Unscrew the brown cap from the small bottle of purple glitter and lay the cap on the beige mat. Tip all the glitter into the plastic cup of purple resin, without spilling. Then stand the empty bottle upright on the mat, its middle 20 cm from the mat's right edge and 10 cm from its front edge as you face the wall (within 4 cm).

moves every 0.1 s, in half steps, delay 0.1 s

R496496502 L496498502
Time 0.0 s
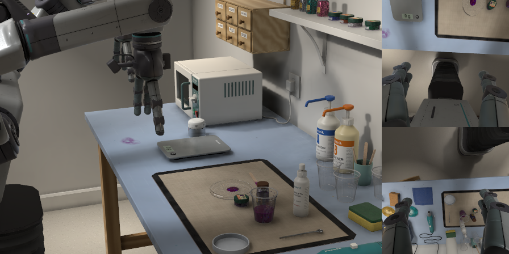C519 R474606565500600500470500595126t500425646i512574647m488574647e391568524 L450608681500600500530500404126t500575645i512426647m488426647e390568751

R498498502
R500500502502498498500
R502504504506494498500e506506496
R504508506512490497500e505508494
R509512507516486495500e505514490
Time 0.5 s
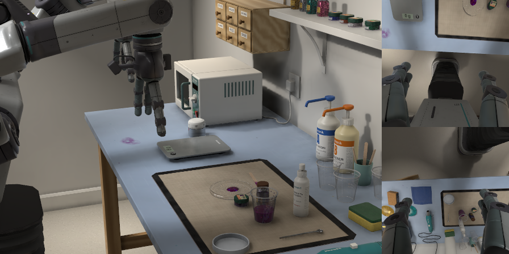C519 R475608566501600503467497594126t500425646i512574647m488574647e391569522 L450608681500600500530500404126t500575645i512426647m488426647e390568751

R513516511519482492500e505520484
R515520515525478490500e504526480
R520522518529476488500e504530478
R524522524533474483500e508536475
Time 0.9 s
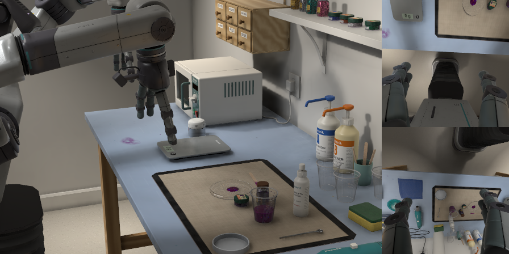C519 R479612569505598521453484587126t500425646i512574647m488574647e391575518 L450608681500600500530500404126t500575645i512426647m488426647e390568751

R526522528534474479500e508540473
R529522534536472475500e510546471
R533520537538472471500e514552473
R537518541539474467500e516558473
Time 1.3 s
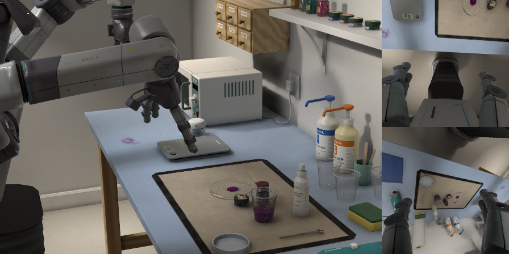C519 R486617576513587547433473569126t500425646i512574647m488574647e392585512 L450608681500600500530500404126t500575645i512426647m488426647e390568751

R542516545541476463500e518562474
R546510548543478458500e522566476
R546510550541482457500e528570480
R551510554538488455500e533574481
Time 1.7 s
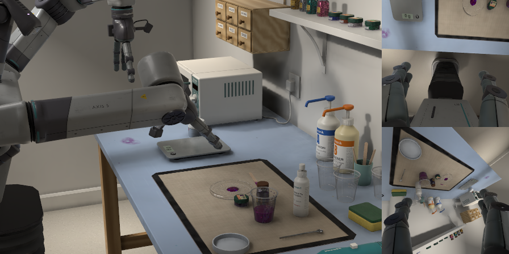C519 R498621588526558577413479545126t500425646i512574647m488574647e396599506 L450608681500600500530500404126t500575645i512426647m488426647e390568751

R551510556536494455500e535574487
R553514558532500455500e540576493
R553520562527506458500
R552524566521510458500
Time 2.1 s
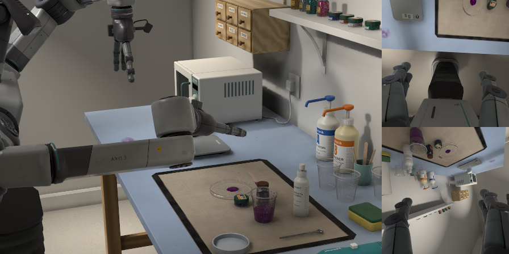C519 R510623599537531588409496540126t500425646i512574647m488574647e404615505 L450608681500600500530500404126t500575645i512426647m488426647e390568751

R548536572515514463500
R543546579505516467500
R535558587496516472500e564566527
R524570594486514477500e567556535
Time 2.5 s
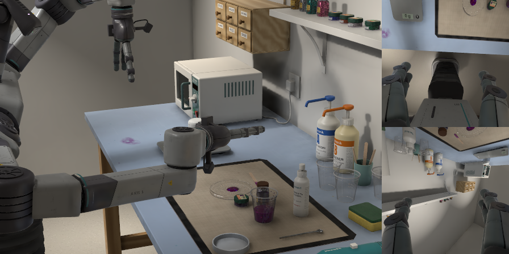C519 R521632615551512585414516549126t500425646i512574647m488574647e416629509 L450608681500600500530500404126t500575645i512426647m488426647e390568751

R510578601478512480500e570548540
R498586604468510483500e570540546
R491584607456506481500e572530552
R488570599446502476500e575516560
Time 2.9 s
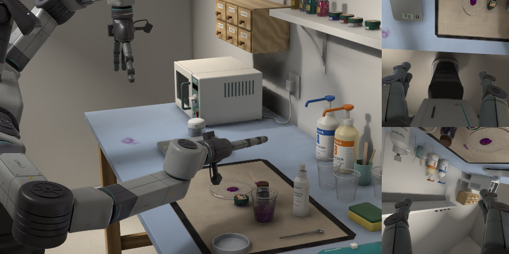C519 R524651637559520578422539550126t500425646i512574647m488574647e431637518 L450608681500600500530500404126t500575645i512426647m488426647e390568751

R487556589438500473500e576502566
R490540577433500469500e574490570
R489528561431498467500e568478571
R488520549427494466500e562468571
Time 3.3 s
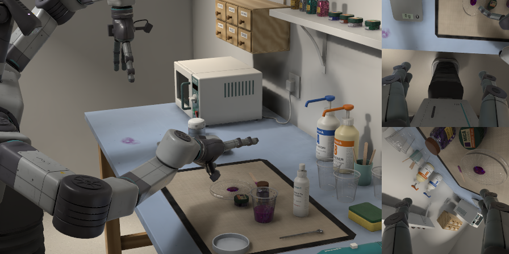C519 R522663655566540564434572523126t500425646i512574647m488574647e446636532 L450608681500600500530500404126t500575645i512426647m488426647e390568751

R485514539423492466500e556458572
R484508527421492468500e550452574
R481506516421492470500e542450571
R480504506421492470500e536448571
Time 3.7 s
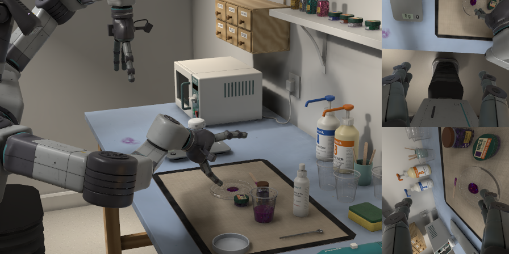C519 R519668662575554537457583465126t500425646i512574647m488574647e456626547 L450608681500600500530500404126t500575645i512426647m488426647e390568751

R482498497425494472500e530446568
R481496490428496476500e523448564
R481492484430496478500e517450561
R484482479434498479500e511450557
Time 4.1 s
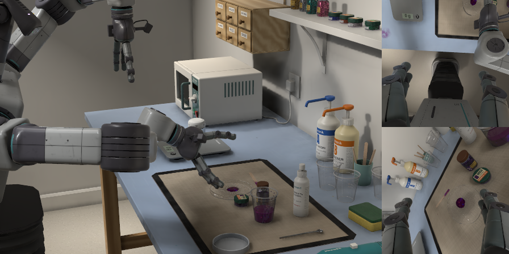C519 R516668660584553514473562426126t500425646i512574647m488574647e461614560 L450608681500600500530500404126t500575645i512426647m488426647e390568751

R486480475440502481500e506456552
R488476475446502482500e504462548
R490474477453502484500e501466542 L498498500
R492476479457504485500e501472536
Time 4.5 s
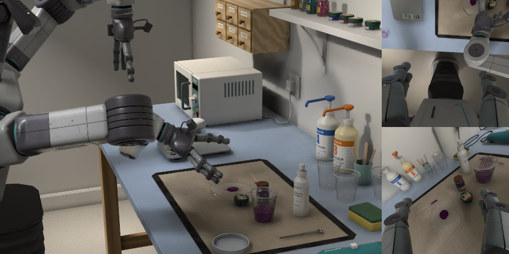C519 R514663653591540491480524405126t500425646i512574647m488574647e462605569 L450608681500600500530500404126t500575645i512426647m488426647e390568751

R494472480463504487500e499474534
R493478483471504490500e498478526
R493480487477502492500
R495486492486502495500
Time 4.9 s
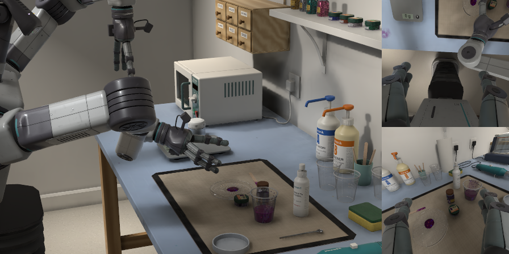C519 R513658649593530481479505402126t500425646i512574647m488574647e461599574 L450608681500600500530500404126t500575645i512426647m488426647e390568751

R498490496494502498500
hold
hold
hold
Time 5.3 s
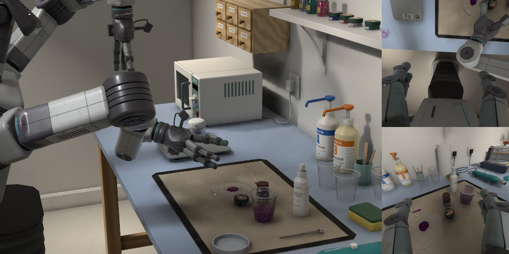C519 R513657649594528479478500402126t500425646i512574647m488574647e461598575 L450608681500600500530500404126t500575645i512426647m488426647e390568751

hold
R498496500
R496494500
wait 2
R500500498500500498500t500501500i500499500m500499500 L506504500t500499500i500501500m500501500
R504506498t500507500i500493500m500494500 L518514499t500493500i500507500m500507500
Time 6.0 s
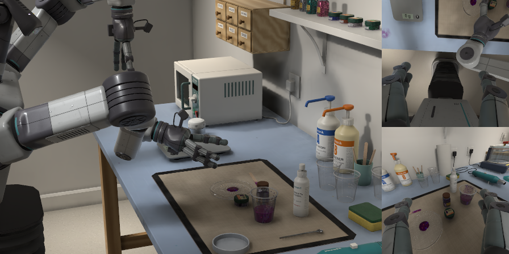C519 R512657649594528479478500402126t500425646i512574647m488574647e461598575 L450608681500600500530500404126t500575645i512426647m488426647e390568751

R510514497t500512500i500488500m500488500 L536528497t500488500i500512500m500512500
R514518497t500511500i500489500m500489500 L552540498t500489500i500511500m500511500
R516524495t500509499i500489499m500489499 L564550497500502498500t500491500i500511500m500511500
R520528494t500507500i500489500m500489500 L572556498t500493500i500511500m500511500e544526474
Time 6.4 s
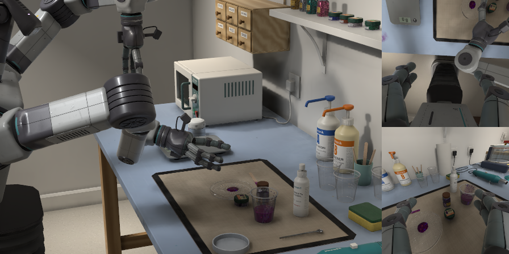C519 R516662648594527479478500402105t500438646i512560647m488560647e462601575 L462617680500600500529500404106t500562646i512440647m488440647e397573748

R520528496t500506500i500489500m500489500 L574558498t500494500i500511500m500511500
R520528494t500506500i500488500m500488500 L574558498t500495500i500511500m500511500
R518530495t500506500i500489500m500489500e508532499 L576560496t500494500i500511500m500511500
R520528496t500507500i500489500m500489500e509546493 L578560498500502498500t500493500i500511500m500511500
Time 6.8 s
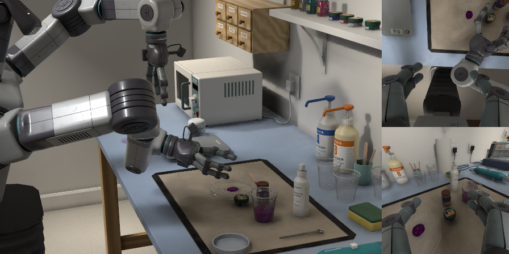C519 R521669647594527479478500402083t500446646i512546647m488546647e463605576 L479631680500600500529500404085t500555646i512453647m488453647e407580741

R520528494t500508500i500488500m500488500e508540495 L574558496t500492500i500511500m500511500
R520530494t500509500i500490500m500490500e508542497 L574560498t500491500i500512500m500512500
R520528496t500509500i500495500m500495500e508548495 L574558498t500491500i500511500m500511500
R520528494t500509500i500497500m500496500 L574556498t500491500i500505500m500505500
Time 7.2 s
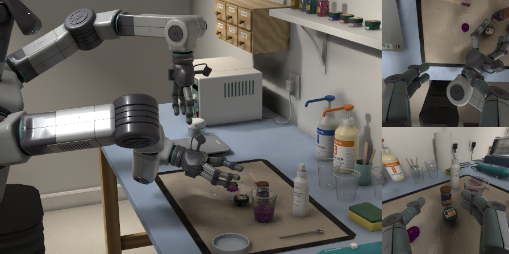C519 R525675646594527479478500402064t500454646i512535647m488535647e465615574 L494643679500600500528500404065t500546646i512465647m488465647e417590731

R518524495t500510500m500498500 L566550499500502498500t500491500i500504500m500504500
R514518497t500503499i500495499m500495499e502528502 L554542498t500489500
R508514499t500511498i500489498m500489498e502532498 L538528499t500493499i500507499m500507499
R504508498t500501500i500499500m500499500e500526498 L522518500t500498500i500501500m500501500
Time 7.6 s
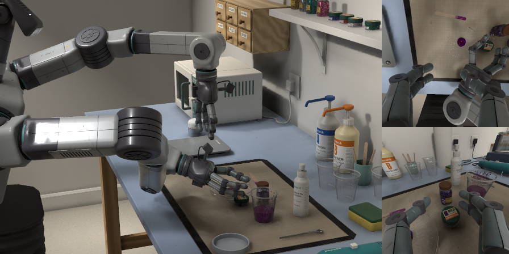C519 R529681645594527479478500403049t500464645i512530646m488530646e465620573 L510654678500600500527500404046t500534646i512471647m488471647e424601719

R500500500t500502501i500503501m500503501e500516500 L508506501t500496499i500502499m500502499
Rm500506501 Lt500498500i500498500m500498500
Ri500503500 Li500498500m500498500
hold
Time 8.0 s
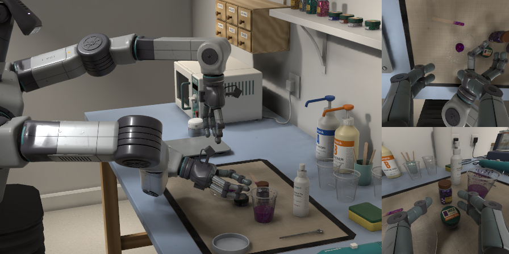C519 R530682645594527479478500402049t500466646i512532647m488532647e465622572 L511655678500600500527500404043t500531645i512472646m488472646e424602717

hold
hold
hold
L490496503
hold
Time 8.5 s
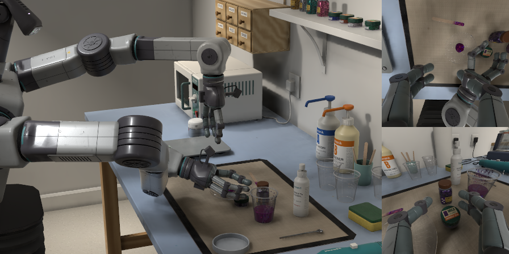C519 R530682645594527479478500402050t500466646i512533646m488533647e465621572 L511655678500600500527500404044t500531646i512470647m488470647e424602718

hold
hold
R504500500
R512504497
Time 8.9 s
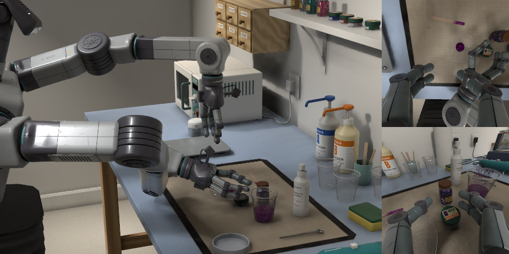C519 R531682644594527479478500402050t500466646i512533646m488533647e465622572 L511655678500600500527500404044t500531646i512470647m488470647e424601718

R520510496
R528514494498500500500
R532514493
R532514493e500522502
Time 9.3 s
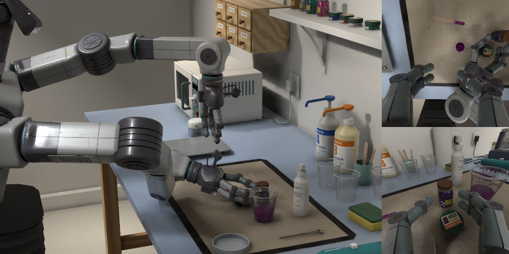C519 R536685643594527478478499403050t500466646i512533646m488533647e465623573 L511655678500600500527500404044t500531646i512470647m488470647e424601718

R524510496e500528498
R514504497e500524498
R506500500
R500496500
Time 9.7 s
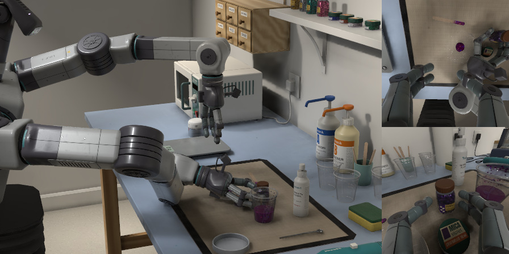C519 R541688642594527479478499402050t500466646i512533646m488533647e465627572 L511655678500600500527500404044t500531646i512470647m488470647e424601718

hold
Rt500504499i500497500m500497500
Rt500506499i500495500m500495500
Rm500495500
Rt500505500i500495500m500495500
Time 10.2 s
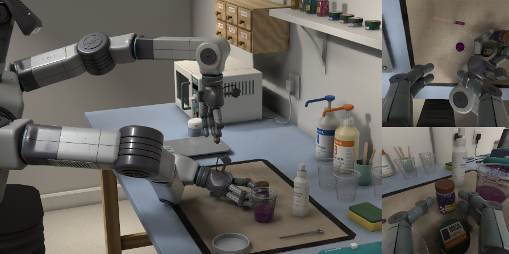C519 R541687642594527479478499402041t500471645i512529646m488529647e465627572 L511655678500600500527500404044t500531646i512470647m488470647e424601718

Rt500504500i500495500m500495500
Rt500504500i500495500m500495500
Rt500504500i500495500m500495500
Rt500504500i500495500m500495500
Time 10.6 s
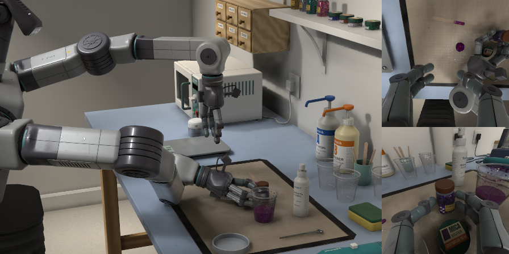C519 R541687642594527479478499402032t500475645i512524647m488524647e465627572 L511655678500600500527500404044t500531646i512470647m488470647e424601718

Rt500499500i500499500m500499500
Rt500511496i500492497m500491497
Rt500523491i500483494m500482494
Rt500532485i500477491m500476490
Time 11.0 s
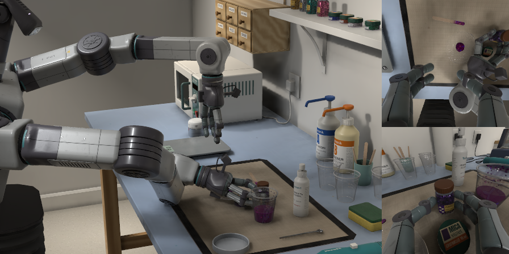C519 R541687642594527479478500402029t500476645i512522646m488522646e465627572 L511655678500600500527500404044t500531646i512470647m488470647e424601718

hold
Ri500477491m500476490
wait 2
R498490500
R496480502
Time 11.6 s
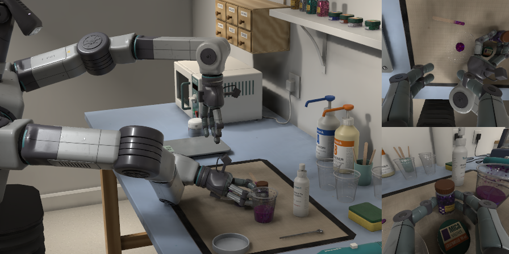C519 R541687642594527479478499402027t500478645i512522646m488522646e465627572 L511655678500600500527500404044t500531646i512470647m488470647e424601718

R494468504
R489462511500498500500
R478460522500496500500
R467466535500494500500
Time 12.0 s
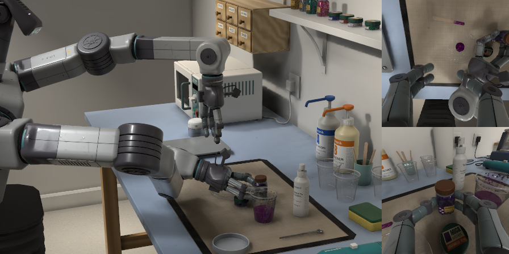C519 R539681644594527480479500402027t500478644i512522646m488522646e465624571 L511655678500600500527500404044t500531646i512470647m488470647e424601718

R454476552500490500500
R445484563500488498500 L496496502
R439488569500488498500
R438490571500488500500
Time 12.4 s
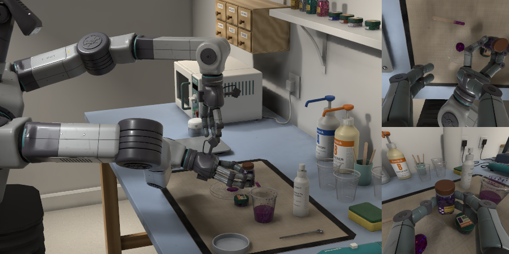C519 R529677656595527487487500401027t500478644i512522646m488522646e465623577 L511655679500600500527500404044t500531646i512470647m488470647e424601718

R437492569500488500500
R435492569500488500500e502500550
R445492561500488500500
R454492552500490500500
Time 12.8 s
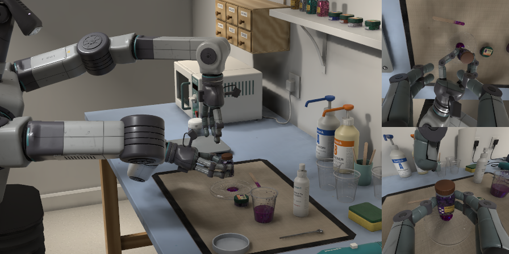C519 R516676671596527496496500400027t500478644i512522646m488522646e466623586 L511655679500600500527500404044t500531646i512470647m488470647e424601718

R465494539500492500500
R478496524
R489496511500498500500
hold
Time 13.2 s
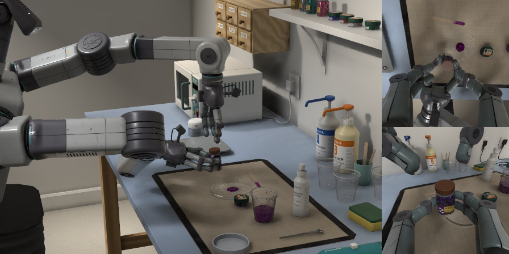C519 R510675679596527500501500400027t500478644i512522646m488522646e466624590 L511655679500600500527500404044t500531646i512470647m488470647e424601718

hold
hold
L496502500t500498500i500501500m500501500
L496510498t500494499i500504499m500504499
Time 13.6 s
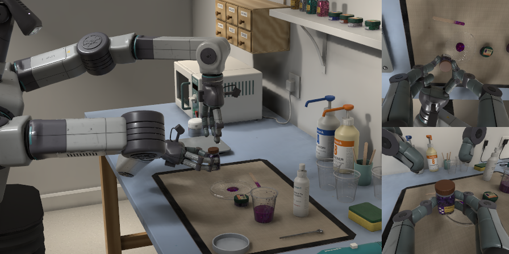C519 R510675679596528501501500400027t500478644i512522646m488522646e466624590 L511655679500600500527500404044t500531646i512470647m488470647e424602718

L494520498t500498500i500501500m500501500
L494526498t500494498i500505499m500505499
L496528498t500502500i500500501m500500501
L496528496
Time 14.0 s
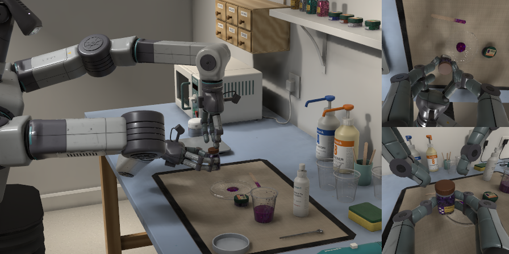C519 R510675679596528501501500400027t500478644i512522646m488522646e466624590 L510661678500600500527500404035t500526644i512474646m488474646e424604719

L496520496
L496512498i500499500m500499500
L496504500
hold
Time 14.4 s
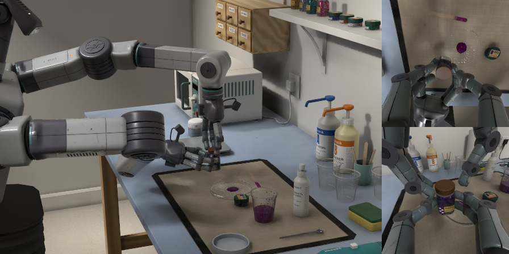C519 R510675679596528501501500400027t500478644i512522646m488522646e466624590 L510665677500600500527500404040t500529645i512472647m488472647e425605719

hold
Lt500498501i500503500m500503500
Lt500496501i500505500m500505500
Lt500496500i500505500m500505500
Lt500494500i500505500m500505500
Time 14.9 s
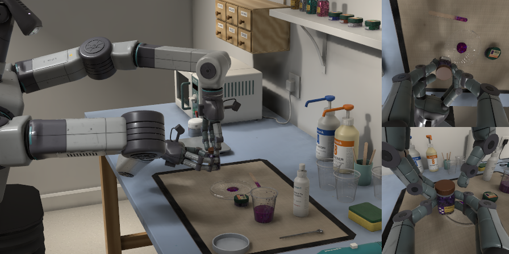C519 R510675679596528501501500400027t500478644i512522646m488522646e466624590 L510665678500600500527500404033t500526646i512476647m488476647e425605719

Lt500494500i500505500m500505500
Lt500495500i500505500m500505500
Lt500495500i500501500m500502500
Lt500494498i500505498m500505498
Lt500482493i500514495m500514495
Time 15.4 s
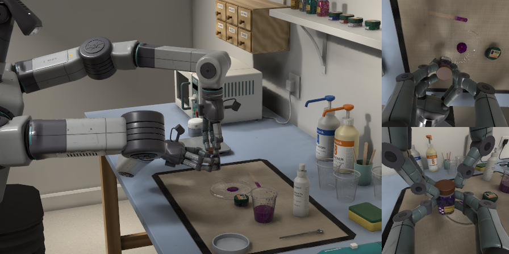C519 R510675679596528501501500400027t500478644i512522646m488522646e466624590 L510665678500600500527500404024t500520646i512479647m488479647e425605719

Lt500472486i500523491m500523491
Lt500470484i500525490m500524490
Li500526489m500525489
Lm500525490
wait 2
Lt500485494i500513496m500513496
Lt500499500i500501500m500501500
Lt500501500i500499500m500499500
Lt500501500i500499500m500499500
Lt500501499i500498499m500498499
Lt500502499i500498499m500498499
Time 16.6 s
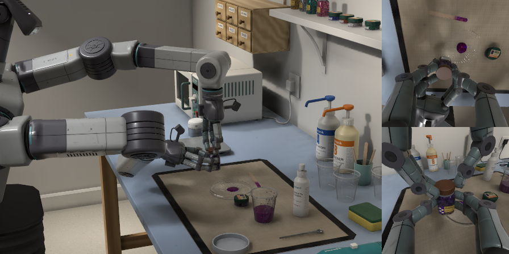C519 R510675679596528501501500400027t500478644i512522646m488522646e466624590 L510665678500600500527500404027t500521645i512477647m488478647e425605719

Lt500504500i500496500m500496500
Lt500503500i500497500
Li500499500m500498500
Lt500502500
L494498500
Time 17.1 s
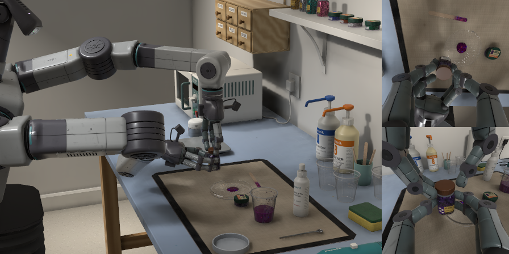C519 R510675679596528501501500400027t500478644i512522646m488522646e466624590 L510665678500600500527500404033t500525645i512474646m488475646e425605719

hold
L494496500
hold
Lt500496500i500504500m500504500
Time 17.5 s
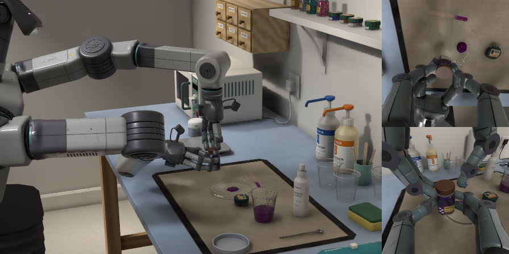C519 R510675679596528501501500400027t500478644i512522646m488522646e466624590 L510665677500600500527500404034t500526645i512474646m488475646e425605720

L496498500
Li500504500m500504500
Lt500496500i500499500m500504500
Li500499500m500504500
Lt500496500m500504500
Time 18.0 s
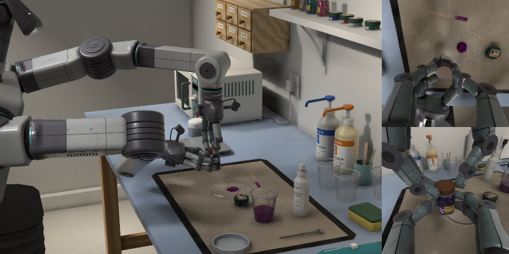C519 R510675679596528501501500400027t500478644i512522646m488522646e466624590 L510665677500600500527500404026t500520645i512476647m488479647e425605720

Lt500496499i500505499m500504499
Lt500484493i500515495m500513495
Lt500474487i500523492m500522491
Lt500472485i500523491m500523490
Lt500477489i500520493m500519493
Lt500481492i500517495m500515495
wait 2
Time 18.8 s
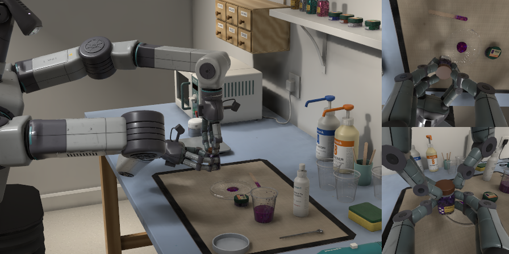C519 R510675679596528501501500400027t500478644i512522646m488522646e466624590 L510665677500600500527500404022t500518644i512478646m488481646e425605720

L496496500500484500500
L496496500500470500500
L496496500500466500500
L496496498500466500500t500478490i500519493m500518493
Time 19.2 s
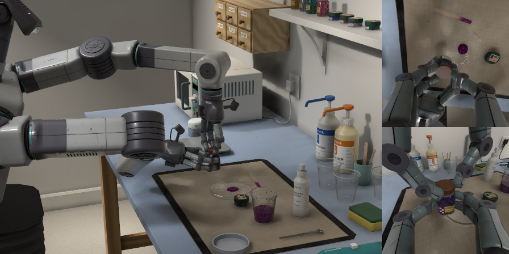C519 R510675679596528501501500400027t500478644i512522646m488523646e466624590 L510665677500600500543500410022t500519644i512479646m488482646e425605719

Rt500528487i500475490m500475490 L496496500500470500500t500475488i500521492m500520492
L496496500500472500500t500472485i500524490m500523490
L496496500500482500500t500472486
Rt500526489m500473489
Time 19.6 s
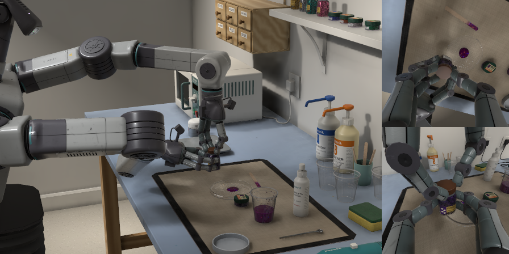C519 R510675679596527502502500400027t500480643i512523647m488524647e466623590 L510665677500600500559500419021t500518644i512479646m488482646e425605719

Li500523491m500522491
hold
L496496502500496500500
L496496502500488500500
L496498500500482500500
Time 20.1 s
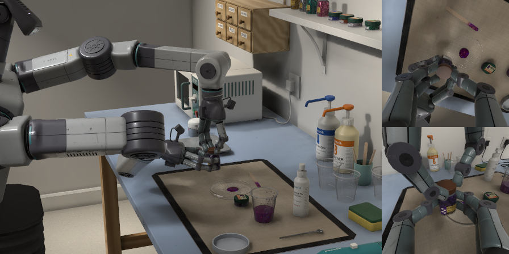C519 R510675679596527502502500400027t500480643i512523647m488524647e466623590 L510665677500600500561500421021t500518644i512479646m488482646e425605719

L494498500500480500500
L494496498500478500500
L496496500500478500500
L498496500500480500500
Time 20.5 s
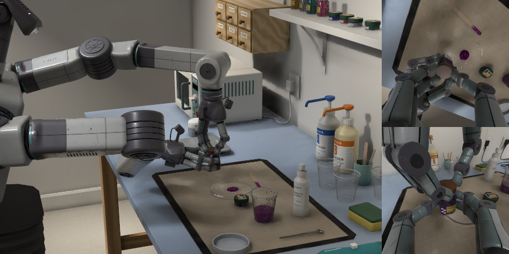C519 R510675679596527502502500400027t500480643i512523647m488524647e466623590 L510665677500600500571501430020t500518644i512479646m488484646e425605718

L496496500500486500500
hold
Ri500473488m500472488 L496496502
Li500525490m500518492
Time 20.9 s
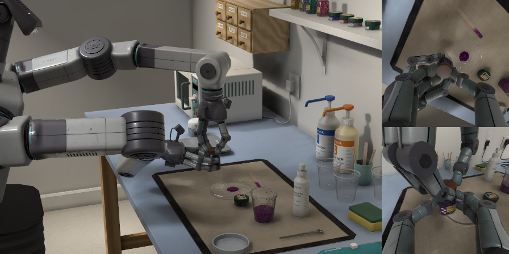C519 R510675679596527502502500400027t500480643i512523647m488524647e466623590 L510665677500600500574500433020t500518644i512479646m488485645e425605718

hold
L496496502500490500500
L496496502500482500500
L496496502500478500500
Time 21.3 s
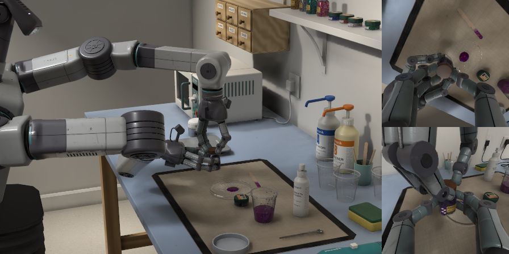C519 R510675679596528502502500400027t500479643i512523647m488524647e466623590 L510665677499600500579500439019t500518644i512478647m488485645e425605718

L496498502500478498500
L498498502500478498500t500473486i500525489m500515493
L498496502500480500500t500473486i500527489m500511496
Li500528488m500507497
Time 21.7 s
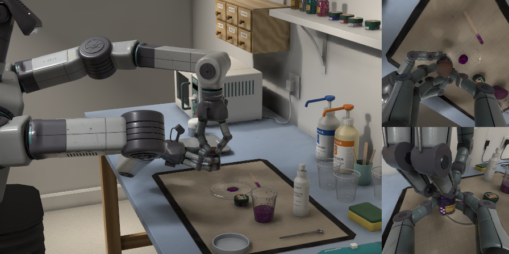C519 R510675679596528502502499400027t500478644i512522647m488523647e466623590 L510665676500600500586500449015t500516644i512477647m488491643e425605718

L496496504502494500500
hold
L496496504500496500500
Lt500480490i500522491m500505498
Lt500493498i500508498m500502500
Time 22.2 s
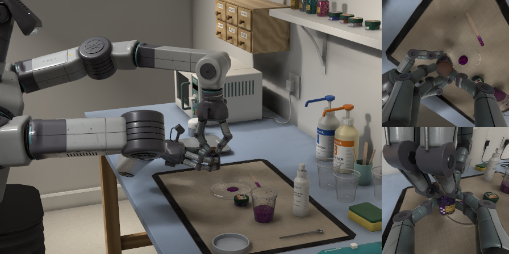C519 R510675679596528502502499400027t500478644i512522647m488523647e466623590 L510665676500600500587500450015t500516644i512477647m488491643e425605718

Lt500501500i500499500m500499500
Lt500501500i500499500m500499500
Lt500501500i500498500m500498500
Ri500476490m500476490 Lt500502500i500498500m500498500
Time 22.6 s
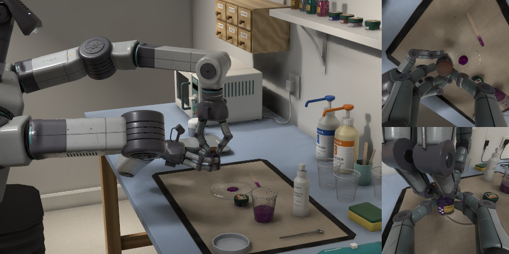C519 R510675679596528501501499400027t500477645i512521646m488521646e466623590 L510665676500600500587500451020t500519644i512475647m488489644e425605718

R496496500 Lt500506500i500495500m500492501
Lt500510501i500494500m500484502
Li500497500m500481502
Li500501500
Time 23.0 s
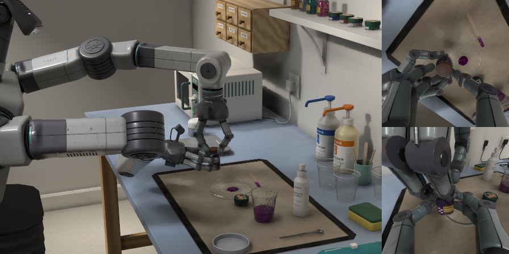C519 R510675679596528501501500400027t500477645i512521646m488521646e466624590 L510665677500600500587500451034t500526645i512470647m488479645e425605718

L496498500500508500500i500502499m500495501
L496498502500544500500m500501500
L496496504500582500500m500502500e500506494
L494496504500600500500m500502500
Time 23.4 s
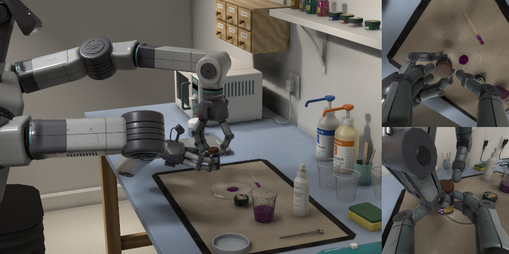C519 R510675679596528501501500400027t500477645i512521646m488521646e466624590 L510665677500600500567500426041t500529645i512472646m488471646e425605718

L494496502500596500500
L494498500500560500500
L496498500500522500500
hold
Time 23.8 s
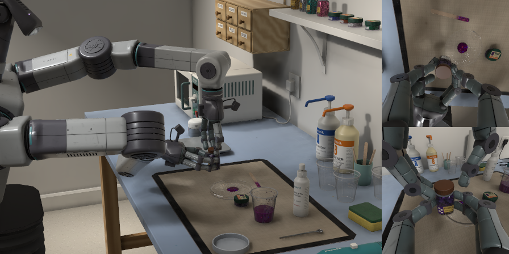C519 R510675679596528501501500400027t500477645i512521646m488521646e466624590 L510665677500600500527500404040t500529645i512472646m488472646e425605719

hold
L496496502
L496496504498498498500t500498500i500502500m500502500
Lt500495500i500504500m500504500
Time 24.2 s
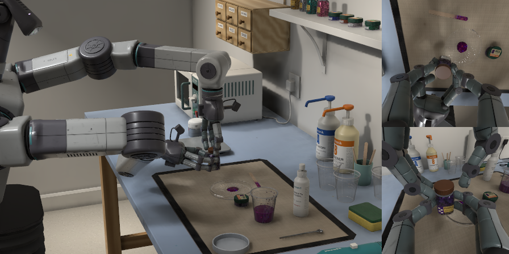C519 R510675679596528501501500400027t500477645i512521646m488521646e466624590 L510665678500600500527500404040t500529645i512472646m488472646e425605720

L494496502i500504500
Lt500495500i500504500m500504500
Lt500495500i500504500m500504500
Rt500530487m500477491 Lt500495500i500504500m500504500
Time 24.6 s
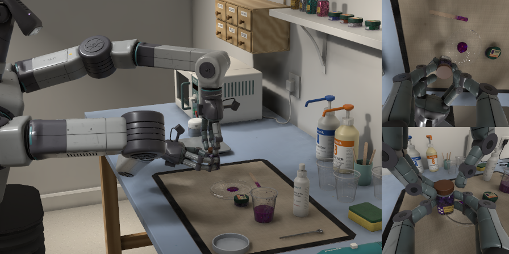C519 R510675679596528501501500400027t500477645i512521646m488521646e466624590 L510665678500600499527499404029t500523645i512477646m488477646e424604720

Lt500495500i500504500m500504500
Lt500501500i500499500m500504500
Lt500501500m500504500
Lt500493498i500505499m500503499
Lt500481493i500515496m500512496
Lt500479492i500516495m500513495
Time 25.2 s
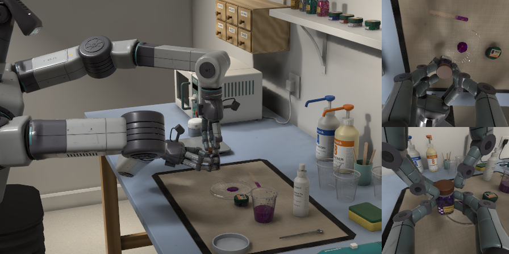C519 R510675679596528501501500400027t500477645i512521646m488521646e466624590 L510665678500600499527499404024t500520645i512478646m488480646e424604720

Lt500480491i500516494m500515494
Lt500479491i500518494m500516494
hold
hold
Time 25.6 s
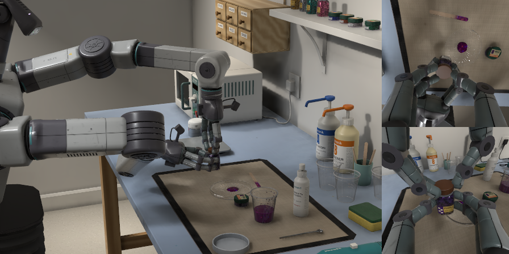C519 R510675679596528501501500400027t500477645i512521646m488521646e466624590 L510665678500600499527499404024t500520645i512477647m488480646e424604720

Lt500489496i500509498m500507498
Lt500500499i500501500m500499500
Lt500501500i500499500
Lt500501500i500498500m500499500
Lt500501500i500498500m500498500
Lt500502500i500497500m500497500
Lt500504500i500497500m500496500
Lt500503500i500498500m500498500
Lt500503500i500501500m500498500
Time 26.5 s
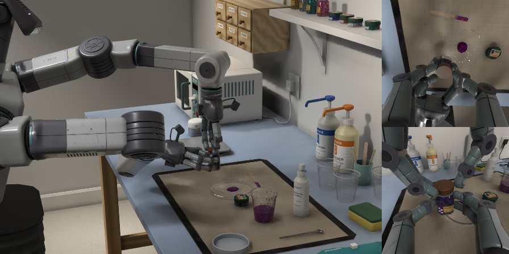C519 R510675679596528501501500400027t500477645i512521646m488521646e466624590 L510665678500600499527499404031t500524645i512474647m488477646e424604720

Lt500502500i500501500
L498496502
Lt500501500m500499500
L498498500
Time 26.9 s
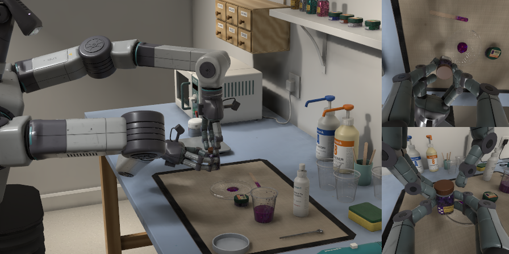C519 R510675679596528501501500400027t500477645i512521646m488521646e466624590 L510665678500600499527499404034t500526645i512474647m488475646e424604720

hold
Lt500495500i500505500m500504500
hold
Lt500495500i500505500
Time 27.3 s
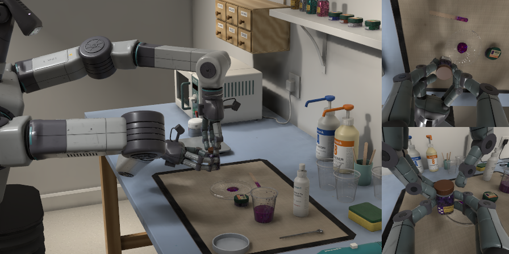C519 R510675679596528501501500400027t500477645i512521646m488521646e466624590 L510665678500600499527499404029t500523645i512477647m488478646e424605720

Lt500495500i500506500m500504500
Lt500498500i500501499m500504500
Li500502499m500501500
Lt500488495i500511496m500508497
Lt500476489i500520493m500517494
Lt500473487i500522491m500520492
Li500522492
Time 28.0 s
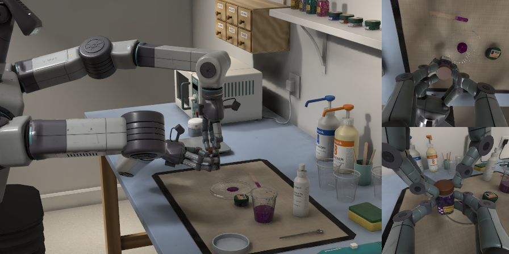C519 R510675679596527501501500400027t500477645i512521646m488521646e466624590 L510665678500600499527499404022t500519645i512480646m488480646e424605720

Li500522491m500520492
Lt500474487i500523491
Lm500521492
Rt500530486i500477491m500477492
Lt500473486i500524490m500522491
L496496500500492500500t500472485
L496496500500476500500t500471485i500525490m500523491
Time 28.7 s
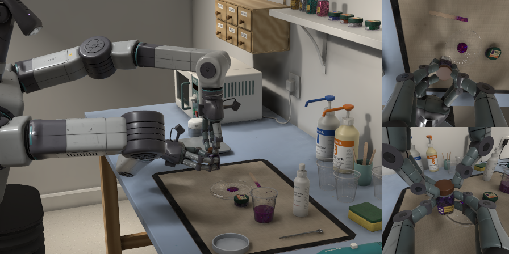C519 R510675679596527501501500400027t500477645i512521646m488522646e466624590 L510665678500600500532500405021t500518645i512480646m488481646e425605720

L494496500500466500500
L494496500500466500500
L496496500500468500500
Ri500475490m500475490 L496496500500470500500
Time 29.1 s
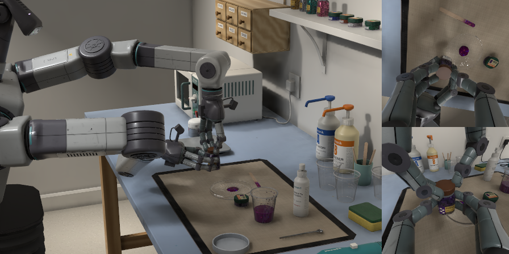C519 R509675679596527501501500400027t500478644i512522646m488523647e466624590 L510665678500600500551500414021t500518645i512480646m488480646e425605719

L496496500500476500500
hold
hold
Rt500527488i500474489m500474489 L494496500500490500500
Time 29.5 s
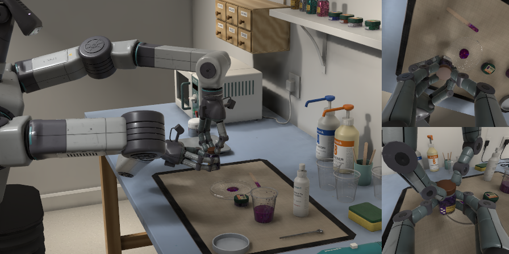C519 R509675679596527502502500400027t500479644i512523647m488523647e466623590 L510665678500600499559500420021t500518645i512481646m488480646e424604719

L494496498500482500500
L494496498500480500500
L494496497500480500500
L494496497500478500500
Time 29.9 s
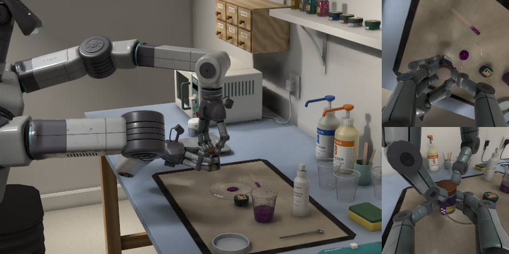C519 R509675679596527502502500400027t500479644i512523647m488524647e466623590 L510665677500600499569499427021t500518645i512481646m488480646e424604720

L494496498500480500500i500523490m500524489
L494496498500486500500
Rt500525490i500472488m500472488
hold
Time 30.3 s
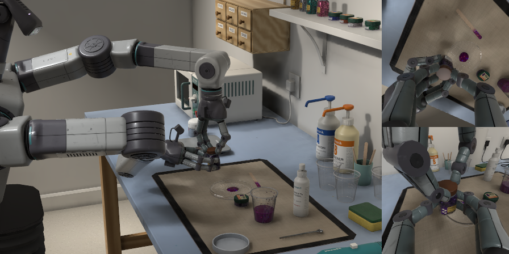C519 R509675679596527502502500400027t500480643i512524647m488524648e466623589 L510665677501600500575499433021t500519645i512481646m488480646e424604720

hold
L496496498500490502500
L496496498500482502500
L496496496500478500500
L496496496500478500500
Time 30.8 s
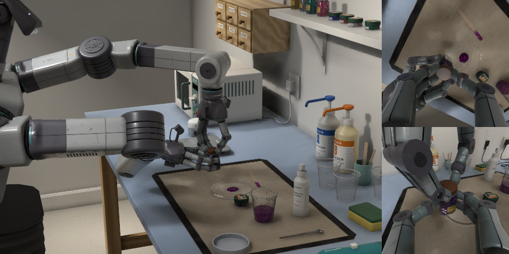C519 R509675679596527502502500400027t500480643i512524647m488524648e466623589 L510665677500600500579500439021t500518645i512481646m488480646e425604719

L494496498500478500500
L494496498500478500500
hold
hold
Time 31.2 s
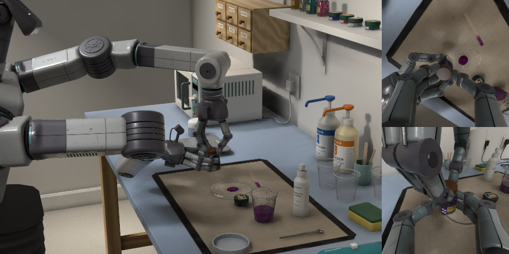C519 R509675678596527502502500400027t500480643i512524647m488524648e466623589 L510665677501600500587500450021t500518645i512481646m488480646e424604719

hold
L496496498498490500500
Rt500524491i500471487m500471487 L496496498498482500500
L494496498500480502500
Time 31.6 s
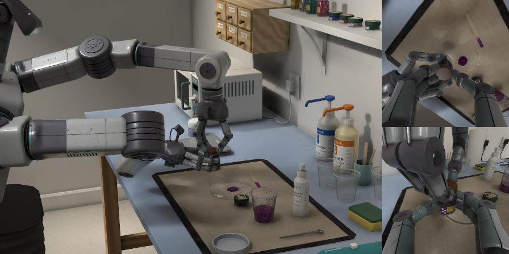C519 R510675678596527501501500400027t500479644i512524647m488524647e466624590 L511665677501600499590499456021t500518644i512481646m488480646e424604719

L494496497500480502500
Rt500526489i500473488m500474489 L494498495500480500500
L494498497500480500500
L496496496500478502500
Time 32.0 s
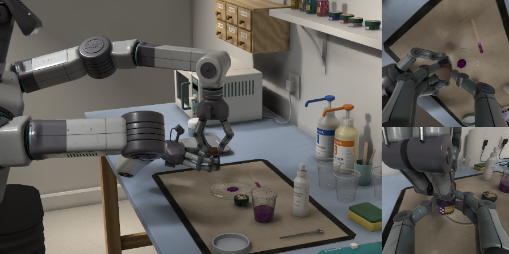C519 R510675678596528501501500400027t500478645i512522646m488522646e466624590 L511665677501600500595499470021t500518644i512481646m488480646e424604719

L496496496500474502500
L496498494500470500500
L496498496498468500500
L494498497498480502500t500472486m500525489
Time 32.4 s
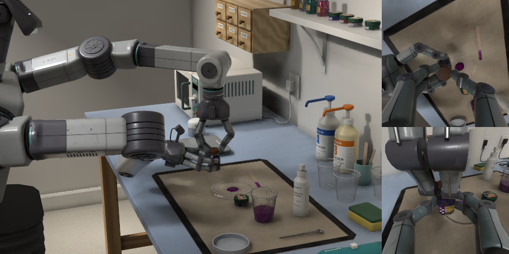C519 R510675678596528500500500400027t500478645i512522646m488522646e466624590 L511665677501600500600499492021t500518644i512481646m488480646e425604718

L494498497500494502500
hold
hold
Lt500485494i500512496m500513495
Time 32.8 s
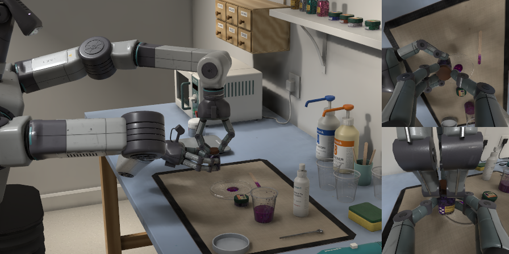C519 R510675678596528500500500400027t500478645i512522646m488522646e466624590 L511665677500600500600500495021t500518644i512481646m488480646e425605717

Lt500499500i500501500m500501500
Lt500501500i500499500m500499500
Lt500501500i500499500m500499500
Lt500502500i500499500m500498500
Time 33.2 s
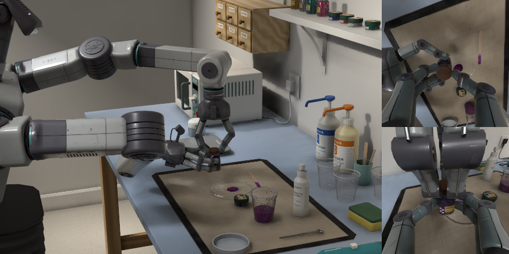C519 R510675678596528500500500400027t500478645i512522646m488522646e466624590 L511665677500600500600500495026t500521645i512478647m488478647e425605717

Lt500502500i500498500m500498500
Lt500508500i500493499m500494500
Li500493499m500495500
Li500494499
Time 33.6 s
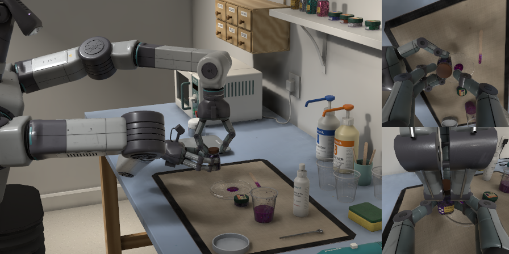C519 R510675679596528501501500400027t500477645i512521646m488522646e466624590 L511665677500600500600500495037t500527645i512473647m488473647e425605717

Rt500528488i500475489m500476490 Li500498500m500499500
L494496500500522500500
L494496502500558500500i500501500
L494498504500584498500
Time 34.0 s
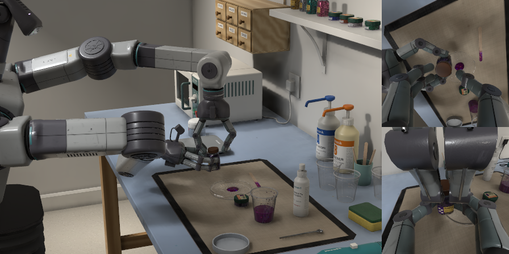C519 R510675679596528501501500400027t500477645i512521645m488521646e466624590 L511665677500600500597500475041t500529645i512471647m488472647e425605717

L494498504500594498500i500501500e504504498
L494498504500594500500
L494496504500596500500
L496498504500592500500
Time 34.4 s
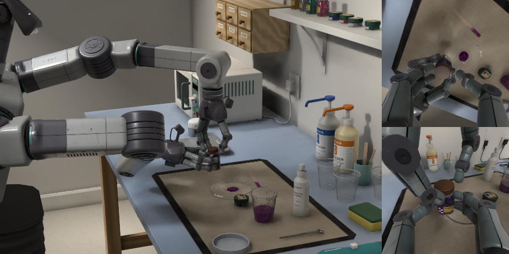C519 R510675679596528501501500400027t500477645i512521645m488521646e466624590 L510665678500600500548500412040t500529645i512472647m488472647e425604719

L496498504500592500500
L494498502500592500500
L494498502500594500500
L494498502500594500500
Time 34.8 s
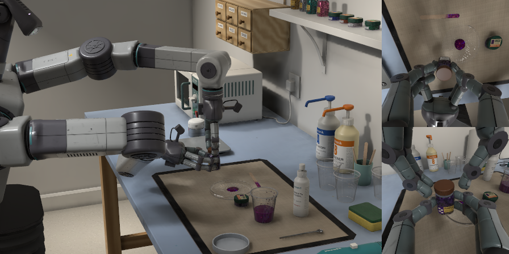C519 R510675679596528501501500400027t500477645i512521645m488521646e466624590 L510665678500600500488500401040t500529645i512472647m488472647e425606720

L496496502500594498500
L496496500500592498500
L496496500500594500500
L494498500500592500500
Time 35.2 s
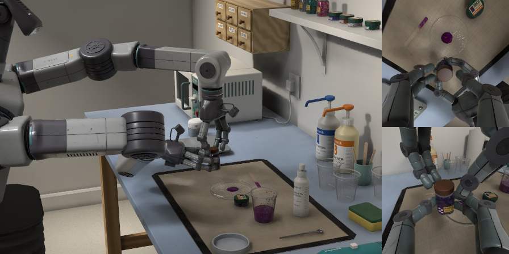C519 R510675679596528501501500400027t500477645i512521645m488521646e466624590 L510665678500600499420500439040t500529645i512472647m488472647e425607720

L496498500500592500500
L496496502502596500500e503508488
L496496502502594498500
L496496500500572498500
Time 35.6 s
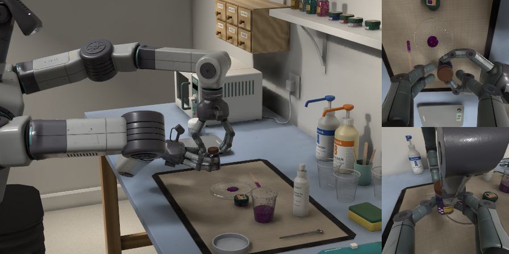C519 R510675679596528501501500400027t500477645i512521645m488521646e466624590 L510665678501600500400501498040t500529645i512472647m488472647e425607721

L496498500500534500500
hold
L496498500500500500500
Rt500529487i500476490
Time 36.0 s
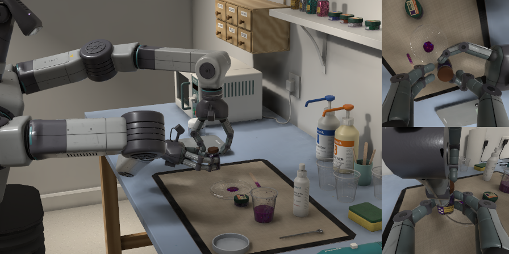C519 R510675679596528501501500400027t500477645i512521645m488521646e466624590 L510665678500600500401500513040t500529645i512472647m488472647e425607721

L494496502
L493496507500502500500
L491498507t500496501i500505500m500505500
L492498503
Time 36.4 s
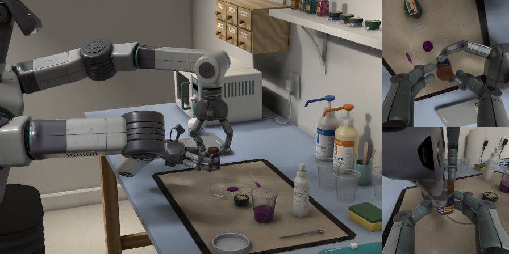C519 R510675679596528501501500400027t500477645i512521646m488522646e466624590 L509665679500600500401500514039t500528645i512472647m488473647e425607722

Lt500496500i500505500m500505500
Lt500495500i500505500m500505500
Lt500494500i500505500m500505500
Li500500499m500505500
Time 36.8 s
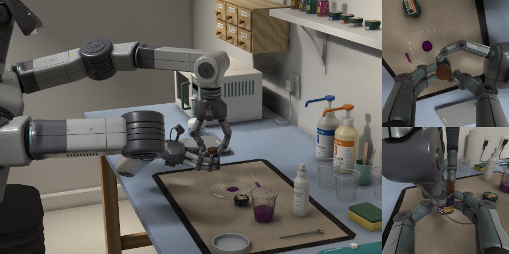C519 R510675679596527501501500400027t500477645i512521645m488522646e466624590 L509665679500600500401500514027t500522646i512478647m488479647e425606722

Lt500495500i500499500m500502500
Lt500494497i500506498m500506498
Lt500488495i500512497m500510496
Lt500490496
L496496500498474500500t500488495i500512496m500511496
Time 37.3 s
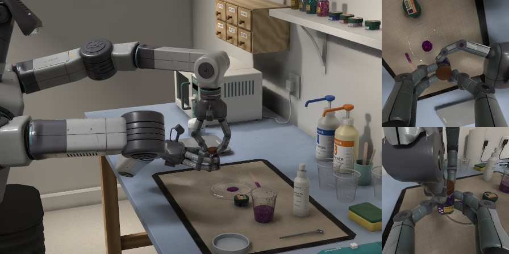C519 R510675679596527501501500400027t500477645i512521646m488522646e466624590 L509665679500600500401500514023t500520645i512479646m488481646e425607722

L496496500498430500500i500511497
L496496502500400500500
L496496502500392502500
L496496502500388502500e503500484
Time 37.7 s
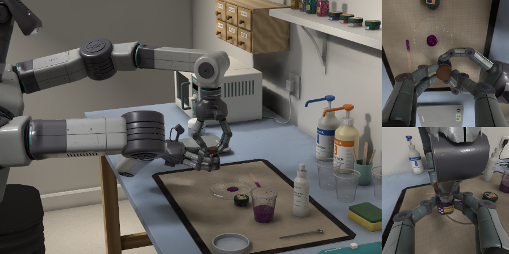C519 R509675679596527501501500400027t500477645i512521645m488521646e466624590 L509665679500600499409500459023t500520645i512479646m488481646e425606722

L496496502500390500500t500486494i500512496m500511496
L496496502502390500500t500484494i500514496m500512496
L496496502500388500500t500482493i500515495m500514495
L496496502500388500500
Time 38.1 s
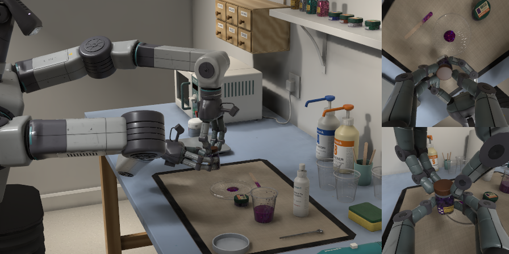C519 R509675679596527501501500400027t500477645i512521645m488521646e466624590 L509665679500600499479499402022t500520645i512480646m488482646e424605722

L496496504500392500500i500514496
L496496502502388500500
L496494502502390500500
L496494504500390500500e501498490
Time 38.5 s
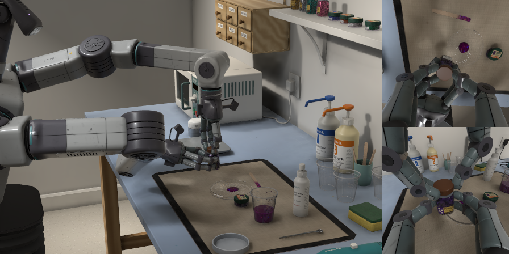C519 R509675679596527501501500400027t500477645i512521645m488521646e466624590 L509665679500600500549500413022t500520645i512480646m488482646e424604721

L496496504500388502500
Rt500530486i500478491m500477491 L494496504500388502500
L494496502500388500500
L494496502500388500500
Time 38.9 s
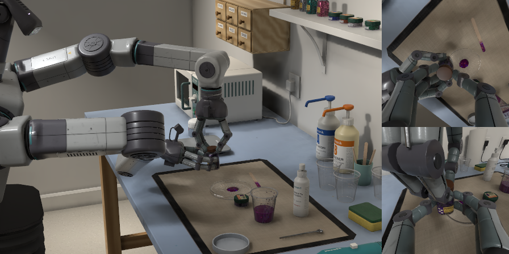C519 R509675679596528501501500400027t500477645i512521645m488521646e466624590 L510665679500600499598499479022t500520645i512480647m488482646e424602721

L494496502500390502500
L494496502500390502500
L494496500500388502500
L494496500500388502500
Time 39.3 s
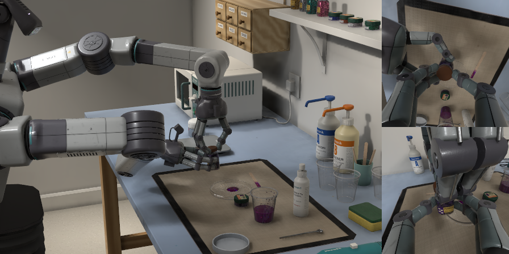C519 R509675679596527501501500400027t500477645i512521645m488521646e466624590 L510665679501600500582500558022t500520645i512480647m488482646e423601720

L494496500498390502500
L494496500498392502500
L494494500500390502500
L494496500500390500500
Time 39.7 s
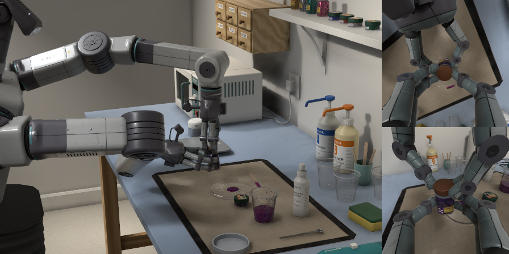C519 R509675679596527501501500400027t500477645i512521645m488521646e466624590 L510665679500600500500500600022t500520645i512480647m488482646e423601720

L494496498500392500500e504516498
L494496498500390500500
L494496500500390500500
L496492500500412500500
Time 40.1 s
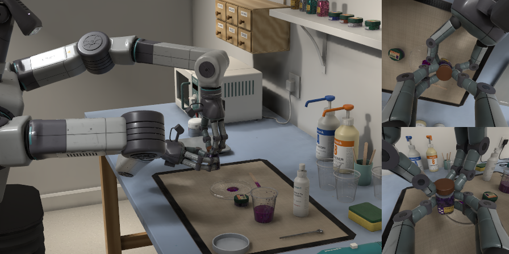C519 R510675679596527501501500400027t500477645i512521645m488522646e466624590 L509664679500600500426500567022t500519645i512480647m488482646e423600720

L496490500498460500500
L496490500
L496494500500500500500t500488496i500511496m500509497
L496496500i500510496
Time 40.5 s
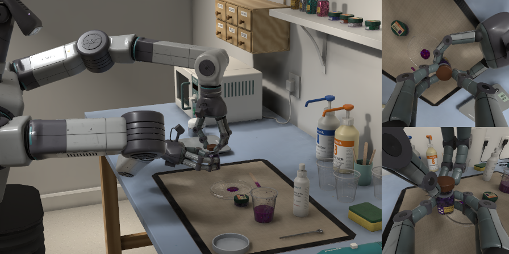C519 R510675679596527501501500400027t500477645i512521645m488521646e466624590 L509663679500600499415500553022t500520645i512480647m488482646e423600720

hold
Lm500508497
L496494502
L496486502
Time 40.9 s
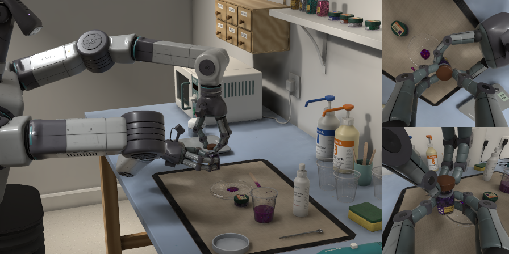C519 R510675679596528501501500400027t500477645i512521645m488521646e466624590 L509663679500600500415500553022t500520645i512480646m488481646e423600720

L496478500
L496474500
R502496494502500500500 L496474500
R509492485506502500500 L496476500
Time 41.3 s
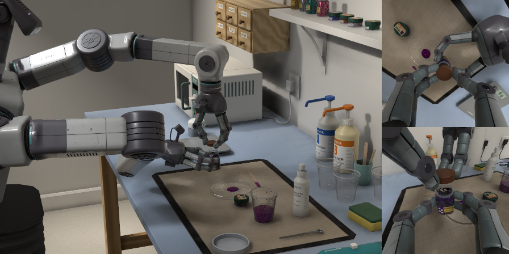C519 R510675679596528501501500400027t500477645i512521645m488521646e466624590 L509659679500600500415500553022t500520645i512480646m488481646e423598719

R520488470512506499500 L493480509500506500500
R532484453520508498500 L486484523500516500500
R543480436526508498500 L476492544500526500500
R550476426530510498500 L467502561500538500500
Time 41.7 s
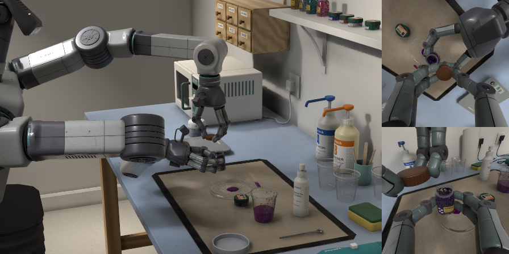C519 R516673670596527500496512401027t500477645i512521645m488521646e466624579 L508656683500600500420500560022t500520645i512480646m488481646e421595725

R557472415534512499500 L465520563500540500500
R559472415536512499500e483500417 L472546550500530500500
R559472415536512497500e480500425 L483568532500518500500
R559474417534512497500e478504432 L489582517
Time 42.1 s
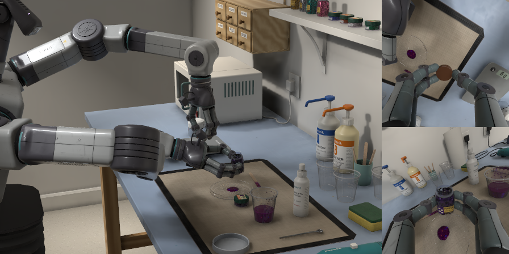C519 R528667652597526498488537408027t500477645i512521645m488521646e462624560 L502663694500600500438500578022t500520645i512480646m488481646e417596738

R556476421532512499500e479506440 L493588511
R546476430530510498500e480506449 L495588508
R534480447522508498500 L495572506
R523486464514506499500 L492556505500500500500
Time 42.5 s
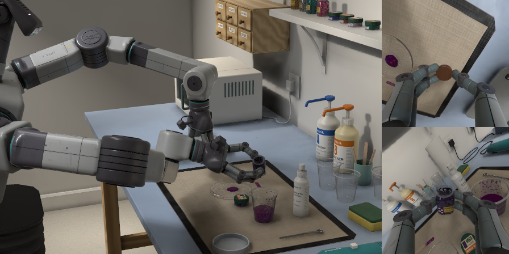C519 R540663635597526496481558420027t500477645i512521645m488521646e457624548 L501683697500600500439500579023t500520645i512480646m488481646e419603740

R512488481508504499500 L494538504e509522491
R503494494 L498518502
L498504500t500494498i500505498m500504499
Lt500501500i500501500m500501500
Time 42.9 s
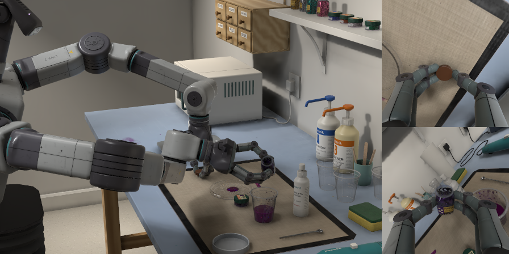C519 R543662631596526495480562424027t500477645i512521645m488521646e456624546 L501690697500600500439500579023t500520645i512480646m488481646e420605740

Li500499500m500499500
Lt500502500i500498500m500498500
Lt500502500i500497500m500497500
R498496500 Lt500503500i500497500m500497500
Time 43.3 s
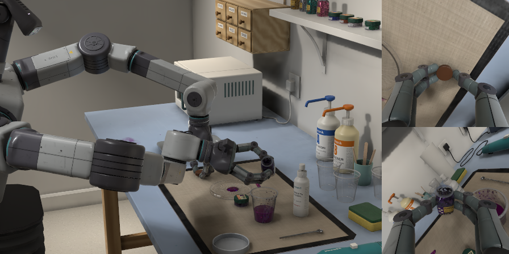C519 R543662631596526495480562424027t500477645i512521645m488521646e456625546 L501690697500600500439500579026t500522645i512478646m488479646e420605740

Lt500508500i500493500m500492500
Lt500509500i500492500m500491500
Lt500508501i500492501m500491501
Lt500506501i500494501m500493501
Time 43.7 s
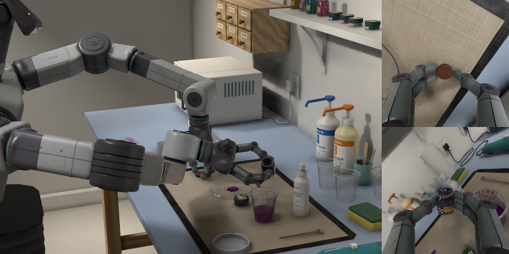C519 R543662631596526495480562424027t500477645i512521645m488521646e456625546 L501690697500600500439500579039t500529645i512473646m488473646e420605740

Li500495501
Lt500499500i500499500m500499500
L498496500t500493498i500505499m500505499
Lt500487497i500509498m500510498
L498494500t500484496i500512498m500512498
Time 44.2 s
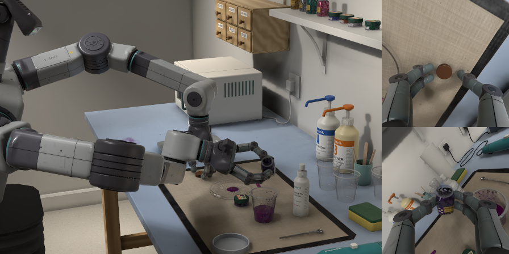C519 R543662631596526495480562424027t500477645i512521645m488521646e456625546 L501690697500600500439500579039t500528645i512472646m488472646e420605740

Lt500504501i500498501m500498501
L496494502
Lt500511503i500493502m500493502
Lt500504501i500497500
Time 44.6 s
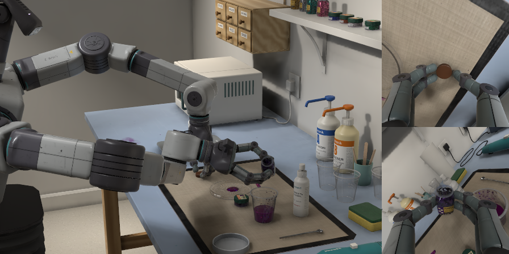C519 R543662631596526495480562424027t500477645i512521645m488521646e456625546 L501690697500600500439500579037t500527645i512473646m488474646e419605740

Li500499500m500499500
Lt500499500
R496496502 L498498500
hold
hold
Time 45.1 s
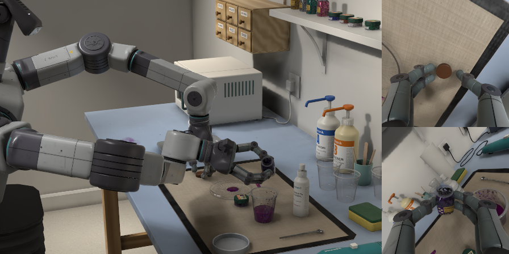C519 R543662632596526495480562424027t500477645i512521645m488521646e456625546 L501690697500600500439500579040t500529646i512472647m488472647e420605740

hold
R498492504528506496500 L498486502t500502500i500498500m500498500
R501488508554514494500 L496474500
R502492506562516495500 L490460499m500498500
R502496504560514493500 L482450497
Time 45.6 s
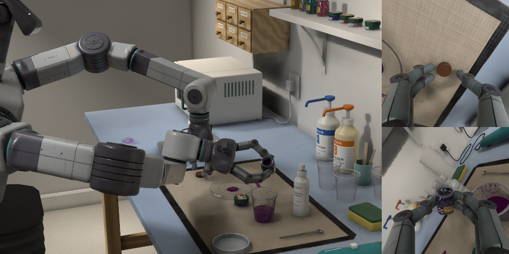C519 R543661632597524495477580444027t500477645i512521645m488521646e456629546 L501687697500600500439500579043t500531646i512470647m488471647e419603740

R502494500558514493500 L467442493
R500490498554512494500e500518502 L449442484
R500490498548510494500e500512502 L430448480
R500492496544510494500 L416456475
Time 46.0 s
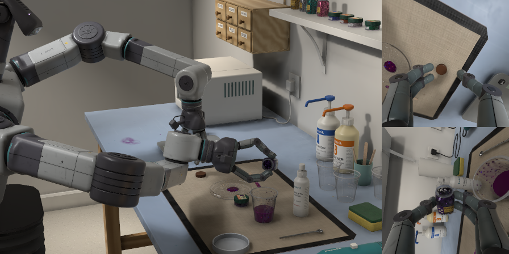C519 R544660632598522496478597489027t500477645i512521645m488521646e455633546 L490674693500600500439500579044t500531646i512470647m488470647e413593745

R500494494540508495500 L410458473
R498498494536508495500 L407458471
R498500494534508495500 L407458469
R498498494532506495500 L407460471
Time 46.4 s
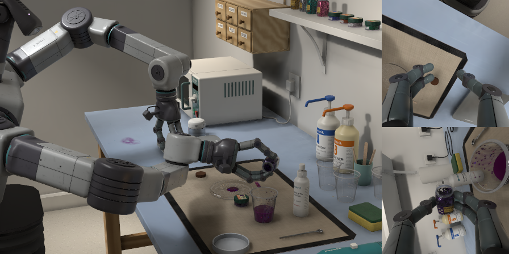C519 R545660631598520495481597515027t500477645i512521645m488521646e454637545 L473666688501600500439500579044t500531646i512470647m488470647e404583751

R497498492532506493500 L416464475e469468511
R497496492532506493500 L428468478e474472504
R497498492530504494500 L449476484e482480501
R497500492532504493500 L467486491e490484495
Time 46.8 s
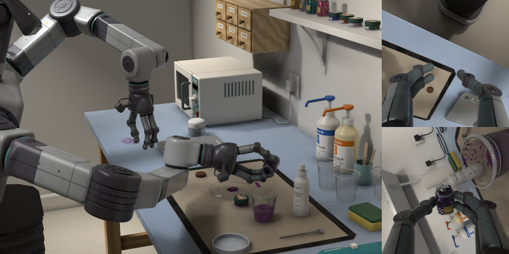C519 R545660629599516495487591539027t500477645i512521645m488521646e453640543 L456659683501600500439500579044t500531646i512470647m488470647e397576753

R497498490534506493500 L484492497e496490494
R495500488534506495500 Le502500498
R495500488534504493500
R495504488536504493500
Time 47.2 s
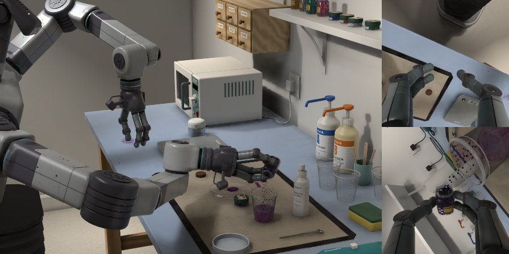C519 R544661627599513495493579561027t500477645i512521645m488521646e451643541 L453658682500600500439500579044t500531646i512470647m488470647e395574753

R495502488538504493500
R493500489540504493500
R493500487540504493500e494510495
R493498487538504493500
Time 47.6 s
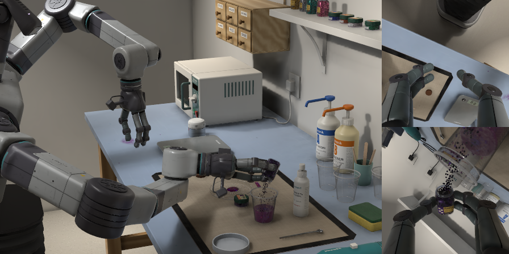C519 R543662624599509495498557582027t500477645i512521645m488521646e449646539 L453658682500600500439500579044t500531646i512470647m488470647e395574753

R493496489536502493500
R493496491534502493500
R495496492528502494500
R496496494518502497500
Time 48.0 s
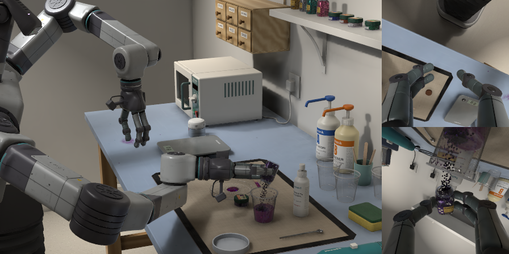C519 R543662621600506495503534594027t500477645i512521645m488521646e447648537 L453658682500600500439500579044t500531646i512470647m488470647e395574753

R496496498510500499500
hold
hold
hold
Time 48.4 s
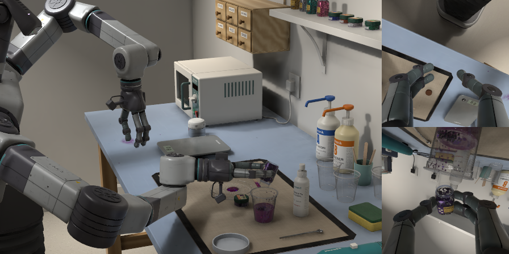C519 R542662621600505495503527596027t500477645i512521645m488521646e446648537 L453658682500600500439500579044t500531646i512470647m488470647e395574753

hold
hold
hold
hold
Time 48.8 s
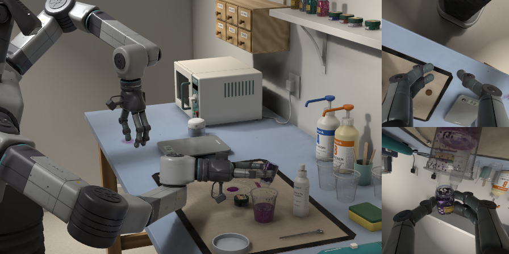C519 R542662621600505495503527596027t500477645i512521645m488521646e446648537 L453658682500600500439500579044t500531646i512470647m488470647e395574753

hold
hold
hold
hold
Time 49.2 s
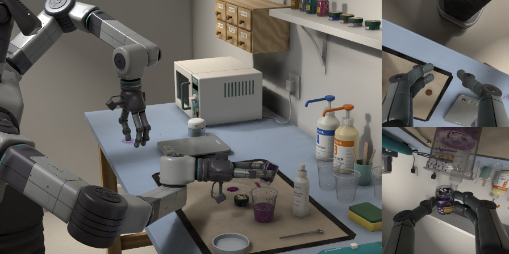C519 R542662621600505495503527596027t500477645i512521645m488521646e446648537 L453658682500600500439500579044t500531646i512470647m488470647e395574753

hold
hold
R498490504488500501500
R501482510472498504500
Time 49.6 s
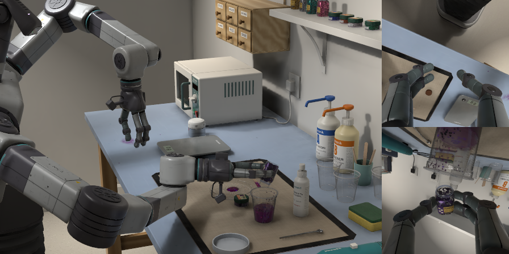C519 R542662621600506495503531595027t500477645i512521645m488521646e447648537 L453658682500600500439500579044t500531646i512470647m488470647e395574753

R503470518452496508500
R504464524437494511500e522466518
R504464526427492512500e524462520
R502470526423490512500e522466520
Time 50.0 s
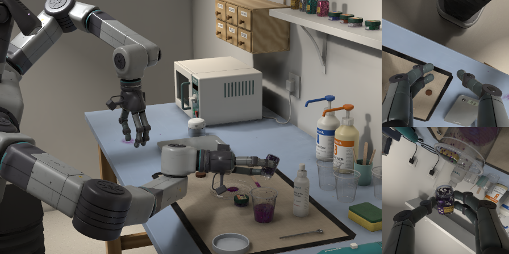C519 R544656625599510496497563577027t500477645i512521645m488521646e450641539 L453658682500600500439500579044t500531646i512470647m488470647e395574753

R502490526423490514500e522472524 L498498500
R502500524421488512500e520472526
R498510520423486512500e516476521
R495514516421486510500e516478521
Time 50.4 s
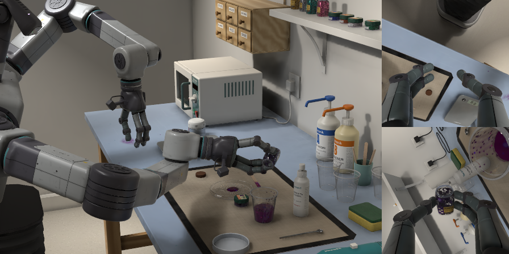C519 R545656630598519496482596521027t500477645i512521645m488521646e454635543 L453658682500600500439500579044t500531646i512470647m488470647e395574753

R489518511422484508500e511480515
R480518506424482508500e504478506
R466516497426480508500
R453518490426478508500
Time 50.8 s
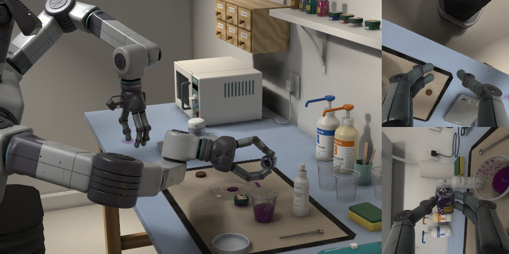C519 R542660632597523497478592469027t500477645i512521645m488521646e454630543 L453658682500600500439500579044t500531646i512470647m488470647e395574753

R447518486428478508500
R447518486430478508500
R447518486428478508500e491478485
R447516484428478508500e493476491
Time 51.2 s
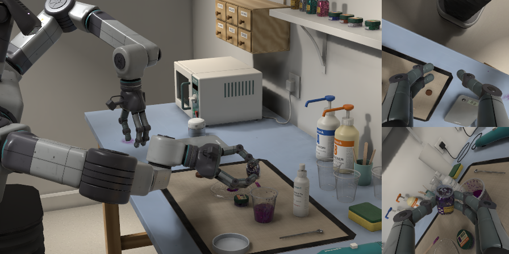C519 R529666628596528500484554418027t500477645i512521645m488521646e451626538 L453658682500600500439500579044t500531646i512470647m488470647e395574753

R445516486430478508500
R447522486434480507500
R455532490446484506500
R461546491462488505500
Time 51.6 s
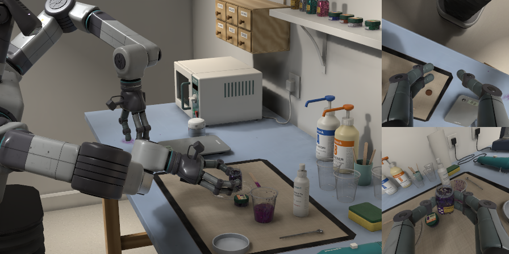C519 R519670625594533499495513401027t500477645i512521645m488521646e450623536 L453658682500600500439500579044t500531646i512470647m488470647e395574753

R471558494478494502500
R482560495
R488548499e511514517
R492532499500500500500e507510511
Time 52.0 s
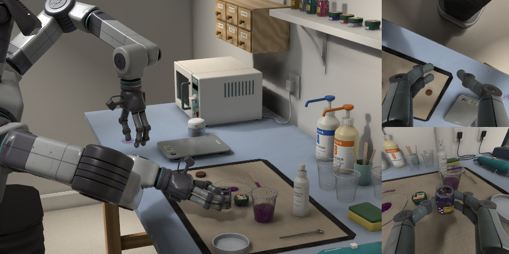C519 R514683624594534498499499400027t500477645i512521645m488521646e451627538 L453658682500600500439500579044t500531646i512470647m488470647e395575753

R496518500e504512506
R498510500e502514504
Re500510502
hold
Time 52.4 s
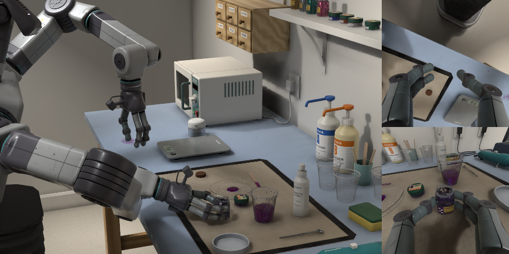C519 R513687624594534498499499400027t500477645i512521645m488521646e451629538 L453658682500600500439500579044t500531646i512470647m488470647e395574753

hold
hold
Rt500516494i500488496m500488496
Rt500499500i500499500m500499500
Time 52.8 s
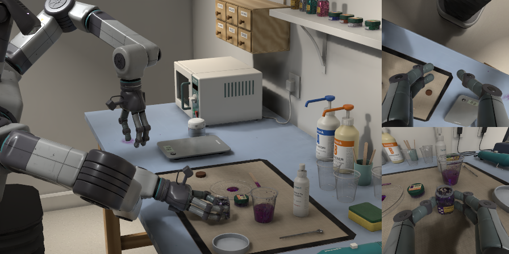C519 R513687624594534499499499400027t500477645i512521645m488522646e451629538 L453658682500600500439500579044t500531646i512470647m488470647e396574753

Ri500501500m500501500
Rt500499500i500501500m500501500
Rt500499500i500502500m500502500
Rt500498500i500502500m500502500
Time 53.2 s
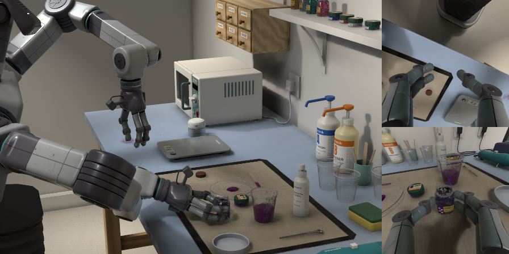C519 R513688624594534499499499400032t500474645i512524646m488524646e451629538 L453658682500600500439500579044t500531646i512470647m488470647e395574753

Rt500492500i500508500m500508500
hold
Ri500506501
Rt500498500
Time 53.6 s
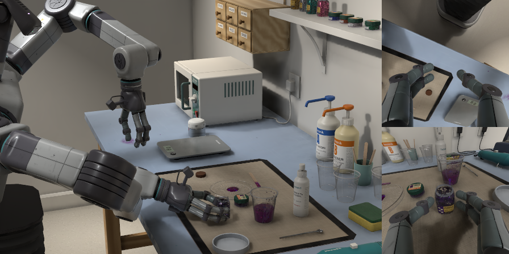C519 R514688624594534499499499400045t500468645i512530646m488530646e451629538 L453658682500600500439500579044t500531646i512470647m488470647e395574753

R494494500
R488492501
R480486502
R472478502
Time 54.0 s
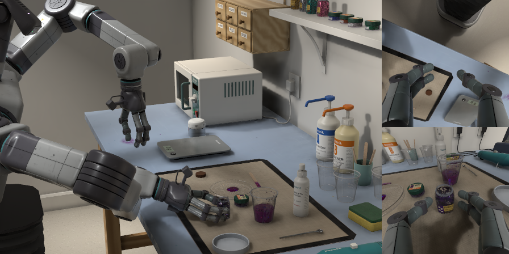C519 R512687624594534499499499400048t500467645i512532647m488532646e451629537 L453658682500600500439500579044t500531646i512470647m488470647e395574753

R464468501
R458458501
R458446501
R458432501
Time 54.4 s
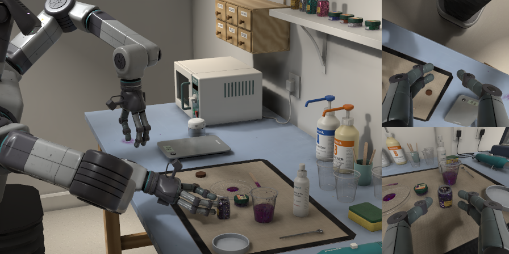C519 R504680624594535499499500400048t500467645i512532647m488532646e449627535 L453658682500600500439500579044t500531646i512470647m488470647e395574753

R464428501
R470432502e495478492
R478444502e498484496
R484460501e498504496
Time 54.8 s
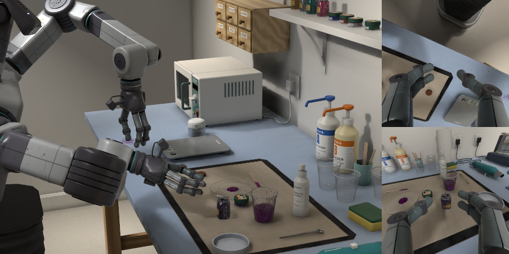C519 R497665624594534499499500400048t500467645i512532647m488532646e447623532 L453658682500600500439500579044t500531646i512470647m488470647e395574753

R490476501e498514496
hold
R498494500
hold
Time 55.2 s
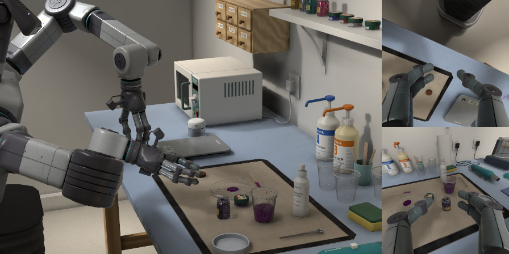C519 R496661624594535499499500400048t500467645i512532647m488532646e446625531 L453658682500600500439500579044t500531646i512470647m488470647e395574753

hold
hold
hold
hold
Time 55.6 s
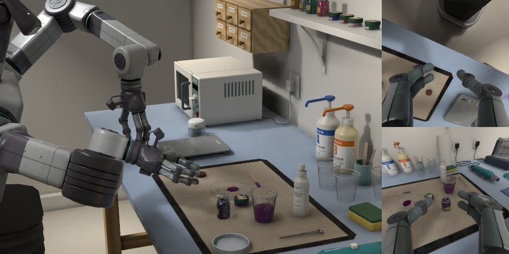C519 R496661624594534498499499400048t500467645i512532647m488532646e446625531 L453658682500600500439500579044t500531646i512470647m488470647e395574753

hold
hold
hold
hold
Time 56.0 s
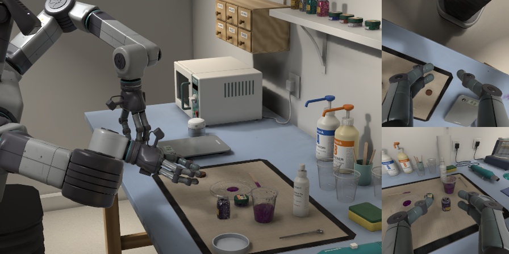C519 R496661624594534498499499400048t500467645i512532647m488532646e446625531 L453658682500600500439500579044t500531646i512470647m488470647e395574753

hold
hold
hold
hold
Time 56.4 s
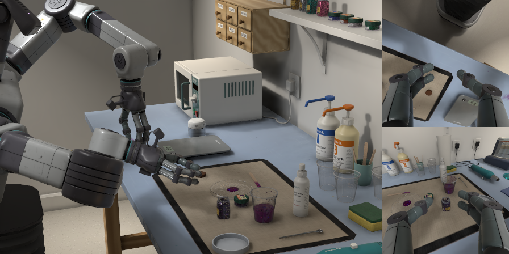C519 R496661624594534499499499400048t500467645i512532647m488532646e446625531 L453658682500600500439500579044t500531646i512470647m488470647e395574753

hold
hold
hold
hold
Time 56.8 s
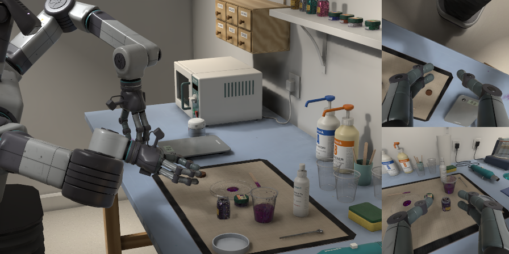C519 R496661624594534499499499400048t500467645i512532647m488532646e446625531 L453658682500600500439500579044t500531646i512470647m488470647e395574753

done
